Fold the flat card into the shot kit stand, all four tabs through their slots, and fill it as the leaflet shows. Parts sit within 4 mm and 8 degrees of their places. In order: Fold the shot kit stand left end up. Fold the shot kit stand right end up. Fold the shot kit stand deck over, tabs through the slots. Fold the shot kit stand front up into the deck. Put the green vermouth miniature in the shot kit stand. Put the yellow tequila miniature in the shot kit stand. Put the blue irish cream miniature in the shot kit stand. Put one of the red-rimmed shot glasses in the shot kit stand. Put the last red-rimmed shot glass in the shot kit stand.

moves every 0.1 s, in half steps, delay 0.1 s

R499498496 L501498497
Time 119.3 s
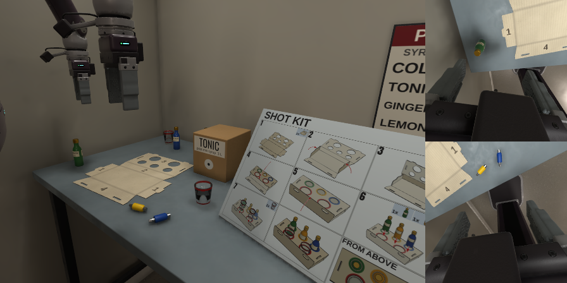C517 R451522379500600500557499418094e437417328 L388532463500600500557500418094e380424415

R512518490 L519510478
R534550478 L548528450
R547572469 L570540431
R550576467 L576542427
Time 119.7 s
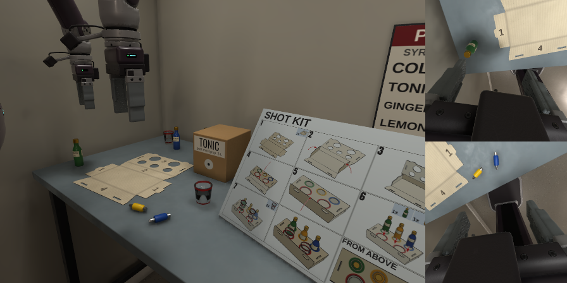C517 R456529376500600499557499418094e440419330 L395536456500600500557500418094e383425414

R550576467 L575544425
R549576468502500499500 L572544427
R546576468 L572542427499500498500
R546576468 L572542427
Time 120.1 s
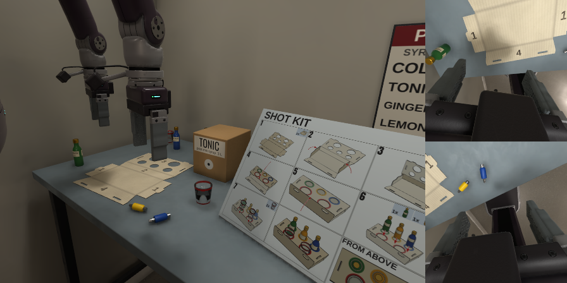C517 R466546370499600500557500418094e449428336 L411546441499600501557501418094e395427411

R548576467 L574544426
R550576467 L575544425498500497500
R550576467 L576544427
R549576468 L575544428498500497500
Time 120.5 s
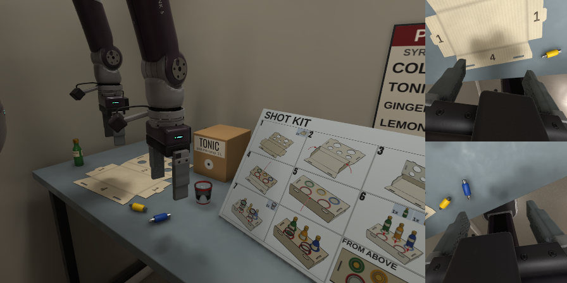C517 R478565362499600500557500418094e463443341 L429557424500600500558500418094e412435406

R535554477 L574544426
R516524487 L575544428498500497500
L574544426497500495500
L574542426
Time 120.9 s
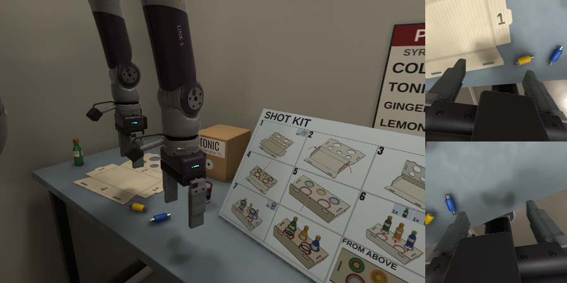C517 R483572359499600500557500418094e468449341 L444566410500600499558499418094e423441400

L555532445
L524514475
L506500494
hold
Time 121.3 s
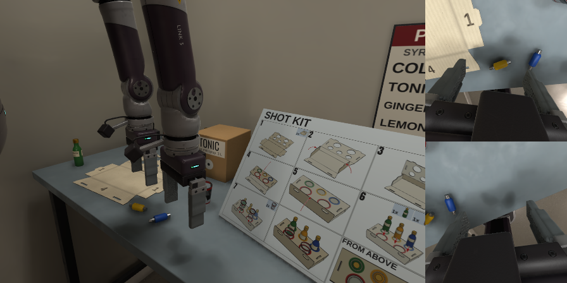C517 R483572359500600500557500418094e468449341 L453572401501600498558498418094e432448393

hold
hold
hold
R498498497
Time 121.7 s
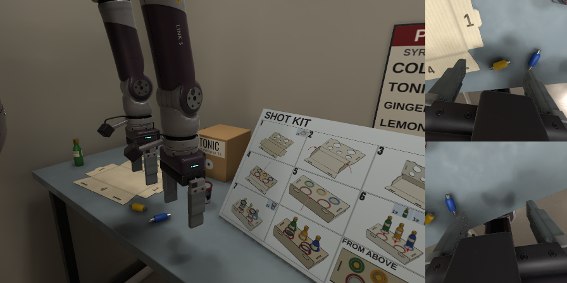C517 R483572359500600500557500418094e468449341 L453572401502600498558497418094e432448393

hold
hold
hold
B501503505
R499498498 L499498498 B505511517
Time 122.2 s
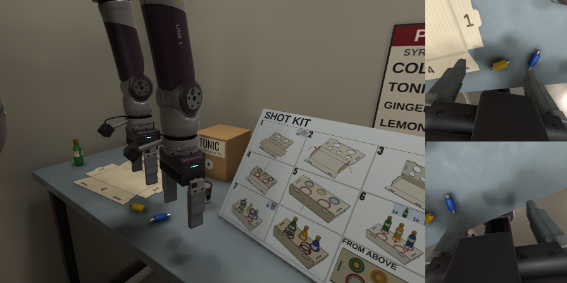C517 R483572359500600500557500418094e468449341 L453572401502600498558497418094e432448393

B509521533
L495500508497500499500 B512531548
B515539559
B517543566
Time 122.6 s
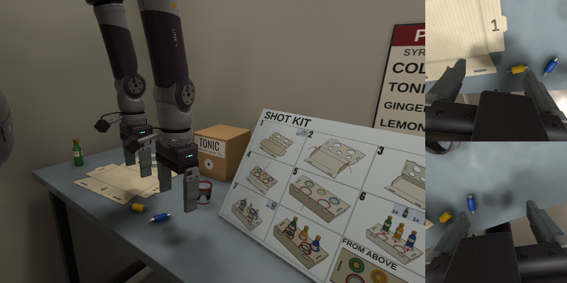C517 R477572375500600500565501424094e463449357 L444571415502600498565497424094e423448406

B517544568
B516542564
L500496493 B514537556
B511529545
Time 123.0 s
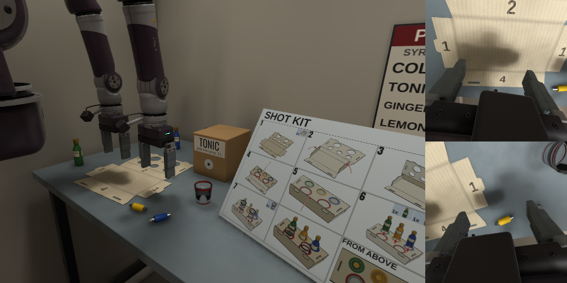C517 R457572413500600500578500438094e449448390 L417572444503600497579496438094e399448430

B507519531
B503509514
hold
hold
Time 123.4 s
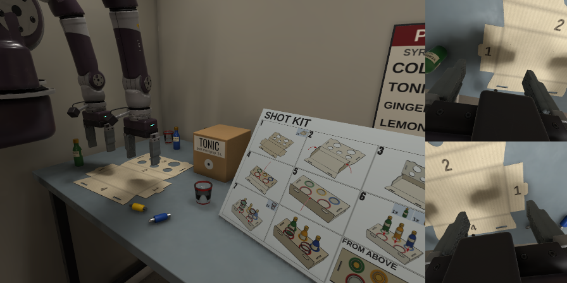C517 R445572428500600499584499446094e439448405 L402572456504600498584496446094e386448440

hold
hold
hold
hold
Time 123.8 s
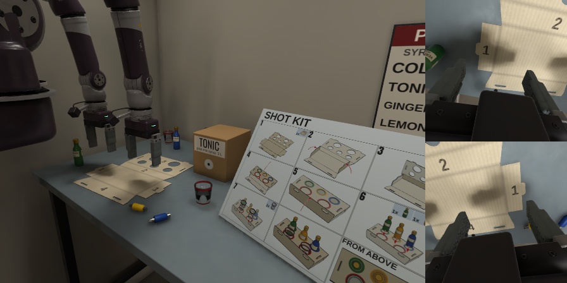C517 R446572427500600500584500446094e439449405 L403572455503600498584496446094e386448440

hold
hold
hold
R500538500 L500536500
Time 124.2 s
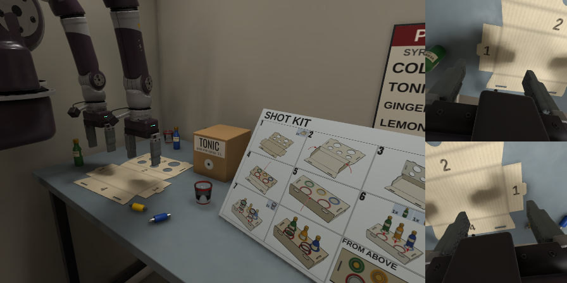C517 R446572427500600500584500446094e439448405 L403572455503600498584496446094e386448440

R500576500500498500500 L498574501
R500588500 L499584503
R500580500 L499574503
R501558497 L497554499502498499500
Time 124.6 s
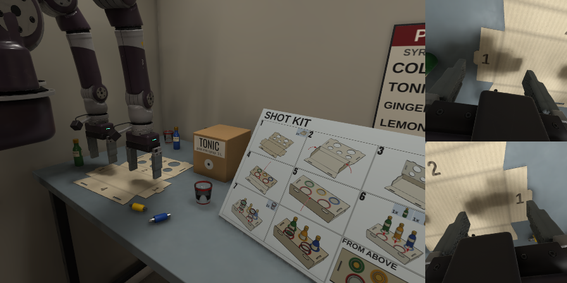C517 R446585428500600499585500447094e440460410 L403584456503600498584496446094e389460443

R498534494 L498532497
R498514497 L498512497
R498508497
hold
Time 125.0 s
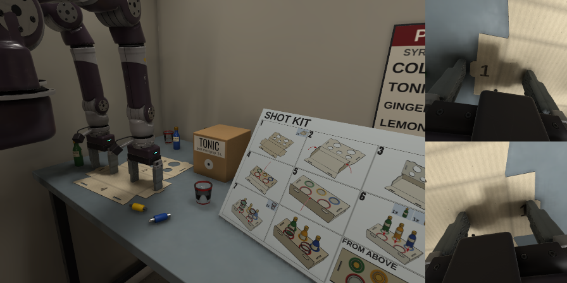C517 R446593428500600500585500447094e441468411 L402592456503600498585497447094e390467445

hold
L510502493
L518502491
L518500491
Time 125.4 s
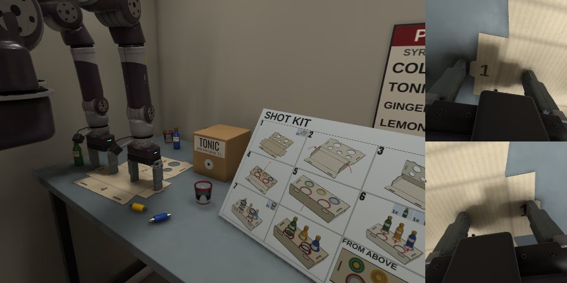C517 R446593428500600500585500447094e441468411 L403592455503600499585497447094e391467444

L513498494
L514490496
L516478495
L519466492
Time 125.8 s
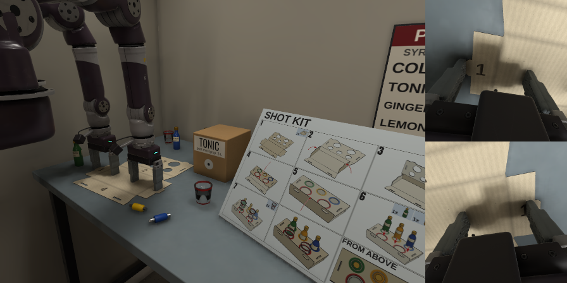C517 R446593428500600500585500447094e441467411 L404591454502600499585498447094e392465443

L519464492
L502482503
L482504516
R498508497500500500500 L479508516
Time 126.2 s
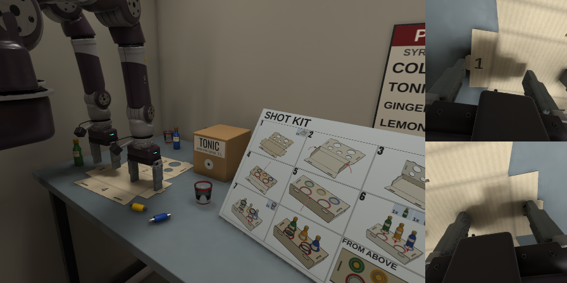C517 R446593428500600500585500447093e441468411 L405587454503600499585497447094e390463443

hold
L499498498
hold
hold
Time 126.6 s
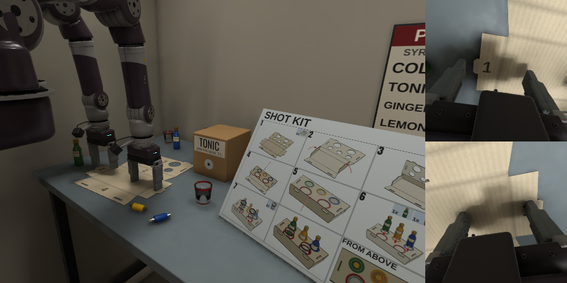C517 R446593428500600500585500447093e441467411 L403588456503600498585496447094e389463444

hold
L502516496
L507530493
L512520490
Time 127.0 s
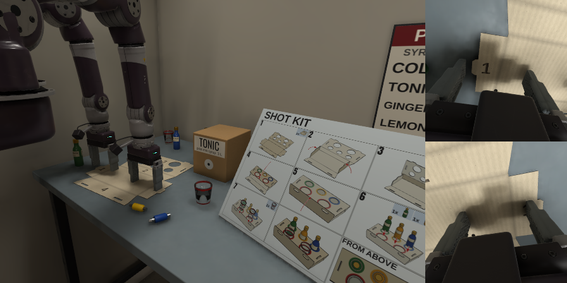C517 R446593428500600500585500447093e441467411 L403590455503600498585496447094e390464444

L512502490
L512488492
L513478491
L518470488
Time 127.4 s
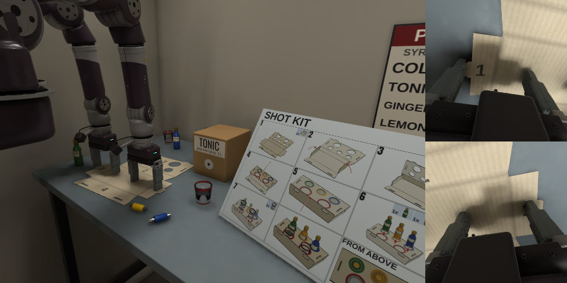C517 R446593428500600500585500447093e441467411 L405590454503600499585497447094e392466443

L522468486499500498488
L523474488
L524480489499500498477
L526488488501500502500
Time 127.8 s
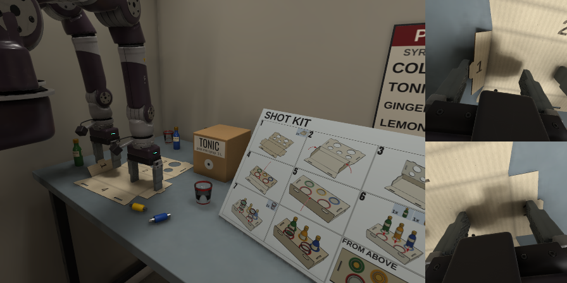C517 R446593428500600500585500447093e441468411 L408584452502600499585497447068e394460440

L528498484503500505485
L525508484504500507500
L522514486504500507494
L516520487505500508500
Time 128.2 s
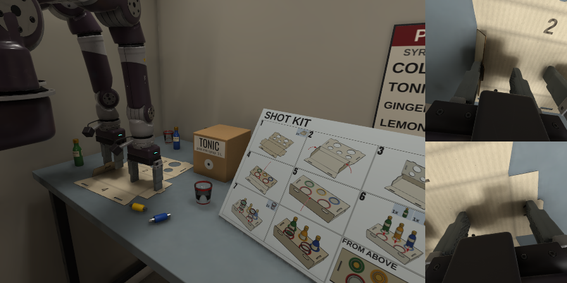C517 R446593428500600500585500447093e441467411 L414585449498600501585502447044e399460436

L514526489507500510500
L512530490505500508500
L512530490504500507500
L506518494
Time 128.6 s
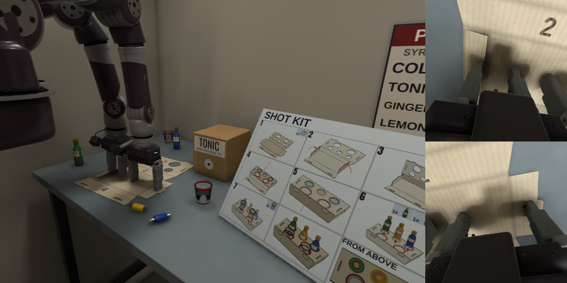C517 R446593428500600500585500447093e441467411 L417591447491599505584511447044e403467432

L502508496
hold
hold
R498494497
R501482494
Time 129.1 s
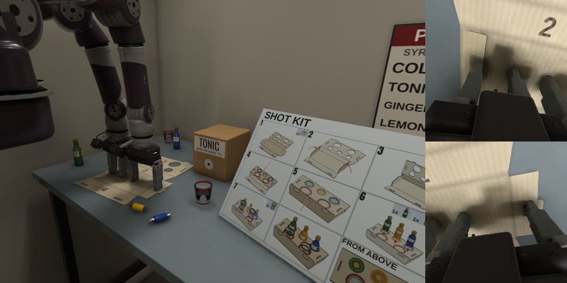C517 R446593428500600500585500447093e441468411 L418591446490599506584512448043e404469431

R529482481502500503500
R554494465504498507500
R544510472
R518520488
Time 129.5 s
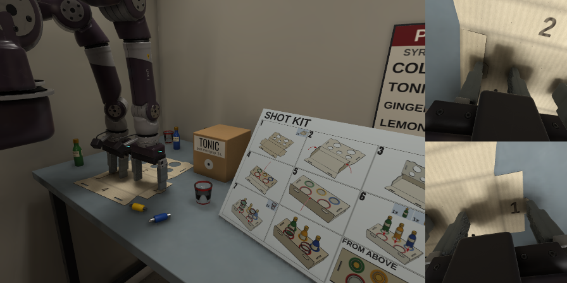C517 R453591423497600502585503447094e448466406 L418591446490599506584511447043e404469430

R501516497500500500500
hold
R497504499
hold
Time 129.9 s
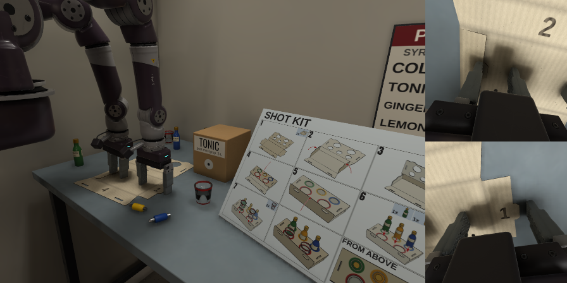C517 R454593422498600502585503448094e449467407 L418591446490599506584511447043e405469430

R496504501
R485502507
R476502511
R478500514
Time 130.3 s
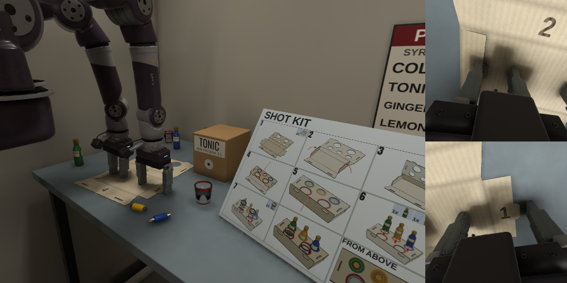C517 R453593422498600502585502448094e447467408 L418591446490599506584511447043e404469430

R489498512
R490490511
R489480512
R484468515
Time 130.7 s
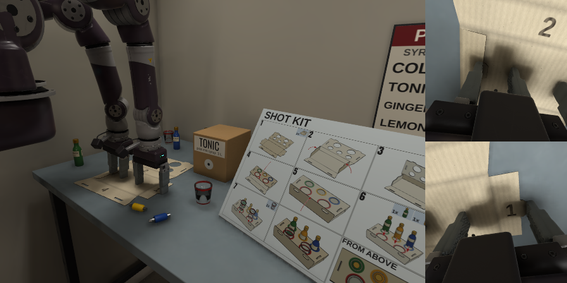C517 R451592423498600501585502447094e446465408 L418591446490599506584512447043e404469431

R482464516
R501482504
R522506493
R523508492
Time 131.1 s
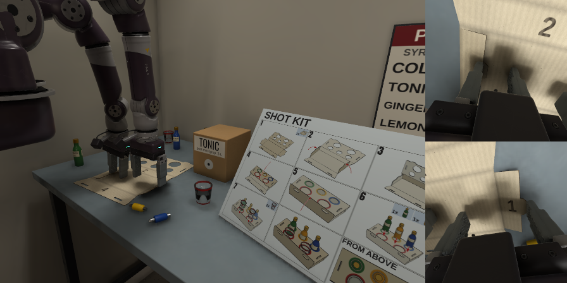C517 R450587424498600501585502447094e445462408 L418591446490599506584512447042e404469430

hold
R502498499
hold
R497502499
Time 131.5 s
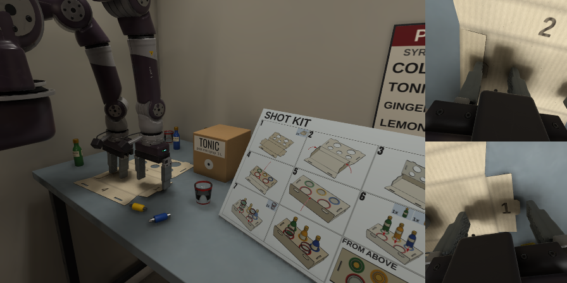C517 R453588423497600502585503448094e448463406 L418591446490599506584512447043e404469430

R497516499
R496528501
R491520504
R485504507
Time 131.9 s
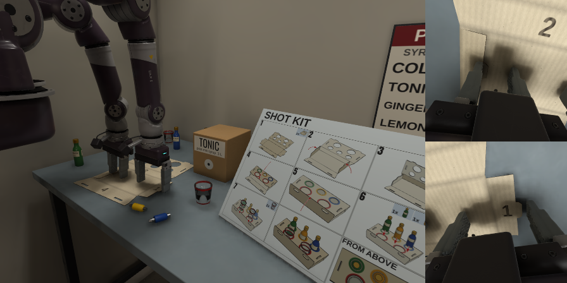C517 R453592423497600502585503447094e448466407 L418591446490599506584511447043e404469430

R488488508
R487476506
R482470509
R479470511501500502488
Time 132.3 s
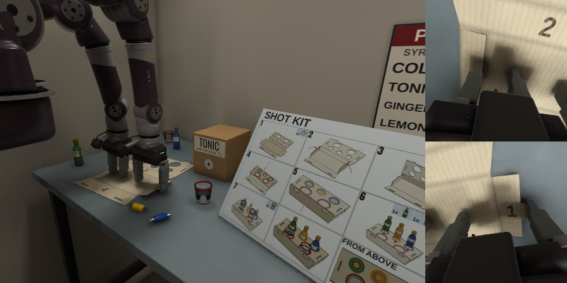C517 R450589424498600502585503448094e445463408 L418591446490599506584512447043e404469430

R480476510
R482482512499500503475
R478488514502500506500
R477494515505500508478
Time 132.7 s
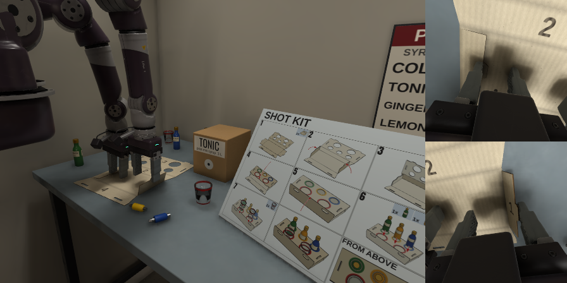C517 R447585426497600502585503448060e442460408 L418591446490599506584512447043e404469430

R482502512507500510500
R487510509508500512486
R492518505507500510500
R493524504
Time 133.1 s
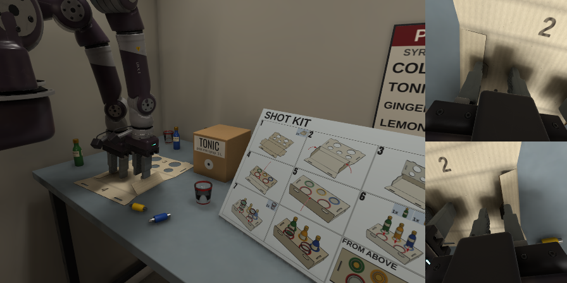C517 R443586429491599506585511448024e441462405 L418591446490599506584511447043e404469430

R493528504502500503500
R493528504
R497516502
hold
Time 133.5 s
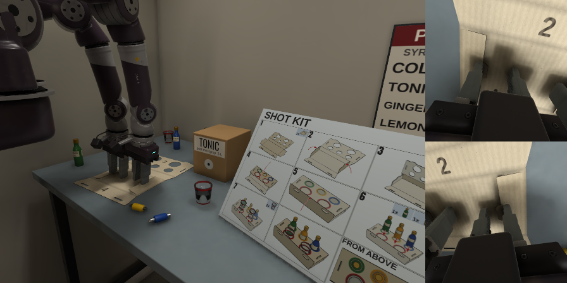C517 R441591430488599507584514448024e441468405 L418591446490599506584511447043e404469430

R500504500500500500500
hold
hold
L493488500496500493509
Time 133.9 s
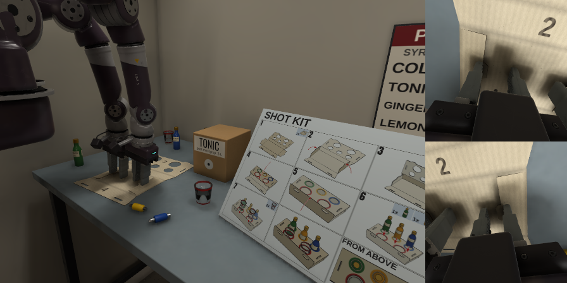C517 R441591430488599507584514448024e441468405 L418591446490599506584511447043e404469430

L484472505492500488500
L468468516492500488500
L454476525493500490492
L452494529496500493500
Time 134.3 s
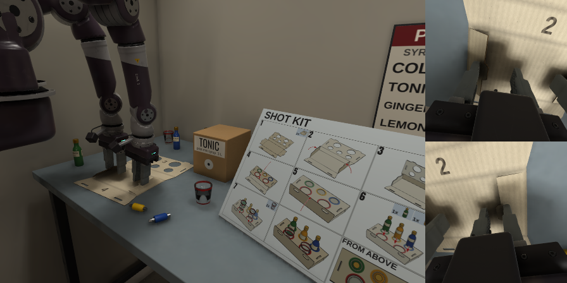C517 R441591430488599507584514448024e441468405 L414587448497600502585504447052e400463435

L457510526498500497496
L471522514
L485526507
L494518502
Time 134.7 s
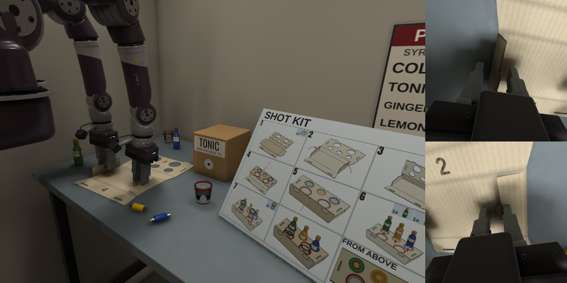C517 R441591430488599507584514448024e441468405 L405589453500600500585499447040e394465443

L497506499
hold
hold
hold
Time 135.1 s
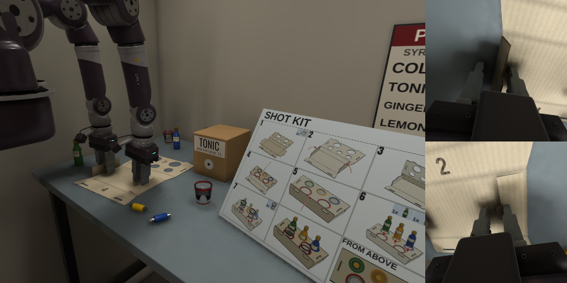C517 R441591430488599507584514448024e441468405 L405591453500600500585500447040e394466443

hold
hold
R504490495495500492508
R511474491489500483520
R520472487491500482500
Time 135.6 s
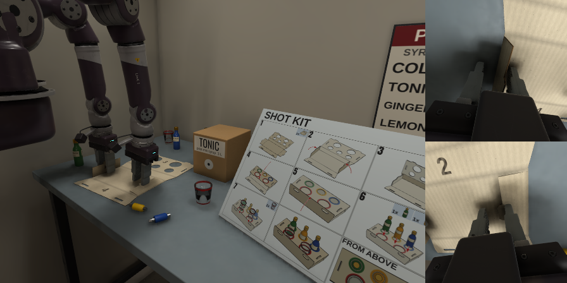C517 R442591429490599505585511448032e441466407 L405591453500600500585500447040e394466443

R526482481493500485500 L499498498500500500460
R534498475
R539510472499500498496
R530522480
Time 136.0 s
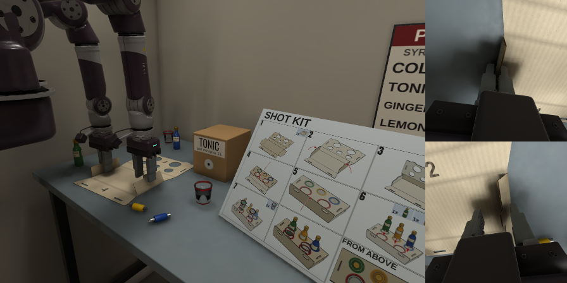C517 R448588425500600500585500447044e444462410 L405591454500600500585500447006e394466443

R515526490
R504518495
hold
hold
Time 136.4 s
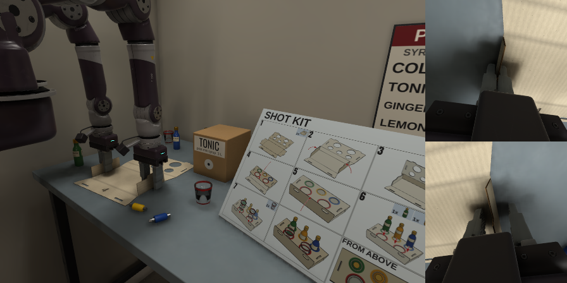C517 R452592424500600500585500448040e447466410 L405591454500600500585500447006e394466443

hold
hold
L499500498500500500524
hold
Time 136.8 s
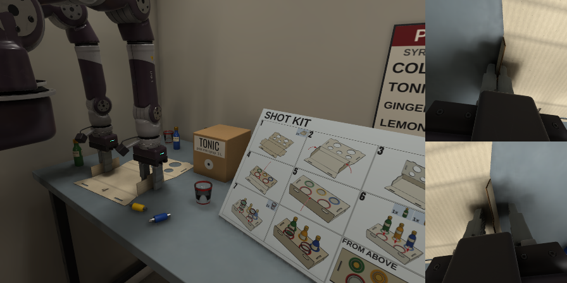C517 R452592424500600500585500448040e446466410 L405591453500600500585500447006e394466443

hold
L499498498
R499498498500500500460
hold
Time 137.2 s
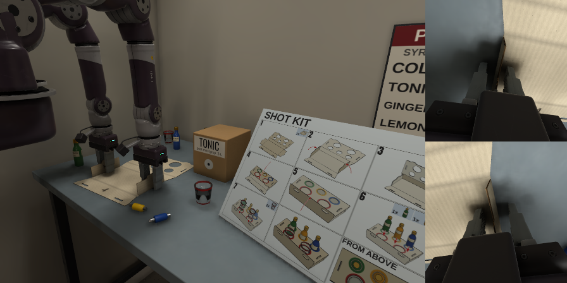C517 R452592424500600500585500448039e446466410 L405591453500600500585500447030e394466443

hold
hold
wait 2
R499500498500500500524
hold
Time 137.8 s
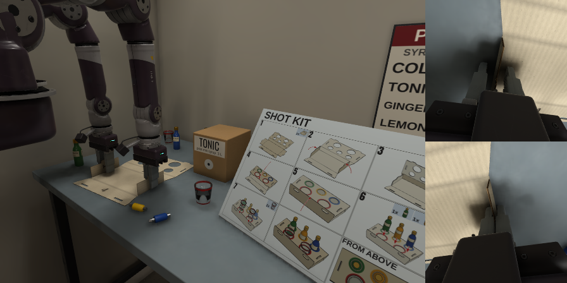C517 R452592424500600500585500448006e446466411 L405591453500600500585500447030e394466443

hold
R499498498
hold
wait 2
R499452498 L499454498
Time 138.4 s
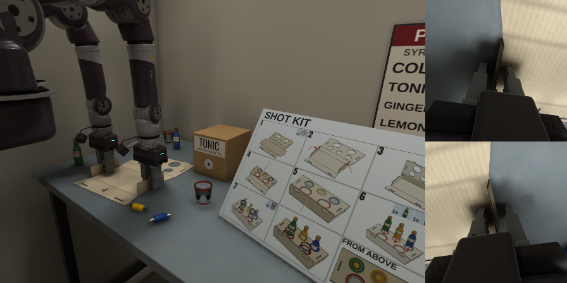C517 R452592424500600500585500448030e446466411 L405591453500600500585500447030e394466443

R502412506502500499503 L503416498502502499507
R516422535505500497500 L514426489506510494500
R530458569507500496504 L526458478511522491507
R542486594508500495500 L534482475511528488500
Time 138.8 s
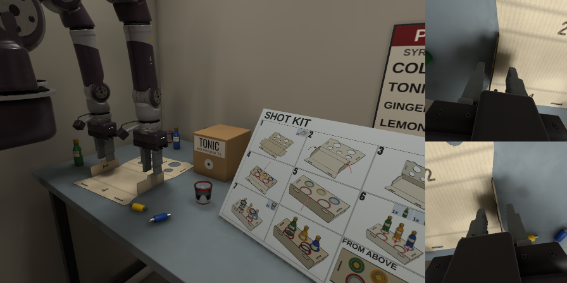C517 R453579427501600502585500448033e445454407 L406579453502600502583499444037e392454439

R546500604510500493504 L539496475513528487507
R546504604512500492500 L539500475513528487500
R544504600513500491503 L536500472513528487507
R544504600513500491500 L535502470515528486500
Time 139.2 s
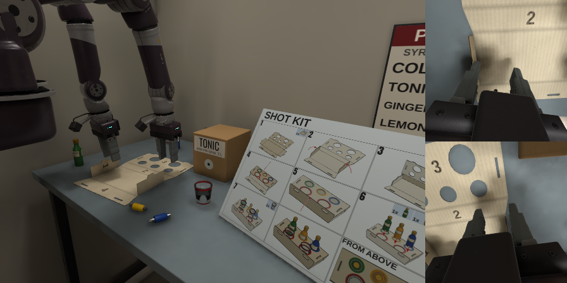C517 R464579451506599509585500447044e447463412 L416577447514598511567498426058e397452431

R545504602515500493504 L535512473513526487500
R546506604515500493500 L526542478510522489500
R542506597512500492500 L517568486506514491500e533572507
R525502560508500495500e502550506 L507558493502506496500e523560509
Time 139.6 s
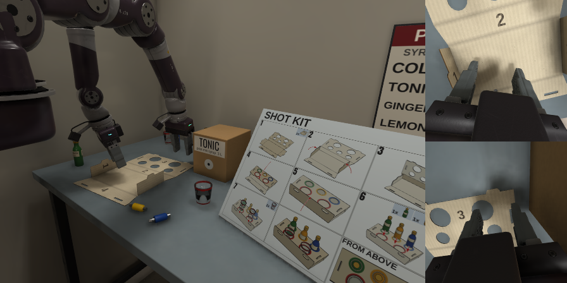C517 R474580473511598518585500447048e449480415 L422584442525596516553500415058e403462429

L501534497501502497503
R498496501 L496518498
L495516496
hold
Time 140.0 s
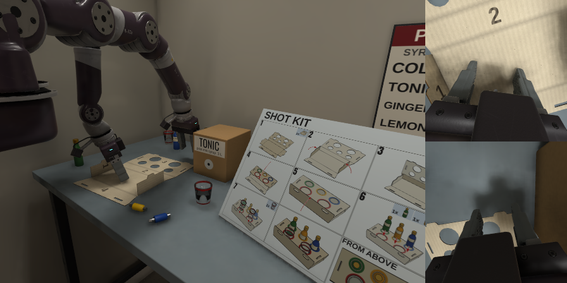C517 R477580479512597520585500447048e449481416 L423591442527595516552500414061e404467429

hold
hold
hold
R499532496 L499510498
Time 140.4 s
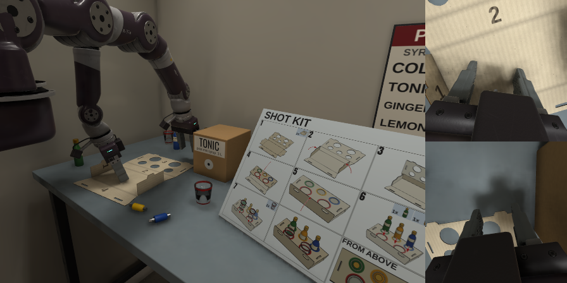C517 R477581479513597520585500447048e449482416 L423591442527595516552500414061e404467429

R500564493500498500500
R500562493
R499540496502500499494
R496520493
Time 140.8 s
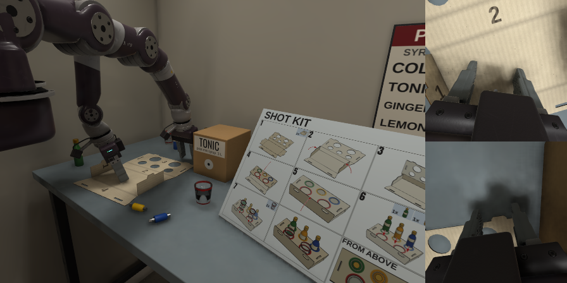C517 R477590478512597520585500448048e449491415 L423591442527595516552500414061e404467430

R492506488
R492502488
hold
hold
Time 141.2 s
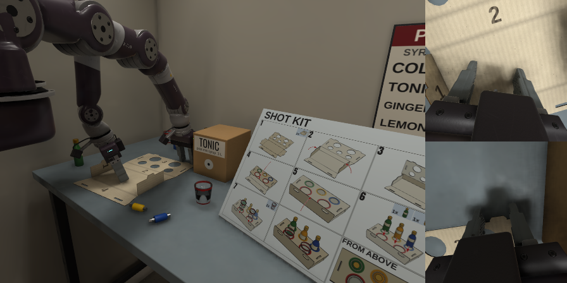C517 R476593476513597521585500448042e449491415 L423591442527595516552500414061e404467430

R497502495498500501480
hold
hold
hold
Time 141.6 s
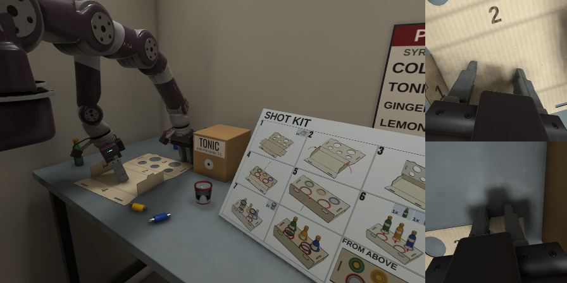C517 R476593476513597521585500448027e449491415 L423591441527595516552500414061e404467430

hold
R497492495
R497480495
R496462493497500502500
R493448490495500503500
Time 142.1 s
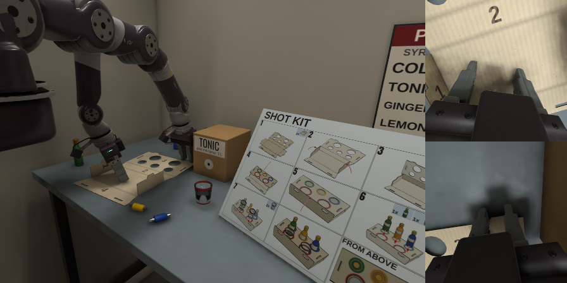C517 R476590476513597521585500448027e449489415 L423591441527595516552500414061e404467429

R488432482495500503500
R483422473495500503500
R476420463495500503500
R472424454493500504500
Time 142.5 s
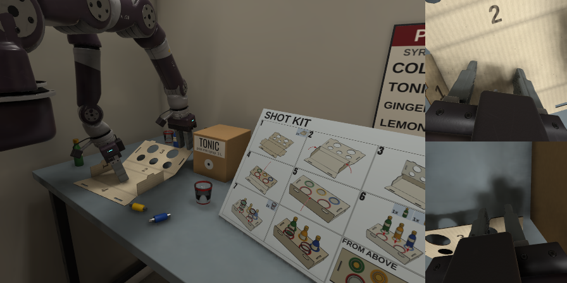C517 R473573471511598519585500448027e448468414 L423591441527595516552500414061e404467429

R467430445493500504500
R462438439493500504500
R460450431492500503500
R456460426491500504500
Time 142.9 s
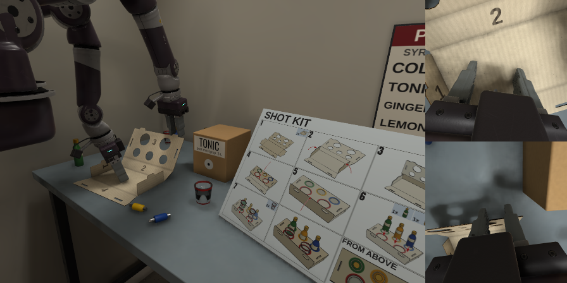C517 R465558459510598516585500448027e444448408 L423591441527595516552500414061e404467430

R454472422492500505500
R459484426493500504515
R475494454
R493500485
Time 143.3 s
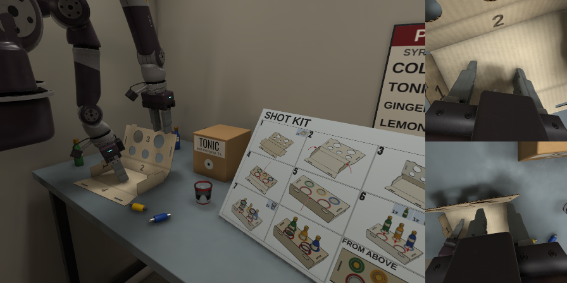C517 R457554446507599513586500448043e441439402 L423591441527595516551500414061e404467430

hold
hold
R500498500
hold
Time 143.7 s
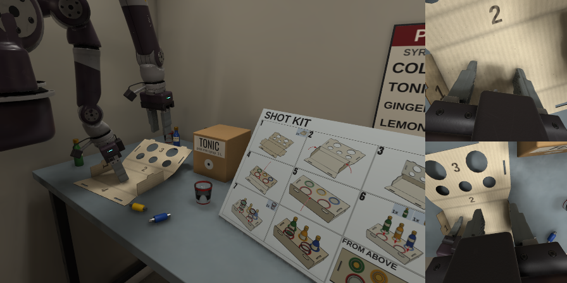C517 R457554445507599512585500448042e441439402 L423591441527595516551500414061e404467430

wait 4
R500500500
hold
hold
hold
R501500545502500499488 L499492498
R504502590503500498476 L494478494500500500488
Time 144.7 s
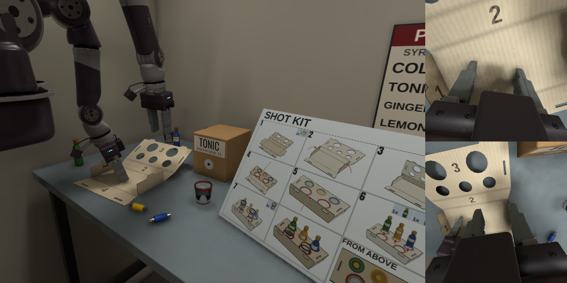C517 R457554447507599512585500448042e441439402 L423591441527595516552500414061e404467430

R506500608505500497500 L474476464500506500500
R503502608505500497490 L450486430500512500483
R502510602508500497500 L443502416500514500500
R503526596508500497493 L446514421500514500500
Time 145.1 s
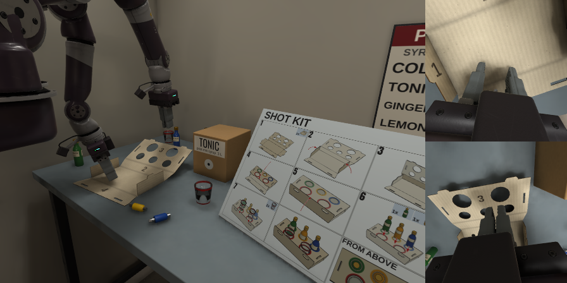C517 R459556473509598515585500448007e439454412 L415588430528595514545500411036e404464423

R504554579 L466522451500510500500
R500582555505500497500 L488524482
R497598528 L498516497
R498486494500500500500 L500500500
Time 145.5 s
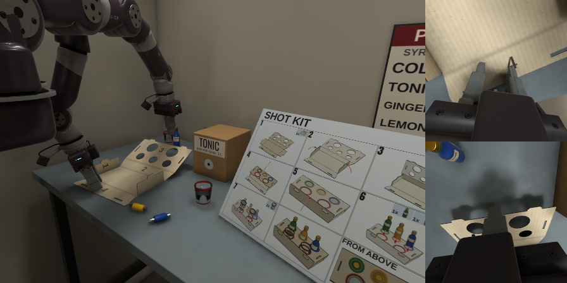C517 R460569485511598516585499448000e439472418 L411591424528595513541500409036e406468420

L498500497
hold
hold
hold
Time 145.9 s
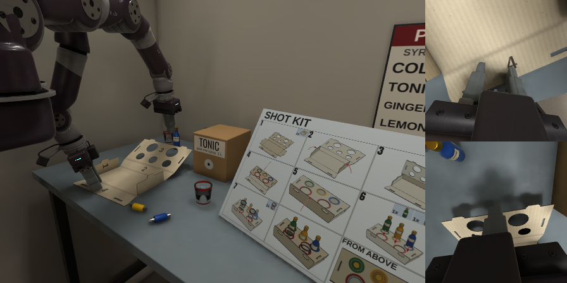C517 R460564483511598516585500448000e439470417 L410591423528595513541500409036e406468421

R499530503 L500504500
R498558504 L500508500
R496570505503500501500
R496562505
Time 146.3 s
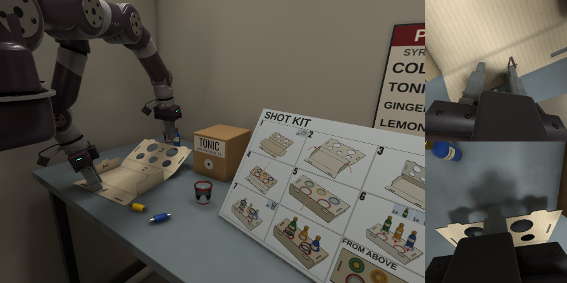C517 R459573484510598516585500448000e439477418 L410591423528595513541500409036e406468421

R491526494
R486484478
R478448462503500501500
R470434446502500503500
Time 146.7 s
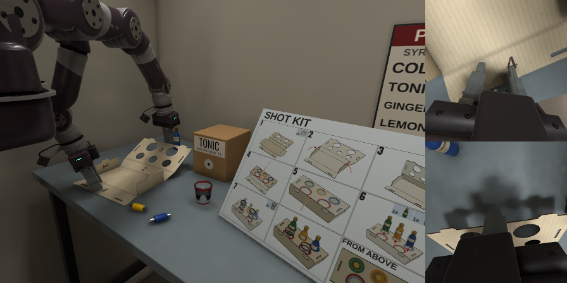C517 R457573481510598519585501448000e438473418 L410591423528595513541500409036e406468421

R462436434501500509500
R459444429499500513500 L500508500
R458452425501500516500
R455462420503498519500
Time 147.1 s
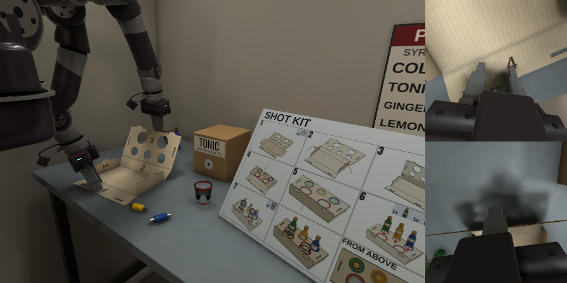C517 R448561467502598521585509448000e436451411 L410591423528595513541500409036e406468421

R453474416501498521500
R451488417500498522500
R449506418500498522500
R449522418501498523500
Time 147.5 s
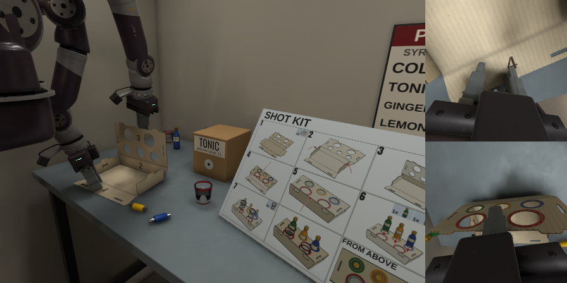C517 R437558449488597523583523449000e436442402 L410591423528595513541500409036e406468421

R454538422501496523500
R460550431503496522500
R466560444501496521500
R474562457501496521500
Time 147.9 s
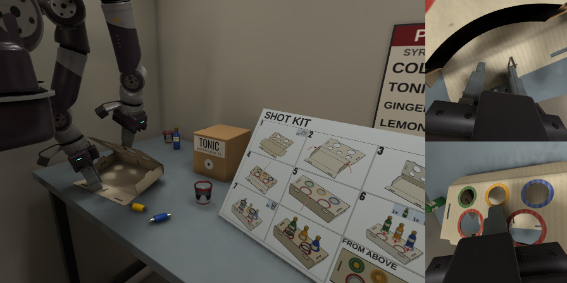C517 R429566436474593524580535451000e437447397 L410591423528595513541500409036e406468421

R484558472501496521500
R481564467497496521500 L500508500
R481562467
R486548483496498505500
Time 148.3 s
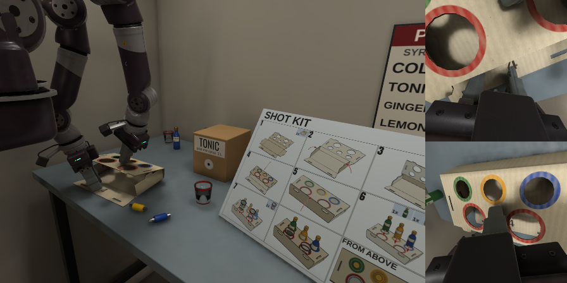C517 R427578431460588525575547454000e442458396 L410591423529595513541500409036e406469421

R498524501
R497520499
R495514496
L501508502502500499500
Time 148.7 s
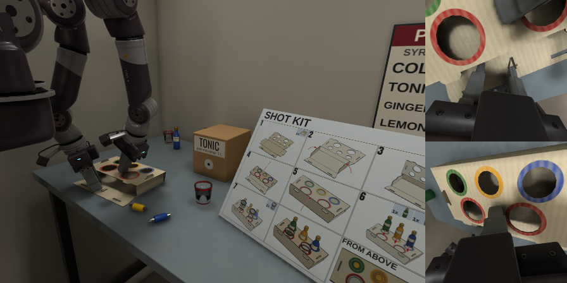C517 R427582431460588525575548454000e443465397 L410591423528595513541500409036e406468421

hold
hold
R496488498 L501494502500500500484
R501468497 L501482502500498500478
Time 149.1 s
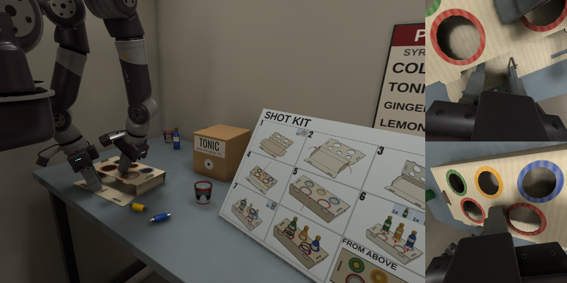C517 R427582431460588525575547454000e443465397 L410591423528595513541500409036e406469421

R518444502498502501500 L502474499498490504500
R535432503498504501500 L500474493494480509495
R539424520 L502478492492476510500
R533424536 L501478494492474510493
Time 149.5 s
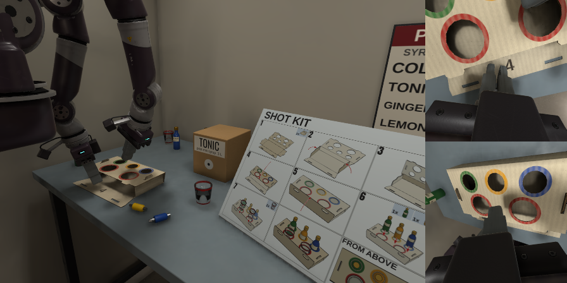C517 R432570432460588525574547452000e444456395 L411586423523597512550499414007e405463419

R519450529 L502478496490474511500
R505482511 L502480496490476511500
L508486502490476511500
L514492503490476511500
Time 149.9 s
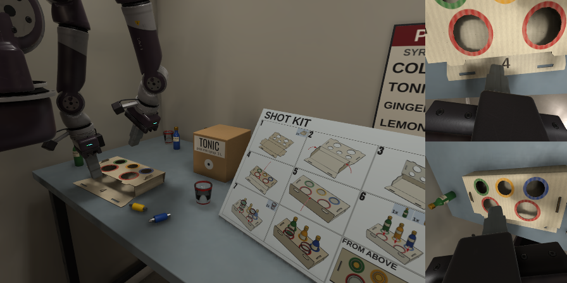C517 R436562437460588525574547452000e446448395 L412582422512599508568498426000e405455417

L517496504490474511500
L518496505492476510500
L514496507492478510500
L513496506493482507500
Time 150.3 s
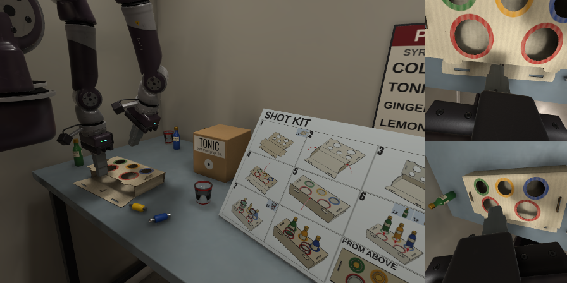C517 R436562437460588525574547452000e446448395 L416581423504600504579499439000e406455418

L511500502494484506500
L506512501
L498518497
L489512483
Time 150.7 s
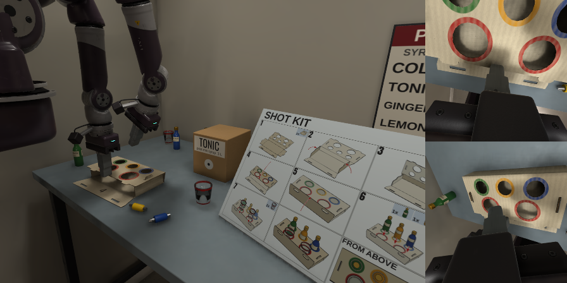C517 R436562437460588525574547452000e446448395 L417582424500600501584500446000e410456420

L480514470
L476522463
L481524471
L500512500
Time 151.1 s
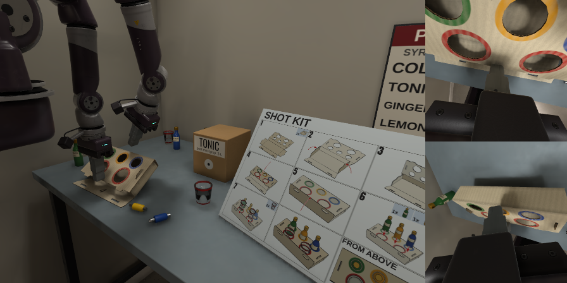C517 R435562436460588525574547452000e446449395 L413584418500600501584501446000e407458415

R504506507 L516496525
R510524520 L521488532
R512546523 L516486525
R506572513 L502482506
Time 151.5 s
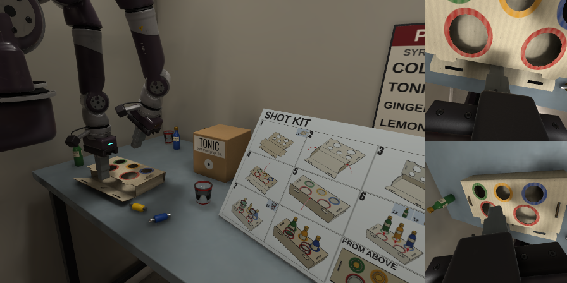C517 R438567440460588524574547452000e447454398 L417583424500600500584500446000e409456420

R501578502 L491480487
R498554497 L479490468
R498528497 L471504455
R498518497 L465508449
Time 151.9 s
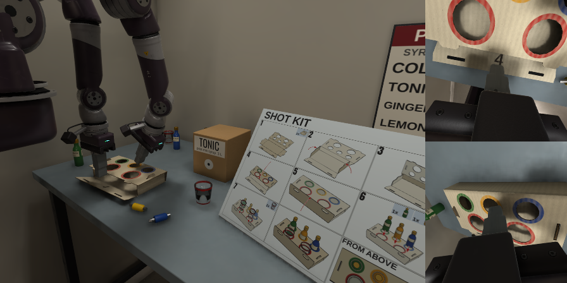C517 R438579441459588525574547452000e449464401 L415581419500600501584501446000e409454417

R499518498 L469514456
R500520500 L477522468
R500516500 L487520480
hold
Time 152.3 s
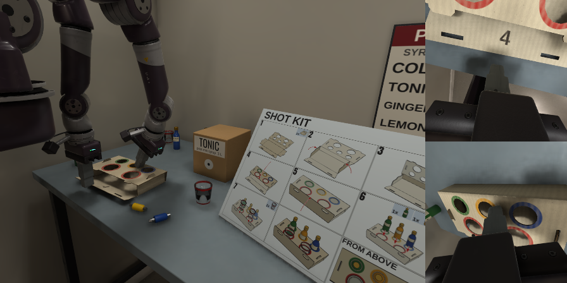C517 R438582440459588525574548453000e449468401 L409585411500600501584501446000e410457411

hold
hold
L500500500
Le479498497
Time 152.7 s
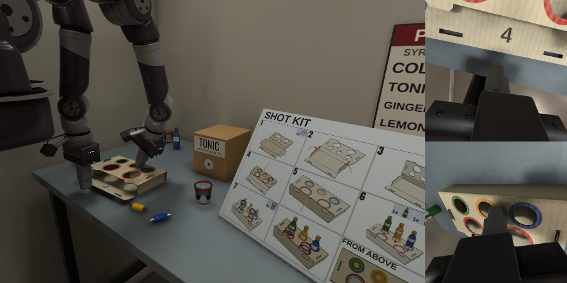C517 R438582440459588525574548453000e449468401 L409585410500600501584500446000e410459410

hold
hold
L508526505500502500500
L515550509
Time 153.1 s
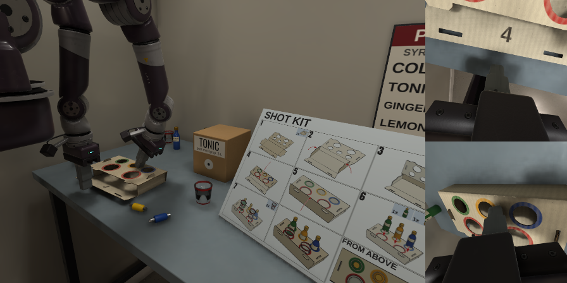C517 R438582440459588525574548453000e449468401 L409586410500600501584500446000e410459410

L514538515500502500500
L514508517
L511484517
L509472513
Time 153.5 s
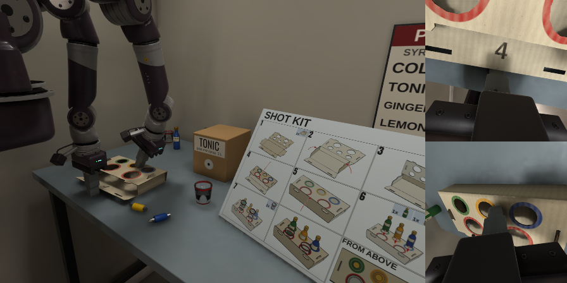C517 R438582441459588525574548453000e449468401 L412591413500600501583501445000e411464413

L511470517
L512472518
L515474523
L518478524499500498500
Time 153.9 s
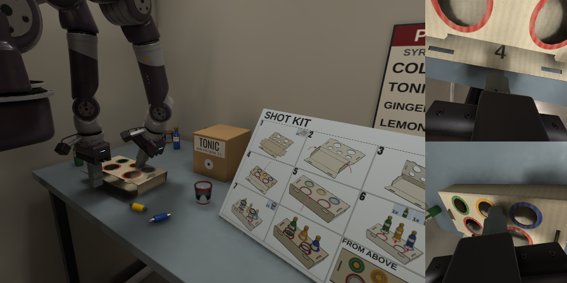C517 R438582441459588526574548453000e449468401 L414586416500600501583501445000e410460414

L519486526
L520492527
L520496530
L519500529
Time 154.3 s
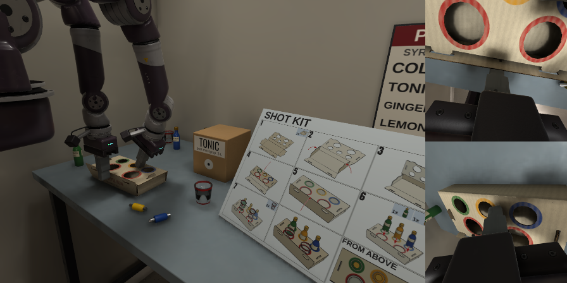C517 R438582441460588526574548453000e449468401 L418583422500600500583500445000e408457418

L512500518
R493508493 Le490502495
R492494491 L499494491502500499500
R494476487496498498500 L489484479
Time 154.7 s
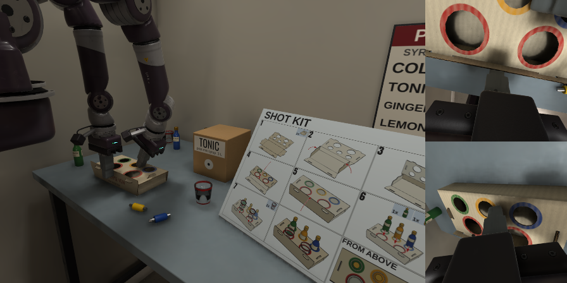C517 R439582441460588526574547453000e449468401 L419583424500600500583500445000e407458420

R510452479491500487500 L480466487
R520444465485500477500 L484448508
R514464474489500483500 L491448527
L500458536
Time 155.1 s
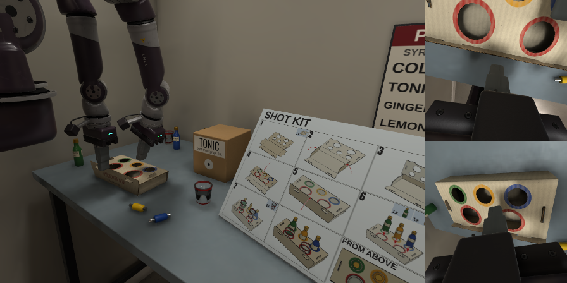C517 R441573436470593520579536450000e447457399 L417575424500600500583500445000e404451418

R500498500 L503476527
hold
hold
R498498497499500498500
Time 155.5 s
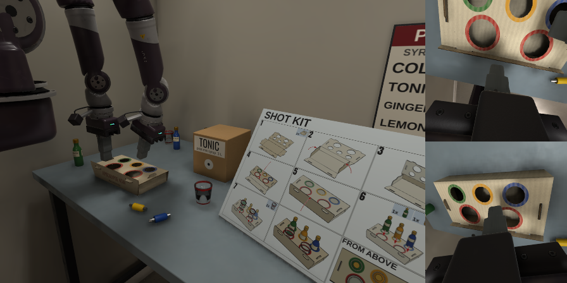C517 R442573436470594519579535449000e447455399 L417571429500600500583500445000e401446421

hold
hold
hold
hold
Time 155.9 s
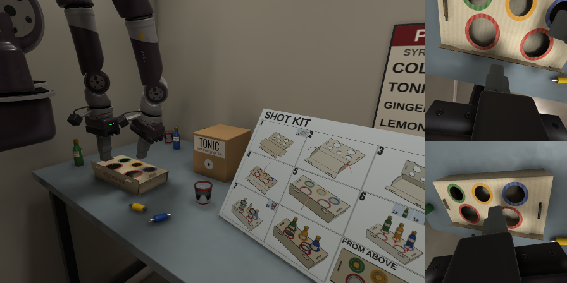C517 R442573436471594518579534449000e446455399 L417571429500600500583500445000e401446421

hold
L496500498
hold
hold
hold
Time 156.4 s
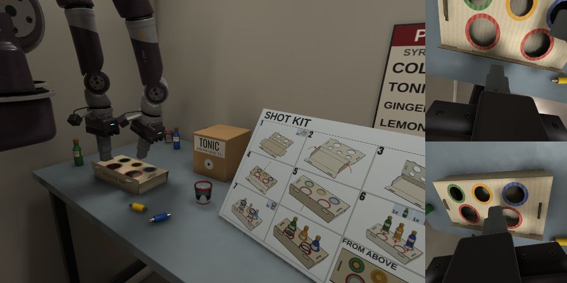C517 R442573436471594518579534449000e446455399 L417571429500600500583500445000e401446421

L455490515500496500500
L411482532500490500500
L394480538502490499500
L394480538500490500500
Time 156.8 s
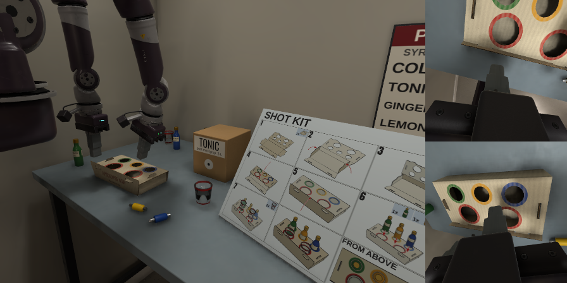C517 R442573436471594518579534449000e446455399 L405569433500600500586500448000e396443425

L395480537500490500500
L396478539501490502500
L396476539501490502500
L397476540501488502500
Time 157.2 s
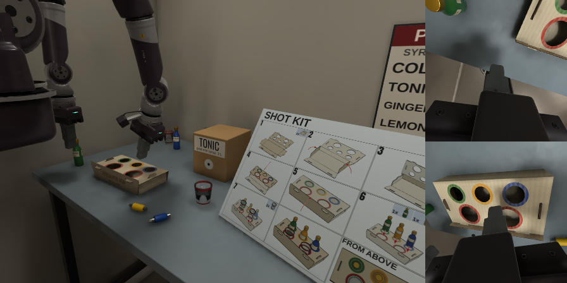C517 R442573436471594518579534449000e446455399 L379564442501600500590499456000e374438437

L397476540499488503500
L404478539499490503500
L441484526501494502500
hold
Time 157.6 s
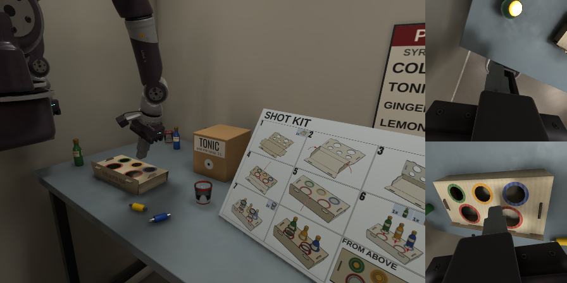C517 R441573436471594518579534449000e446455399 L361561449501600500593499462000e360435442

hold
hold
L500496500
hold
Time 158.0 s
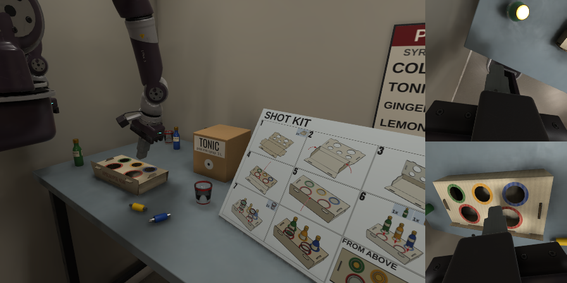C517 R442573436471594518579534449000e446455399 L360561450500600500593500462000e357434441

B504500500
B515499500
B529498499
B540497499
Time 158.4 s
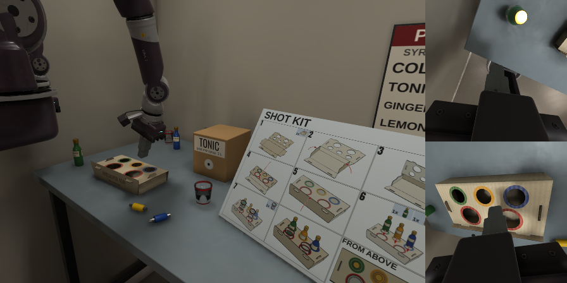C517 R443572438472594519579534449000e448455402 L361560452501600501593500462000e359434443

B543496500
B538497500
B527498499
hold
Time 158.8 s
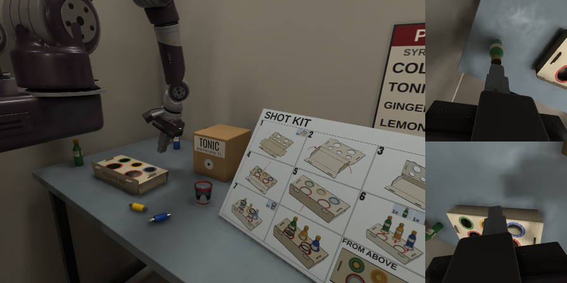C517 R456574454471594518579534449000e459455415 L374561468500600500593500462000e369434457

hold
hold
hold
hold
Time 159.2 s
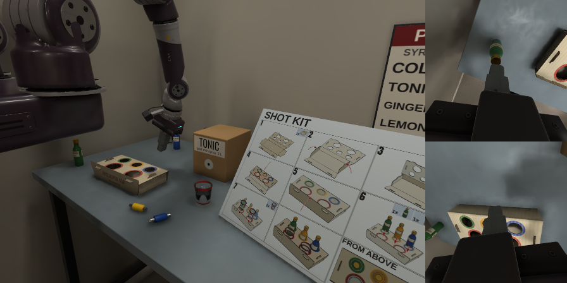C517 R454572453472594519579534449000e460454417 L373560467501600501592500462000e371434458

hold
hold
hold
hold
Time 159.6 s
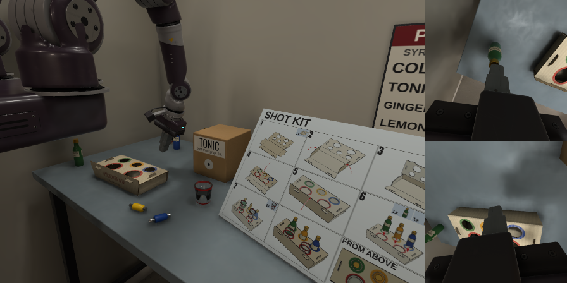C517 R456573454471594518579534449000e460455417 L374561468500600500592500462000e371434459

hold
R506496517505500492500 L500502500500500500528
R512494537507500486500 L500504500500500500540
R514490543508498483500 L499504498500500500540
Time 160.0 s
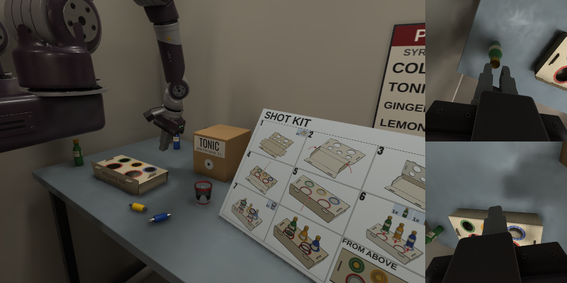C517 R456572456475595520580532450000e460455417 L374561468500600500592500462030e371434459

R513488542510498482510 L498504497500500500516
R515490538511500481500
R518490538510500482518
R518490538510500482500
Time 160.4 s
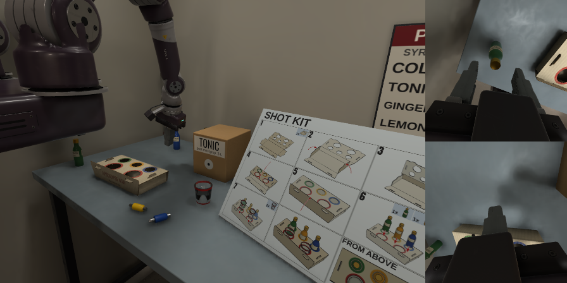C517 R460570467489596527585523453000e455454420 L374562468500600500592500462056e371435459

R518490538510500482532
R521488539510500482500
R521490536510500482515
R522490534509500480500
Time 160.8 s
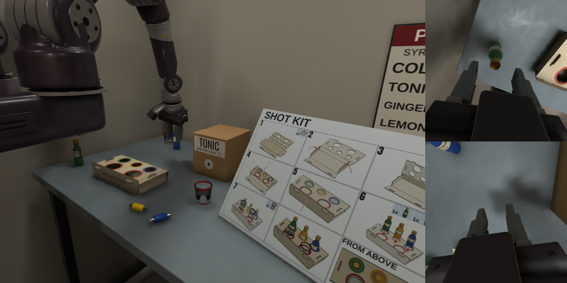C517 R464569475500595533587516454045e454454422 L374562468500600500592500462056e371435459

R525488534509500480509
R535484546515498483500
R546480560521494484500
R556478564522490483500
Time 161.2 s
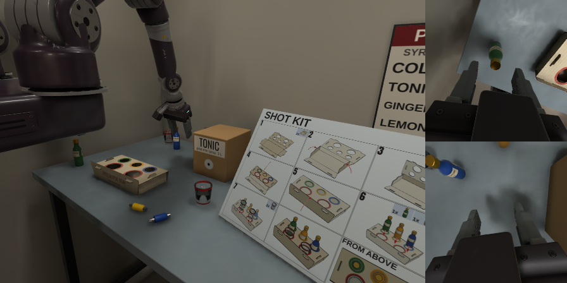C517 R471566485512590541590508456056e453454425 L374562468500600500592500462056e371435459

R562476562524490482500
R567476559526492481500
R564476551523494480500
R540482529515496486500
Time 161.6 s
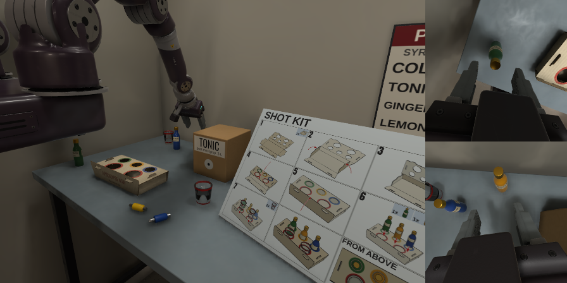C517 R486561500521578558593501464056e456467419 L374562468500600500592500462056e371435459

R514492507
hold
hold
hold
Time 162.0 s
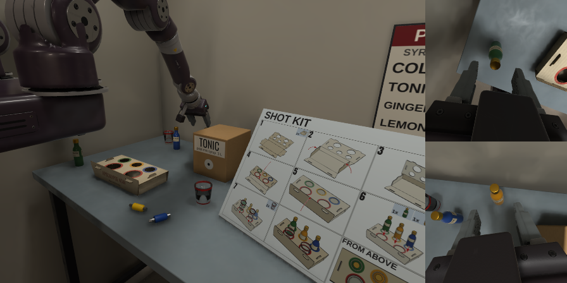C517 R488560501523576560594500465056e456469418 L374562468500600500592500462056e371435459

hold
R501500497 L501498497
R502500496
hold
hold
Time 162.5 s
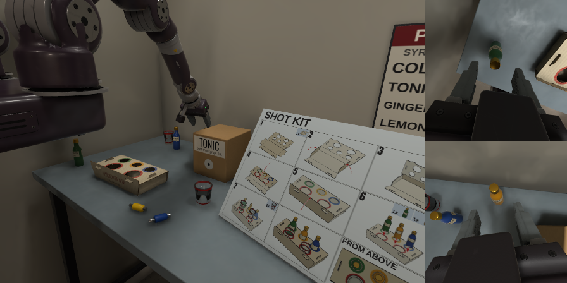C517 R488561501523576560594500465056e456469418 L374562468500600500592500462056e371435459

L501498497
hold
R503514508 L501522497
R510540530501500502500 L499564498
R515560545 L499586498
R518564550 L499578498
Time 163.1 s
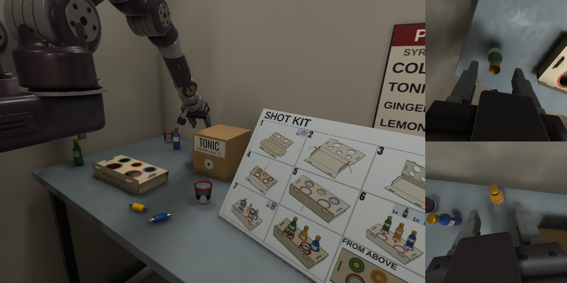C517 R489565504523577560594500465056e458473421 L374568468500600500592500462056e371442460

R518556546500500500500 L499550498500500500469
R513544535 L499520496
R507526522 L499502496
R503510508
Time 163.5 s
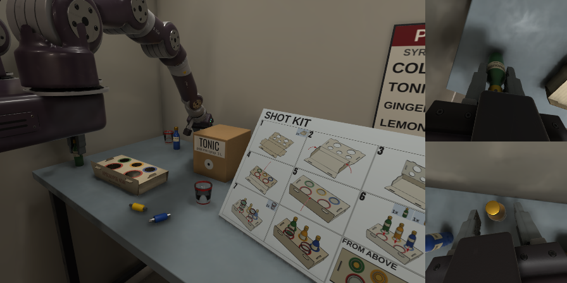C517 R493578514522577559594500465056e462485431 L374581468500600499592500462030e371454460

hold
hold
R499498498502500499470
hold
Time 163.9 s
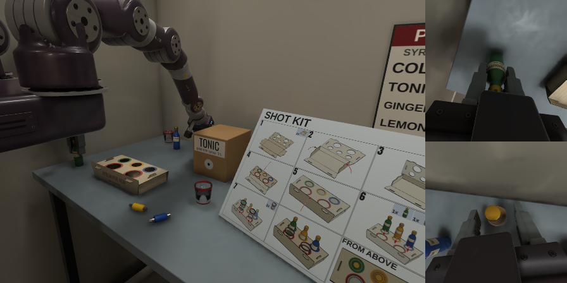C517 R493579515522577560594500465056e462487432 L374581468500600500592500462030e371454460

hold
R501496497
hold
R501496497500500500495
hold
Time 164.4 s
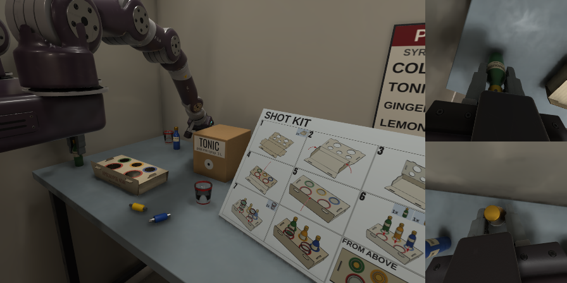C517 R493580515523577560594500465030e462488432 L374581468500600500592500462030e371454460

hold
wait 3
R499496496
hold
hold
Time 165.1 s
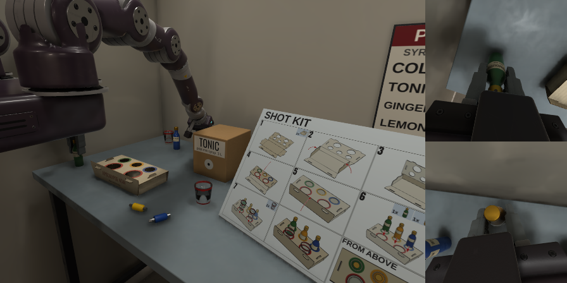C517 R493579515523577560594500465030e462487432 L374581468500600500592500462030e371454460

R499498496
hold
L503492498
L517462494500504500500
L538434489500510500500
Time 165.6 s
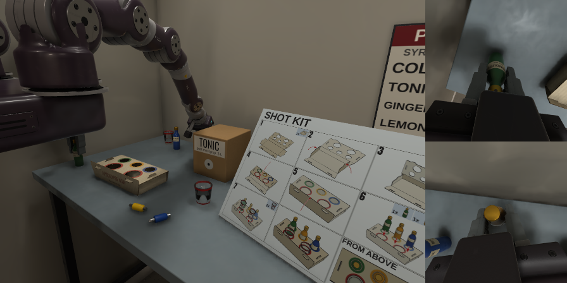C517 R493579515523577560594500465030e462487432 L374579468500600500592500462030e372451459

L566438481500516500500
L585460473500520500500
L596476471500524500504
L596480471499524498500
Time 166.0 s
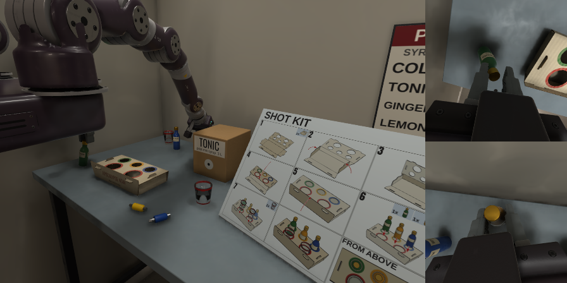C517 R493579515523577560594500465030e462487432 L387568465499600500588501452026e381442454

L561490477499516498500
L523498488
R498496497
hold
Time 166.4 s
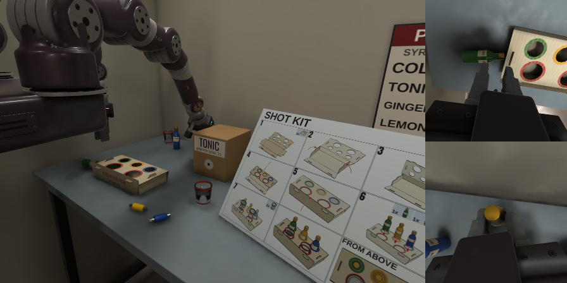C517 R493580515523577560594500465030e462487432 L401565462500600500582501442025e392440451

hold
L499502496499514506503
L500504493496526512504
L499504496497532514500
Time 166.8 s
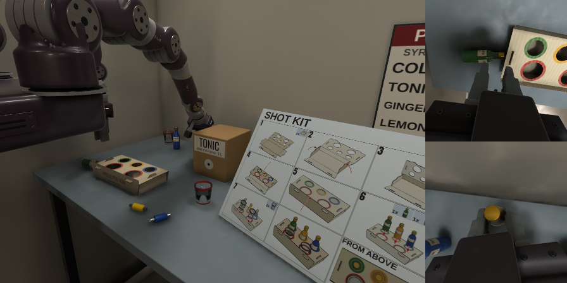C517 R493579515523577560594500465030e462487432 L401566461497600499577502437029e393441450

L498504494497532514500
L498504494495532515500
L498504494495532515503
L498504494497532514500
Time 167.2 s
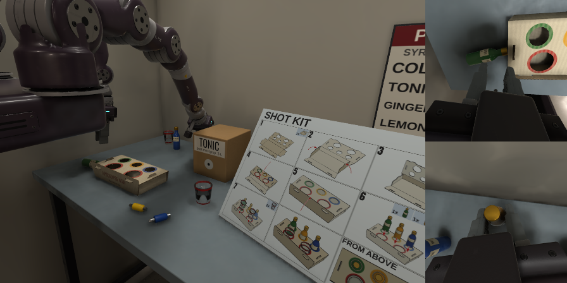C517 R493579515523577560594500465030e462487432 L401567460486599498559507420032e397443449

L498504494497532514500
L498504494497530514500
L498504494496530512504
L499504496496532512500
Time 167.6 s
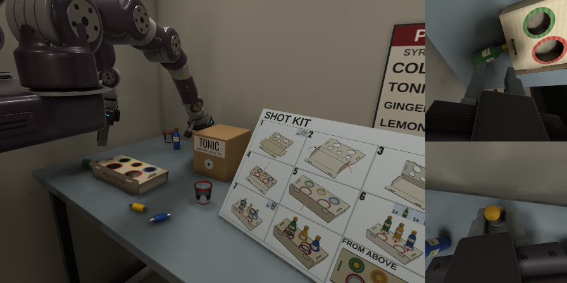C517 R493579515523577560594500465030e462487432 L400568459475597500538510408036e401446447

L499504496495532515500
L499504496495532515500
L497504495497532514503
L499504496497532514500
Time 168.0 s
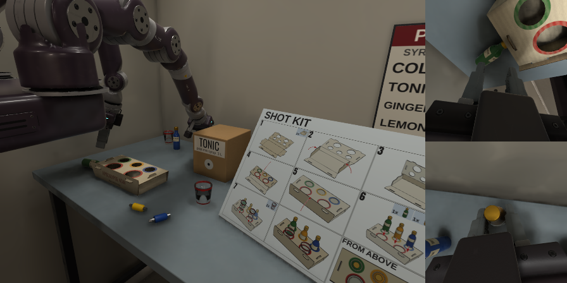C517 R493579515523577560594500465030e462487432 L401569459465594504513509401039e406449445

L499504496497530514500
L501504497497532514500
L501506497494532513503
L501506497494532513500
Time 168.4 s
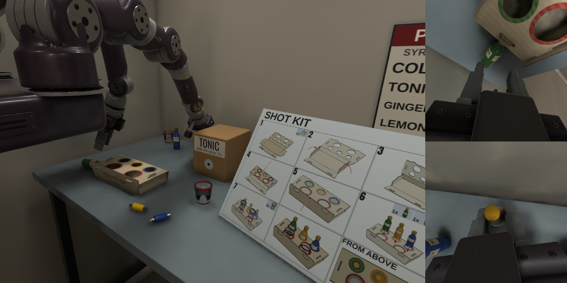C517 R493579515523577560594500465030e462487432 L401571458457590511488507401042e411453442

L498510497497530514500
R498498497 L498520497499530513500
L499528496498526511500
L498520497497516507500
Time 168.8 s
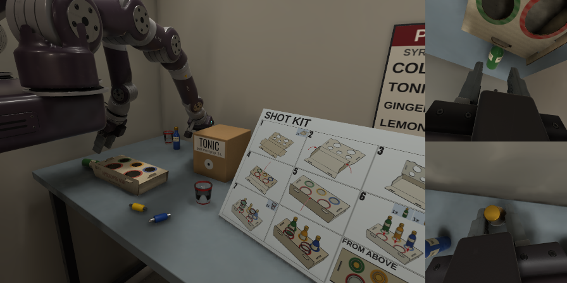C517 R493579515523577560594500465030e462487432 L401573458452586518468502405042e414457439

hold
L499500498
hold
L496504501
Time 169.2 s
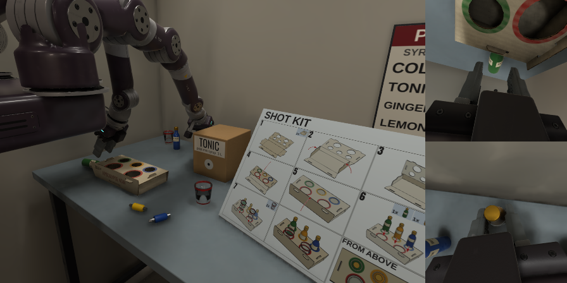C517 R493579515523577560594500465030e462487432 L401576458451585520461500408042e416460439

L479532504
L462562508500498500500
L463560510
L472542509
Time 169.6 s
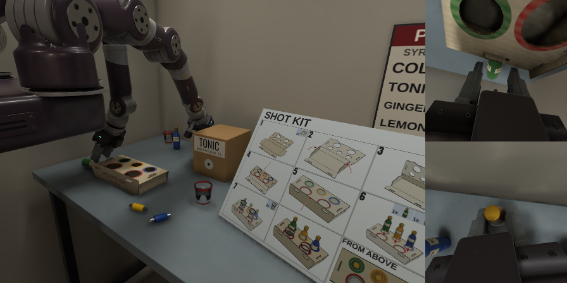C517 R493579515523577560594500465030e462487432 L397583459450585520462499408042e416467442

L485522503
hold
hold
L499498498502500499479
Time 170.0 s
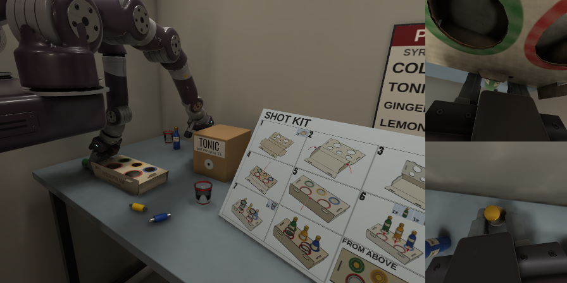C517 R493579515523577560594500465030e462487432 L393589460451585520462500407042e415472444

hold
hold
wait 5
L497498499
hold
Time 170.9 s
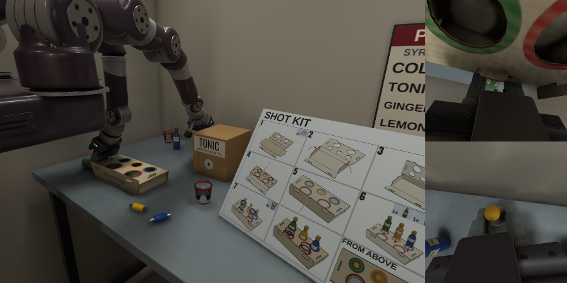C517 R493579515523577560594500465030e462487432 L393589460451585520462500407030e415472444

hold
hold
L491458504496498491500
L484422505494498480500
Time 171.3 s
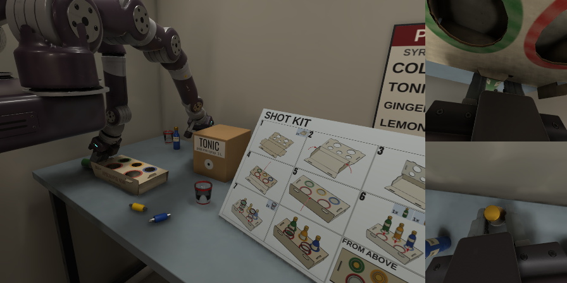C517 R493580515523577560594500465030e462487432 L393586461453586519463500407030e413468445

L491422501493496474500
L505438497490496470500
L516454495491496468500
L521468496490496466500
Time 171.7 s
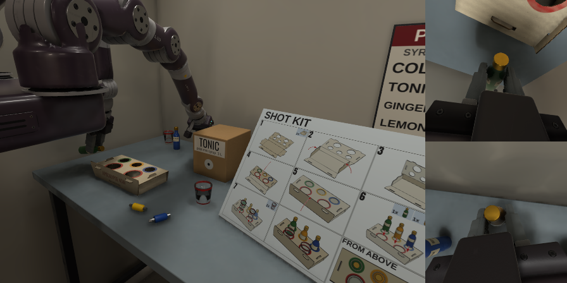C517 R493579515523577560594500465030e462487432 L393573461471595514465503406030e403452446

L522476493490496466500
L523478495490496466500
L522480493490496466500
L522482493489496464500
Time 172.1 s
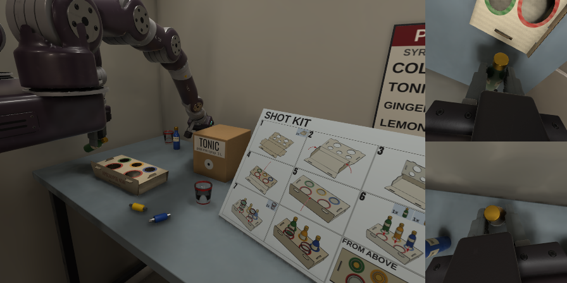C517 R493579515523577560594500465030e462487432 L398568460495600506468504405030e393443447

L522484493489496464500
L524486494490496466500
L527488494492496465500
L526488493490496463500e466508517
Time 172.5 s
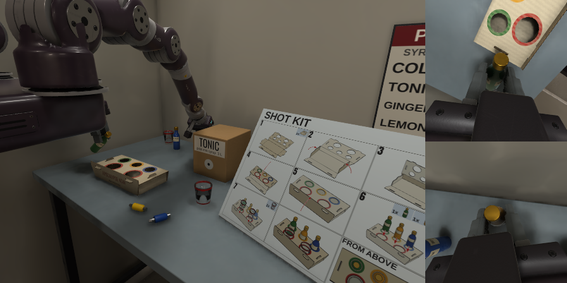C517 R493579515523577560594500465030e462487432 L403565459521598499472504404030e385440450

L524488494490496463500
L526490493490496466500
L529490493490496466500
L529492493489496464500
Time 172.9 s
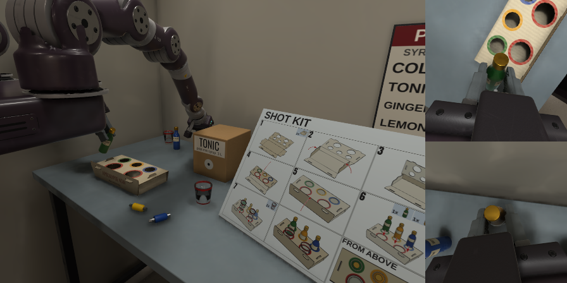C517 R493579515523577560594500465030e462487432 L410563458548587492477504403030e378444456

L528494496490496463500
L528496496492496465500
L529498493492496465500
L530500490489496464500
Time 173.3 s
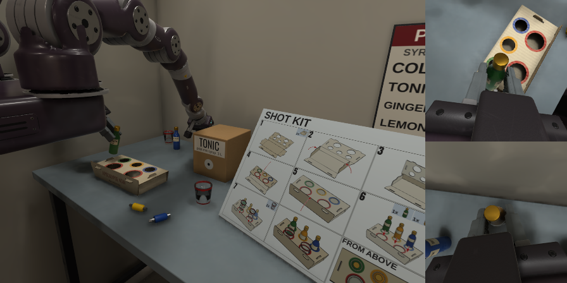C517 R493579515523577560594500465030e462487432 L415562457567573488480503402030e375450460

L529500493490494463500
L527500494491496468500
L517498496494498480500
hold
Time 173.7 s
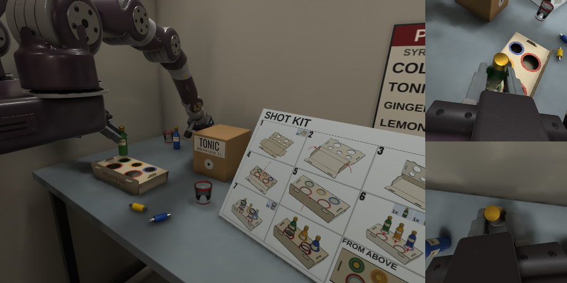C517 R493579515523577560594500465030e462487432 L421563456583555486483500401030e373461466

hold
hold
hold
L501500497
hold
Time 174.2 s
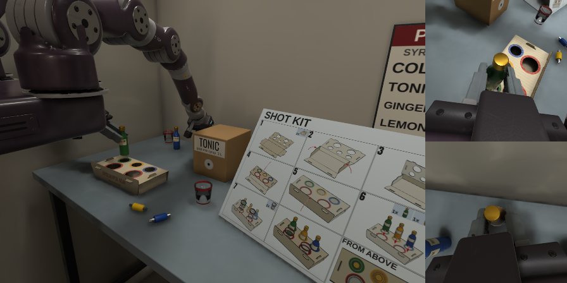C517 R493579515523577560594500465030e462487432 L421562456583553486483500401030e373463467

hold
hold
L498512494501500497500
L499524491
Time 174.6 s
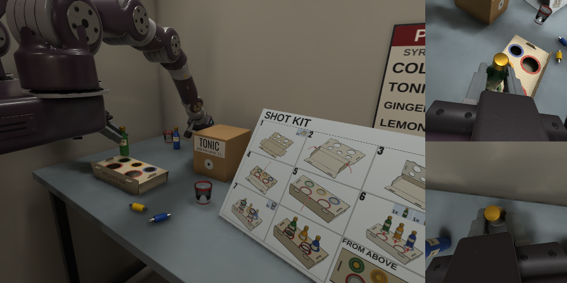C517 R493579515523577560594500465030e462487432 L422564456584553485483500401030e373465467

L498528494499498498500
L501528497
L501534497
L499540498
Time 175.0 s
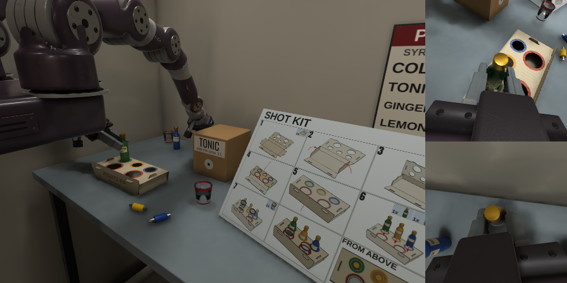C517 R493579515523577560594500465030e462487432 L422570455584552486483499401030e374470468

L500538500
L500532500501500502514
L499518498
hold
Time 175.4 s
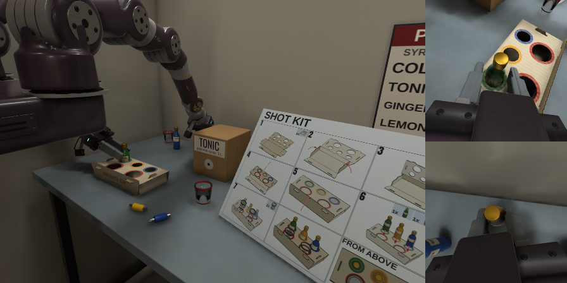C517 R493579515523577560594500465030e462487432 L422578456584552485483499401044e374479470

hold
L501494497500500500506
L501468497e497470488
L501438497500500500506
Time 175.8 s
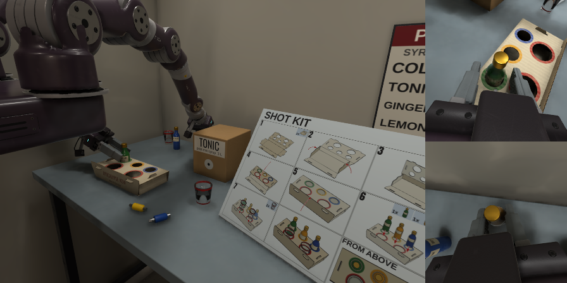C517 R493579515523577560594500465030e462487432 L422577456584552485483499401050e374479470

L501424497
L501428497
L501454497
L501482497
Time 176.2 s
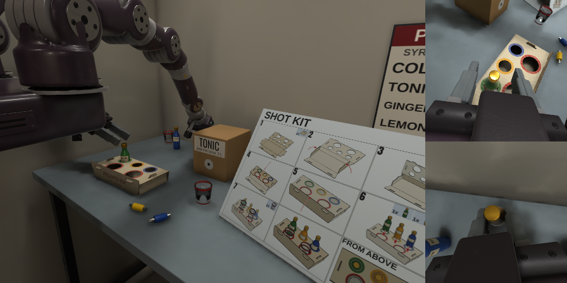C517 R493579515523577560594500465030e462487432 L422562456584553486484500401056e373463466

hold
hold
L499492510502492506500
R498492494 L499484520503482512500
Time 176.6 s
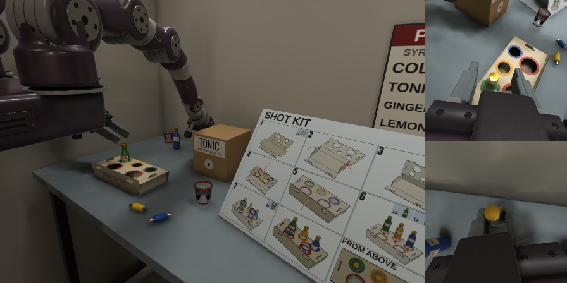C517 R493580515523577560594500465030e462487432 L422561457583554488486499401056e373461465

R491468482 L498482523504478514500
R482442469 L498484523503480512500
R469448453500498500500 L498490518503482512500
R459476441498496501500 L498496518503482512500
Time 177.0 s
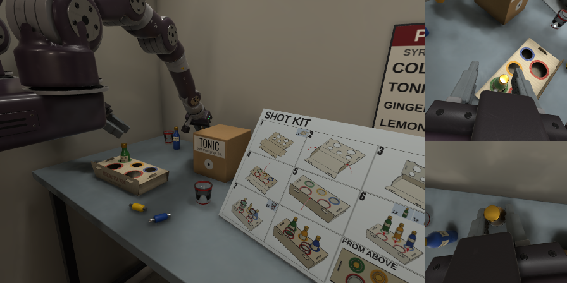C517 R491571511523576561594500465030e460481429 L421558462579561500499501400056e374455462

R452492433498494501500 L498498518502484511500
R442494426497490499500 L497500521503482512500
R435492418499488498500 L498500523504480514500
R448492434499492498500 L498500516503484512500
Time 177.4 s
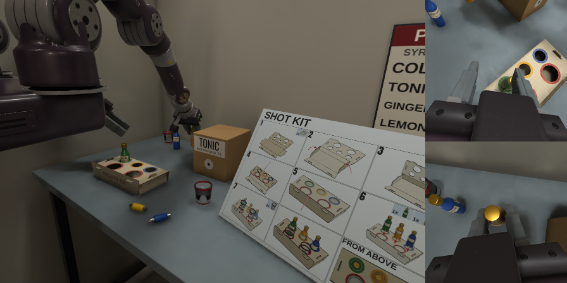C517 R477569495519576562596499471030e450477410 L421558467572568513514504401056e378450457

R466496458 L498498508503490508500
R477500472497496499500 L499498510503494505500
R481498474 L499500510501494504500
R480496473500496500500 L500500507501494504500
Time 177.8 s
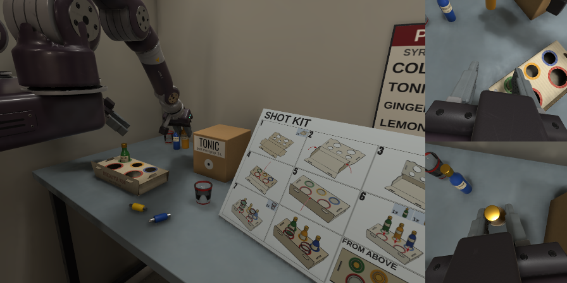C517 R471568487518577561596498474030e447475403 L421558470568571518520505402056e379448455

R477496472500496500500e495474496 L498498504502494503500e505496492
R474494467500494500500 L498496504503492505500
R453488450501490502500 L500498514503488508500
R435494423500488500500 L498504523502482513500
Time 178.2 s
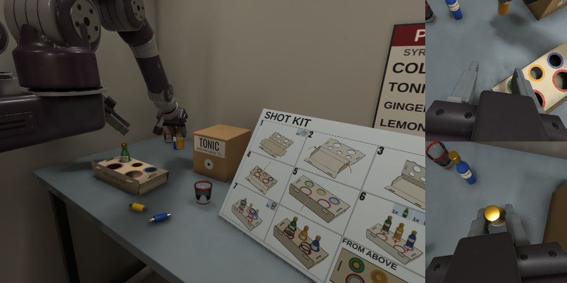C517 R464567480515577562598498478030e445468401 L421559472563574523526508404056e381447453

R427486416500486500500 L500500526503480515500
R426488415500486500500 L503498527505480516500
R426490415500484500500 L506498527505480516500
R426492415498482501500 L507500529503480515500
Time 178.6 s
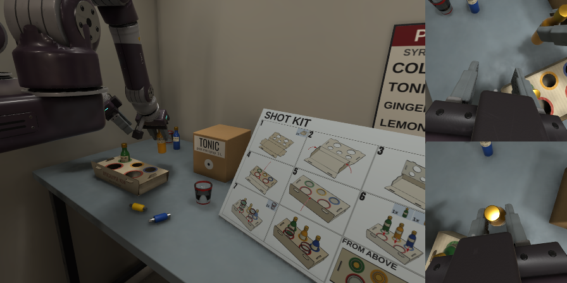C517 R448564461509576564599498488030e439457396 L421559478551579534539514409056e385445449

R426496415499482503500 L519500540500476514500
R430498422501484504500 L532500553497474514500
R457500452499490503500 L549500557492478510500
R484500482 L560500559486482504500
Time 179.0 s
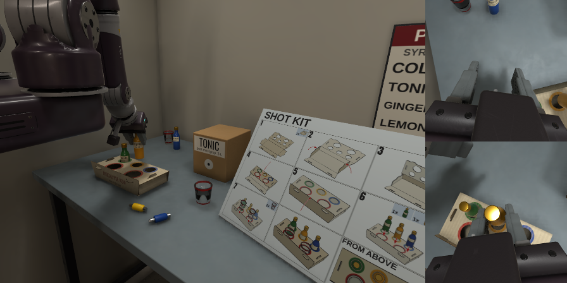C517 R435563447501576564600500498030e435452393 L427559487538584539552516416056e389445448

R499500498e502490554 L566500562484484501500e515510512
L563500560485484503500
L546500544489488502500
L528498525493494500500
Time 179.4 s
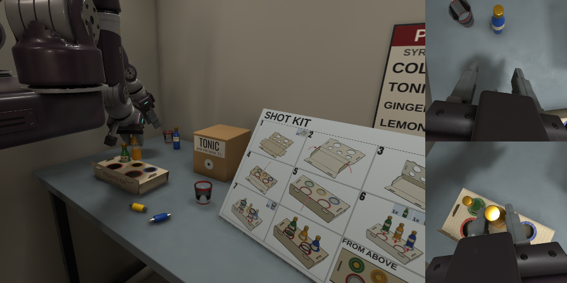C517 R435564446500577564600500499030e434450399 L440560500531589533561508421056e395450452

L520494516496494501500
L520496516496494501500
L519498519496494501500
L518500520496494501500
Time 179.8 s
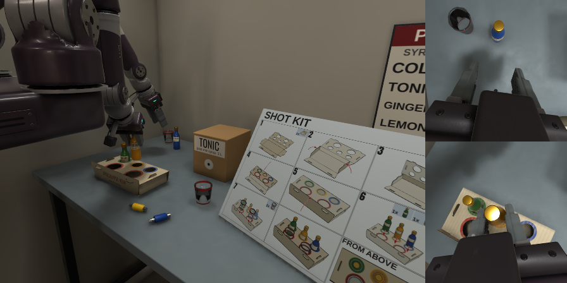C517 R435563446501577564600500499030e434450399 L445560504529591530565505424056e398453455

L528502525494492502500
L548502541488488503500
L549500542488486503500
R499498498501498502500 L526498521494492502500
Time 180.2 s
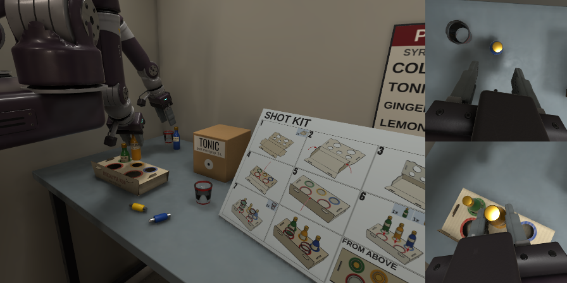C517 R435564446501577564600500499030e434450399 L454561513524594525571500430056e404462460

L505496504
hold
hold
hold
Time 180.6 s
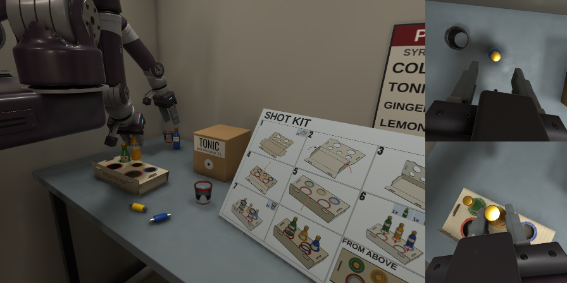C517 R434563446499576564600501500030e434450399 L455560514524594525572500430056e404462460

L500500500
R499500503
L498498501
hold
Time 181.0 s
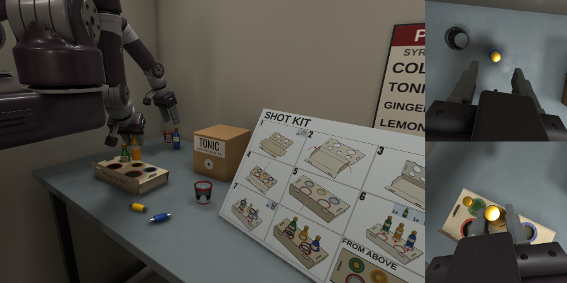C517 R435564447500577564600501500030e434451399 L455560514524594525572500430056e404462460

hold
hold
R499516496 L509542506
R501534494e501534535 L518584517498498501500
R503544498e502542544 L520590520e513564513
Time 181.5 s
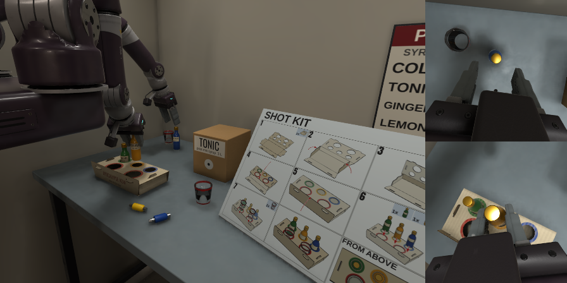C517 R434565446500577564600500500030e434452400 L456564515524594525572500430056e405466462

R501546502 L518570520502500499470
R499546498 L508540509
R498544494502500499513e501548523 Le494536494
R498526494
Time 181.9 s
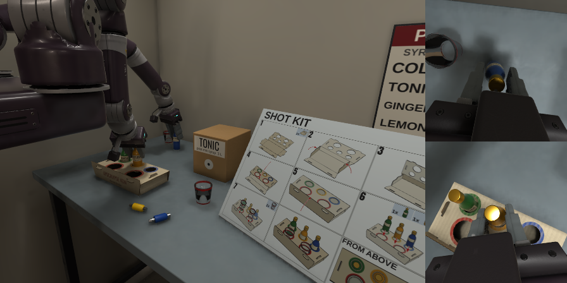C517 R435576447499577564600501500030e435462407 L459579519523594524572500431030e409481465

Re503510508 L499498498e494518494
R500498500
hold
hold
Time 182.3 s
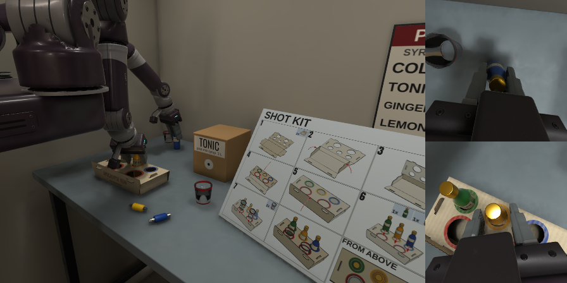C517 R435579446500576565600500500043e435466409 L459579519524594525572500431030e407483464

hold
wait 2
L501496497
hold
hold
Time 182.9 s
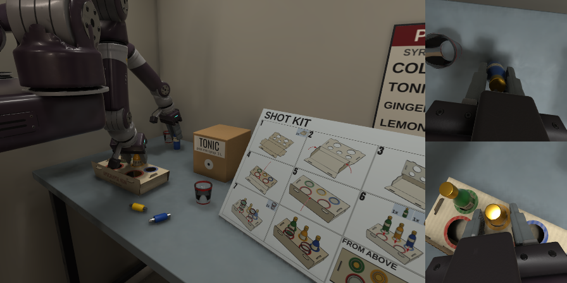C517 R435579446500576565600500500043e435466409 L459579519524594525572500431030e408483464

L499496498
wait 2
R499456498
R502414496 L498492494
R516410487496502498500 L496462479500504500500
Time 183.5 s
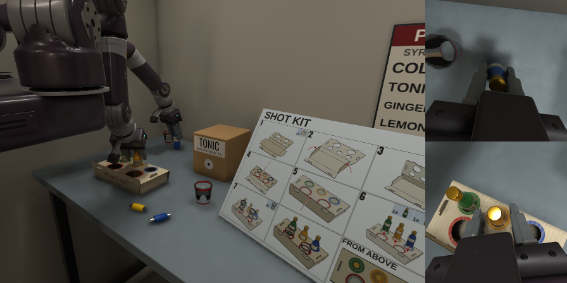C517 R435573447500576565600500500043e435462408 L459579519524594525572500431030e408483464

R533430474490504495500 L493434457500508500500
R557462456479506490500 L491442427498512501500
R579490442472508487506 L487466406498516501500
R587508436467508486500 L487480399499518503500
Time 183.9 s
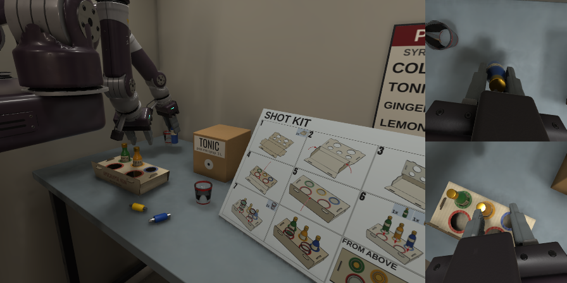C517 R444561439506583556600495497044e439445401 L458569507526594523567500426030e407469460

R587514436464506488506 L487484396499518503500
R585516433461502492500 L486484397501518502500
R584518431462500496506 L485482396501520502500
R582518432464498500500 L485482393498520501500
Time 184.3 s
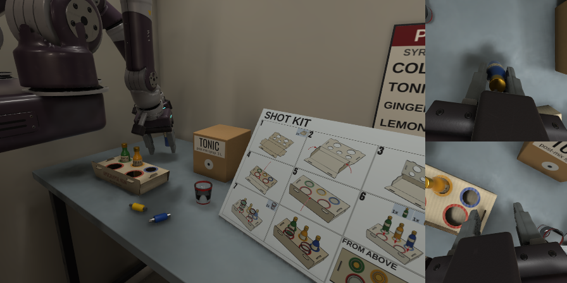C517 R463564426512594532599488498061e450441398 L455565486528594521557502418030e406457449

R581516433466498503507 L486484394498520501500
R579516434469498508500 L487486396498520501500
R582516435473498510506 L486486394498520501500
R579514439478498510500 L488490398498518501500e488482445
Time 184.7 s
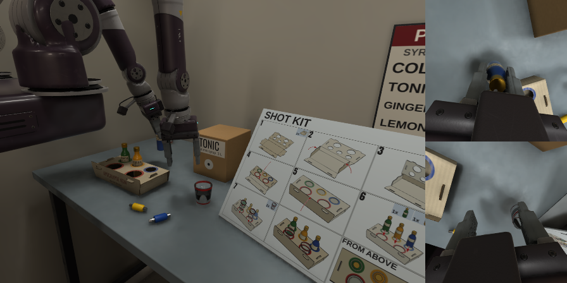C517 R480568412507599510600493502074e465442396 L452562463531594517544502410030e404448438

R577510443483498511500e540508488 L489494402498518501500e493486449
R554504462491498508500e520510473 L489502402497518499500e504488455
R524500482 L487512399497518499500e512498456
Re542490528 L490510426497514499500e513500468
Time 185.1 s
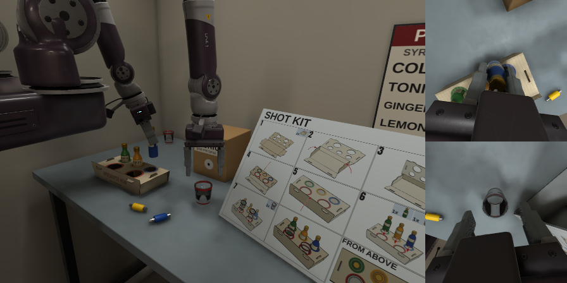C517 R493571402500600500600500504074e479445393 L450562443532594512532501405030e404444428

L494504466
Re536490534
R498498501
hold
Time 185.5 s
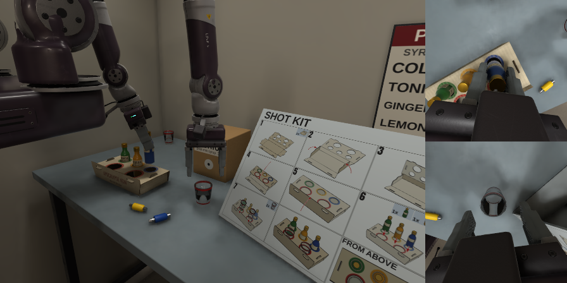C517 R493571402500600500600500504074e480445392 L449563437533594509527500404030e405444424

hold
R496496498 L496498498
R494496499
hold
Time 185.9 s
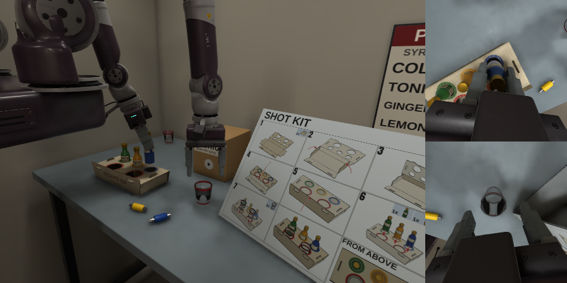C517 R493571401500600500600500504074e480445392 L449563436533594509527500404030e405444424

hold
R492528498500498500500 L497512499
R488554496 L497526499501500497500
R492554498500498500500 L500532500
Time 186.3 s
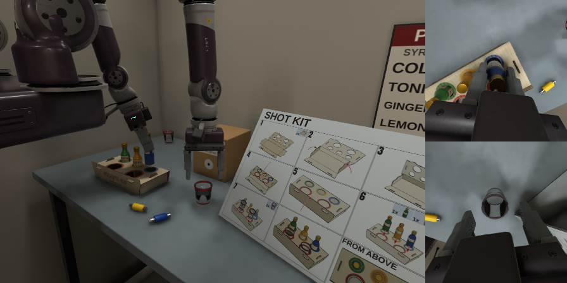C517 R492575401500600500600500505074e480447393 L449565436533594509527500404030e406445424

R494540499500498500469 L498532501
R497520499 L497536499
L494540499
L498538501
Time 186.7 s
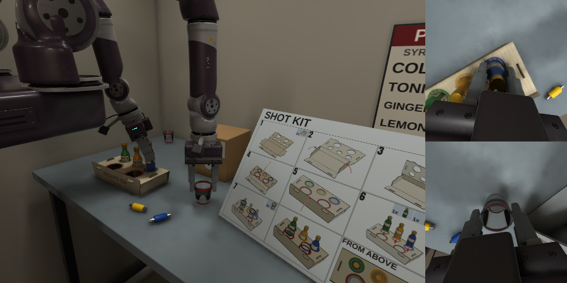C517 R492582401500600500600500506049e483455395 L449575437534594509527500404030e410454426

L498532501500500500510
L498518501500500500509
L497504499
hold
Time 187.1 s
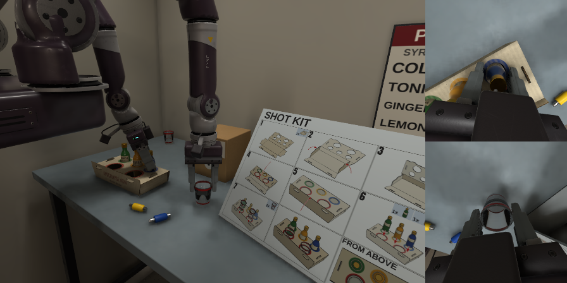C517 R492582401500600500600500506049e483455395 L449579437534594509527500404039e412459426

hold
hold
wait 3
L500500500
hold
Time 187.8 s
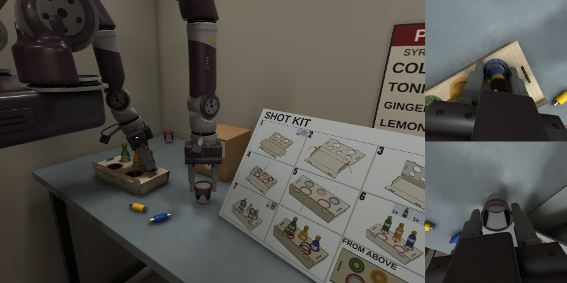C517 R492582401500600500600500506049e483455395 L449579437534594509527500404039e412459426

hold
hold
R482462505500504500500e461468487 L497454499
R462426515500508500500 L498412504
R435426525500512500500 L494410523502494499500
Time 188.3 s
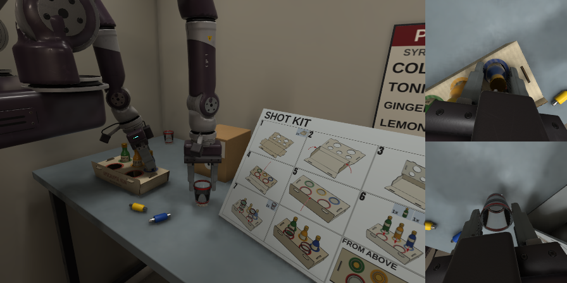C517 R491580402500600500600500505049e480453394 L450576437534594509527500404039e410455426

R415446534500516500500 L491434549503488501500
R409456540498516501500 L494464578501484502500
R410460542499516503500 L496488600501480502503
R407462541499518503500 L494502609501478502500
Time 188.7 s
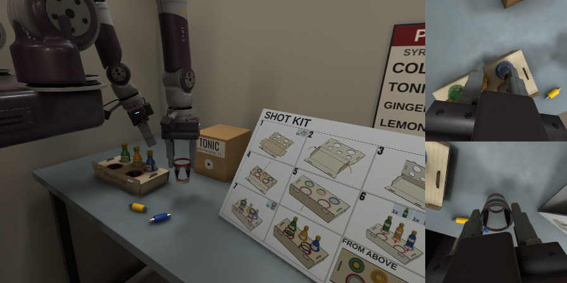C517 R473565410501600500600499493049e460439398 L449561449532594514536501407040e404445432

R407460541499518503500 L492504608501478502506
R406458539501518502500 L488504610503478501500
R405462538501518502500e433476496 L486506611502478499505
R410478534499516503500 L487506609502478499500
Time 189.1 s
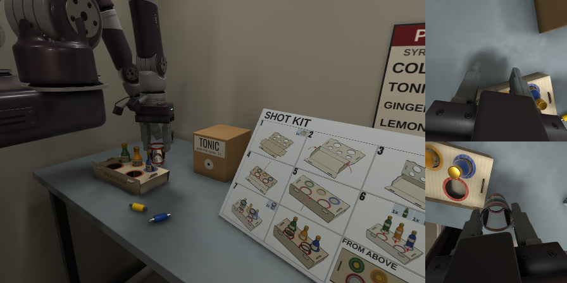C517 R454557419502600500598498479049e445432400 L448563472529594519551502414053e403449444

R421498532501516504500 L488506603500480500505
R444518524502512503500 L491506585500484500500
R468534513501506502500 L494504564503488501500
R479542504 L495502551503490501500
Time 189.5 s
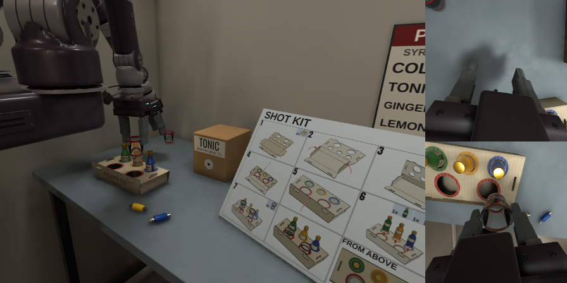C517 R440558426501600500595499470049e438434403 L447564490526594522561501420058e402453451

R483542504501504502500 L494502549502488499505
R487530502 L494504561499486498500
L492506584498484497506
L493508600498482497500
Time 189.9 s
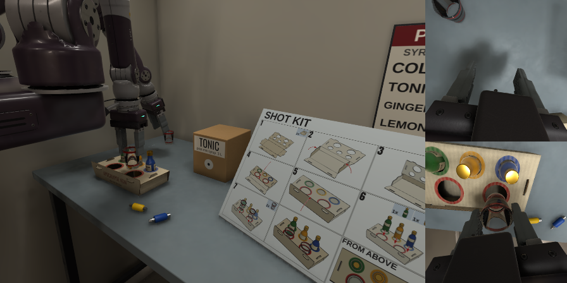C517 R437566427500600500595500468049e436441408 L446565502524594524567501426063e401457457

R500498500 L493508603499480498505
L493508603502480499500
L493508600503480501500
L495504573503484501500
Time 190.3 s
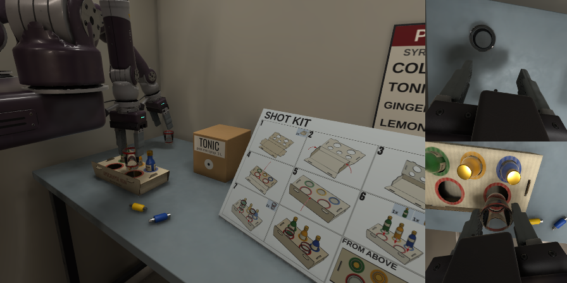C517 R437567427500600500595500468049e436442409 L444568525522594525577499436074e399469468

L497500533
hold
R499498496
hold
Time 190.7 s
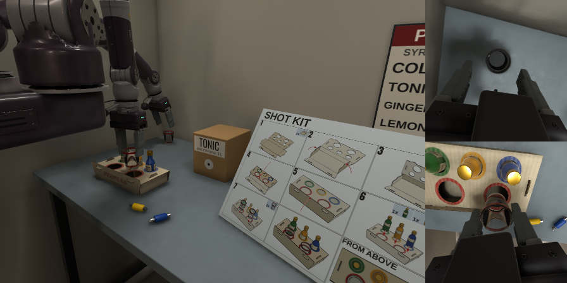C517 R437567427500600500595500468049e436441409 L444569535520594527581500442074e399476472

hold
hold
R502500499 L501498497
L502498496
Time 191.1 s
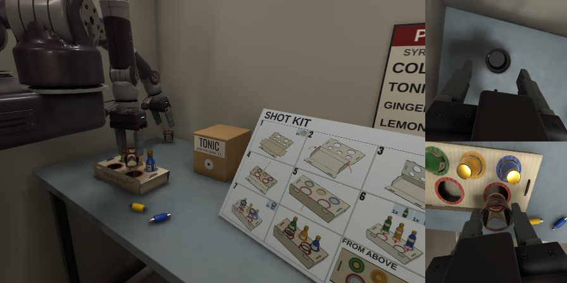C517 R437567427500600500595500468049e436442409 L444569535520594528581500442074e399476471

hold
R501498497
hold
R500502500 L500504500
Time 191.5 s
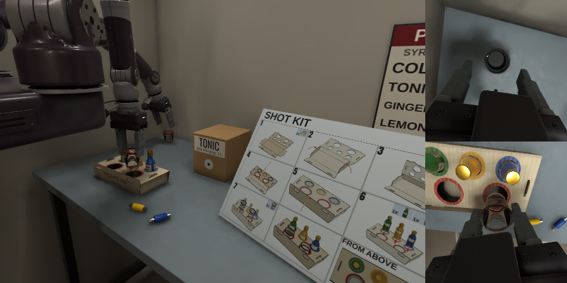C517 R437567427500600500595500468049e436442409 L444569535520594528581500442074e399476471

R500516500 L508530509
R502532499500502500500 L517552515
R502544499 L516552514
R502548499 L509538511502500499470
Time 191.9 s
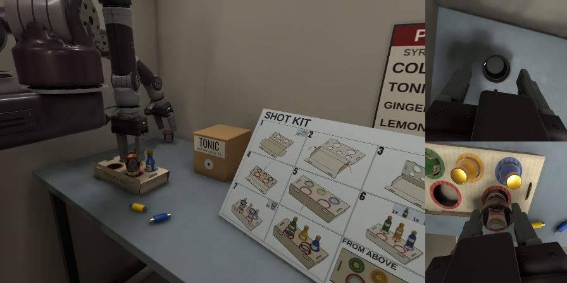C517 R437572427500600500594500467049e436445411 L447576537520594527581500442074e400484472

R500546500 L502518503
R499540498502500499512
R499522498
L501496497
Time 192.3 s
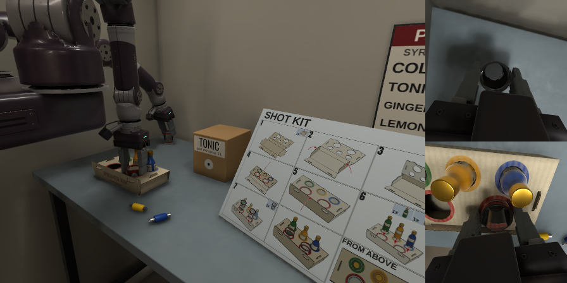C517 R438582427500600499594500467061e437455416 L447580538520594528581500442048e401492473

R501498497 L501496497500500500495
hold
hold
hold
L499498498
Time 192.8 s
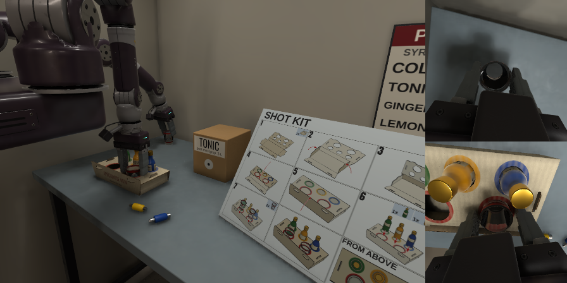C517 R438582427500600500595500467061e437455416 L447580538520594528581500442048e401492473

R501490497500500500505e500494486 L498488494
R506452494 L495454477500502500500
R517418486500502500505 L487426454500504500500
R547426469500506500500 L477430424500506500500
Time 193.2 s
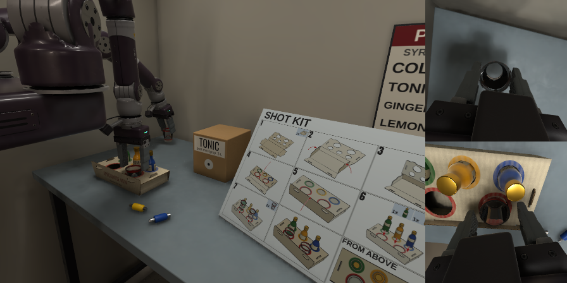C517 R439575427500600500594500467071e437452412 L447574536521594528581500441048e401486472

R576450455500510500504 L470450403498508501500
R590464448500512500500 L468464396497510502500
R592468447499512498505 L470468398498510504500
R590468448497510499500 L468468396499508503500
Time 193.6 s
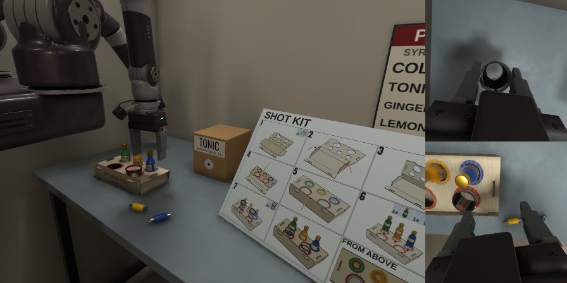C517 R455564418499600501592501460080e447440403 L441564516523594527577500436048e398462464

R581470452497510499500 L467468395498508501500
R549482468 L467468395497510499500
R516494485498502497500 L467468395496510501500
L467468398497510502500
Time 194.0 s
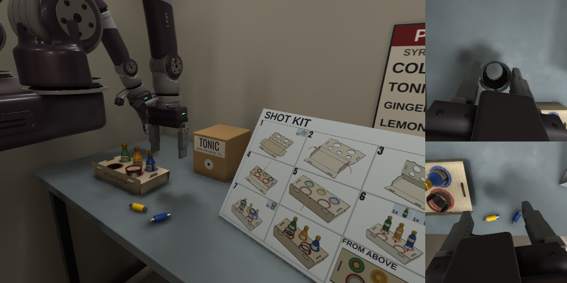C517 R468560410499600500589501455080e457435394 L434557494524593526573500431048e394447452

L470468398498510501500
L469470394498508501500
L468476392498508501500
L470486391499510503500
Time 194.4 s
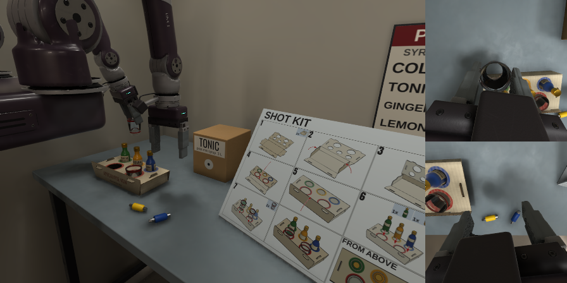C517 R468560410500600500589500455080e457435394 L427551472526594523568499426048e389435440

L470496391499510503500
L470510395498510501500
L471528404497510499500
L479562435
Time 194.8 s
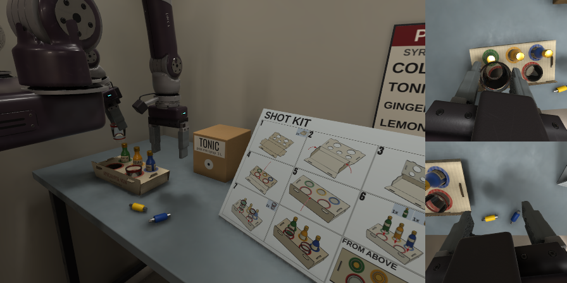C517 R468560410500600500589500455080e457435394 L420553447527594521562500421048e390431428

L490582466
L496554486500502500500
L497518495
hold
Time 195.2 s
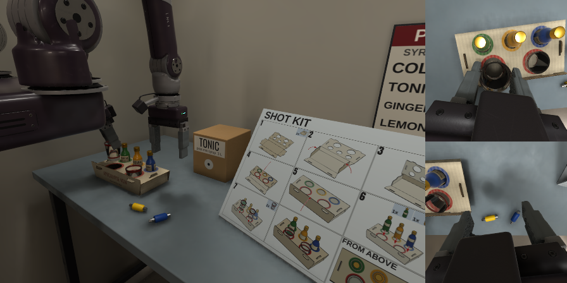C517 R469560410500600500589500455080e457435394 L419564443527594521561500420048e397441428

hold
hold
L499500498
L497510495
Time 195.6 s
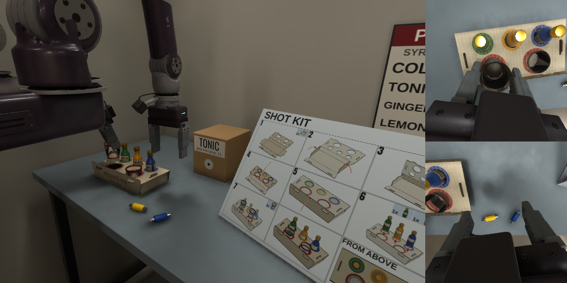C517 R468560410500600500589500455080e457435394 L418564443527594521561500420048e397441428

L495520492
L496526493
L498530497
L497536499
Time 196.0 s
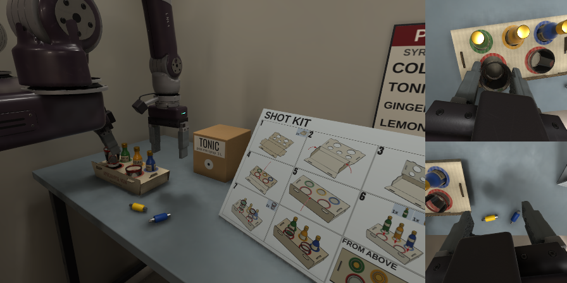C517 R468560410500600500589500455080e457435394 L418569442527594521561500420048e399445428

L498542501
L500538500
L497532499500500500511
L497516499
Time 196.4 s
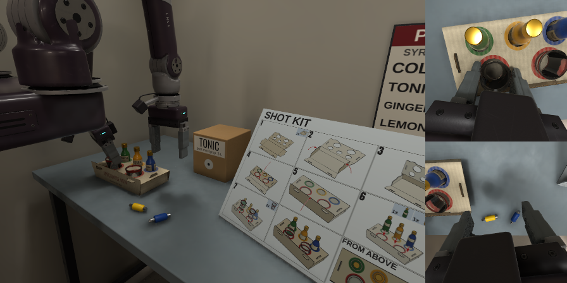C517 R468560410500600500589500455080e457435394 L418578442527594521561500421049e403454430

hold
L499498498
hold
hold
hold
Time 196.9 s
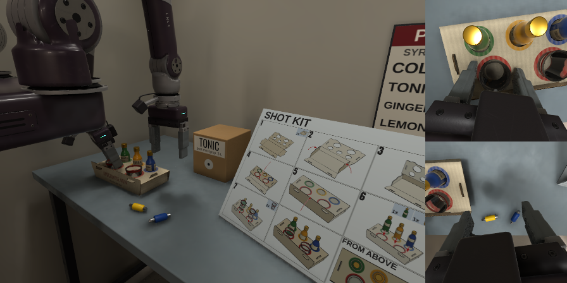C517 R468560410500600500589500455080e457435394 L418580442527594521561500421059e404456431

hold
hold
L496498498
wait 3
L497454499497500499504
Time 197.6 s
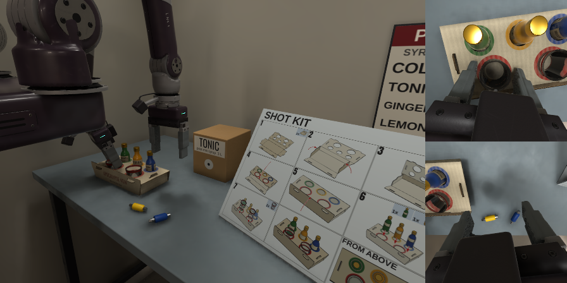C517 R468560410500600500589500455080e457435394 L418579442527594521561500420059e404456431

L493412500493500500510
L477412505485494507500
L459436510481486515505
L449458514481482522500
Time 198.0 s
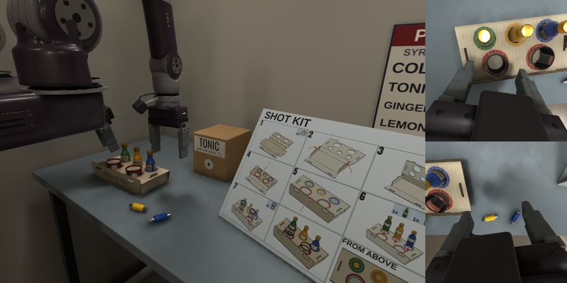C517 R468560410500600500589500455080e457435394 L414563443522597513564495424074e393438432

Re499500498 L448472515481480526506e484464523
L448476515482480528500
L449478514483482525500
L467486507488488515500
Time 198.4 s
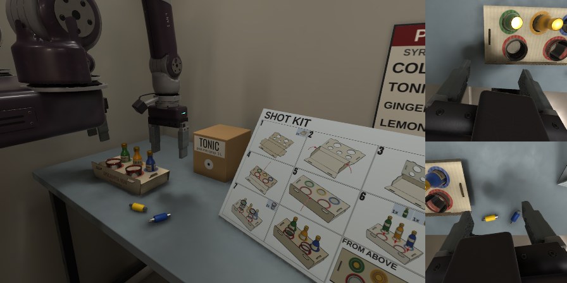C517 R468560410500600500589500455080e457435394 L404558446505600503574499432080e391433435

L487494502496496505500
hold
hold
L499498498
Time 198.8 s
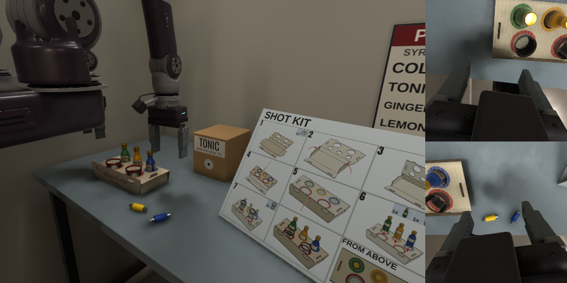C517 R468560410500600500589500455080e457435394 L401557447500600500576500435080e389432437

hold
hold
hold
hold
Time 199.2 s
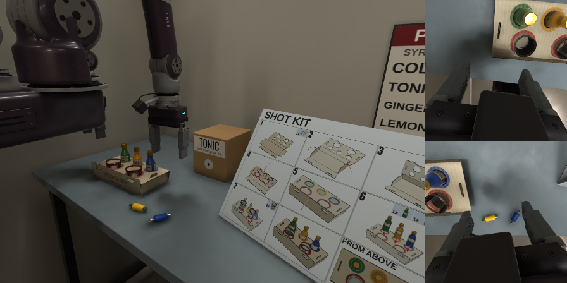C517 R468560410500600500589500455080e457435394 L401557447500600500576500435080e389432437

hold
hold
hold
hold
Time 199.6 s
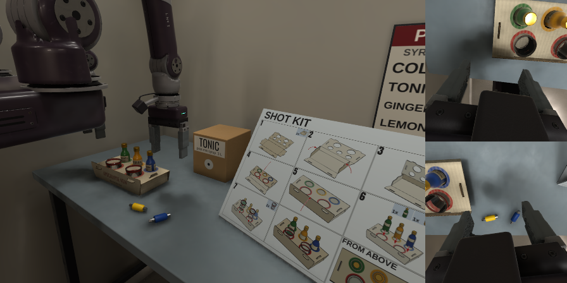C517 R468560410500600500589500455080e457435394 L401557447500600500576500435080e389432437

hold
hold
hold
hold
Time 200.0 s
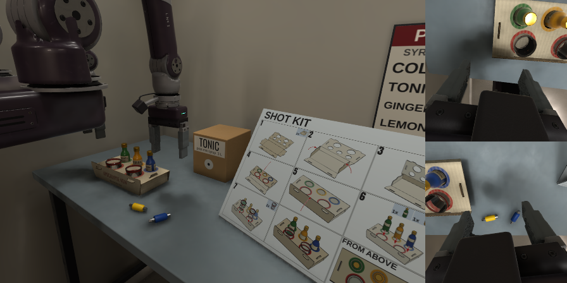C517 R468560410500600500589500455080e457435394 L401557447500600500576500435080e389432437

done
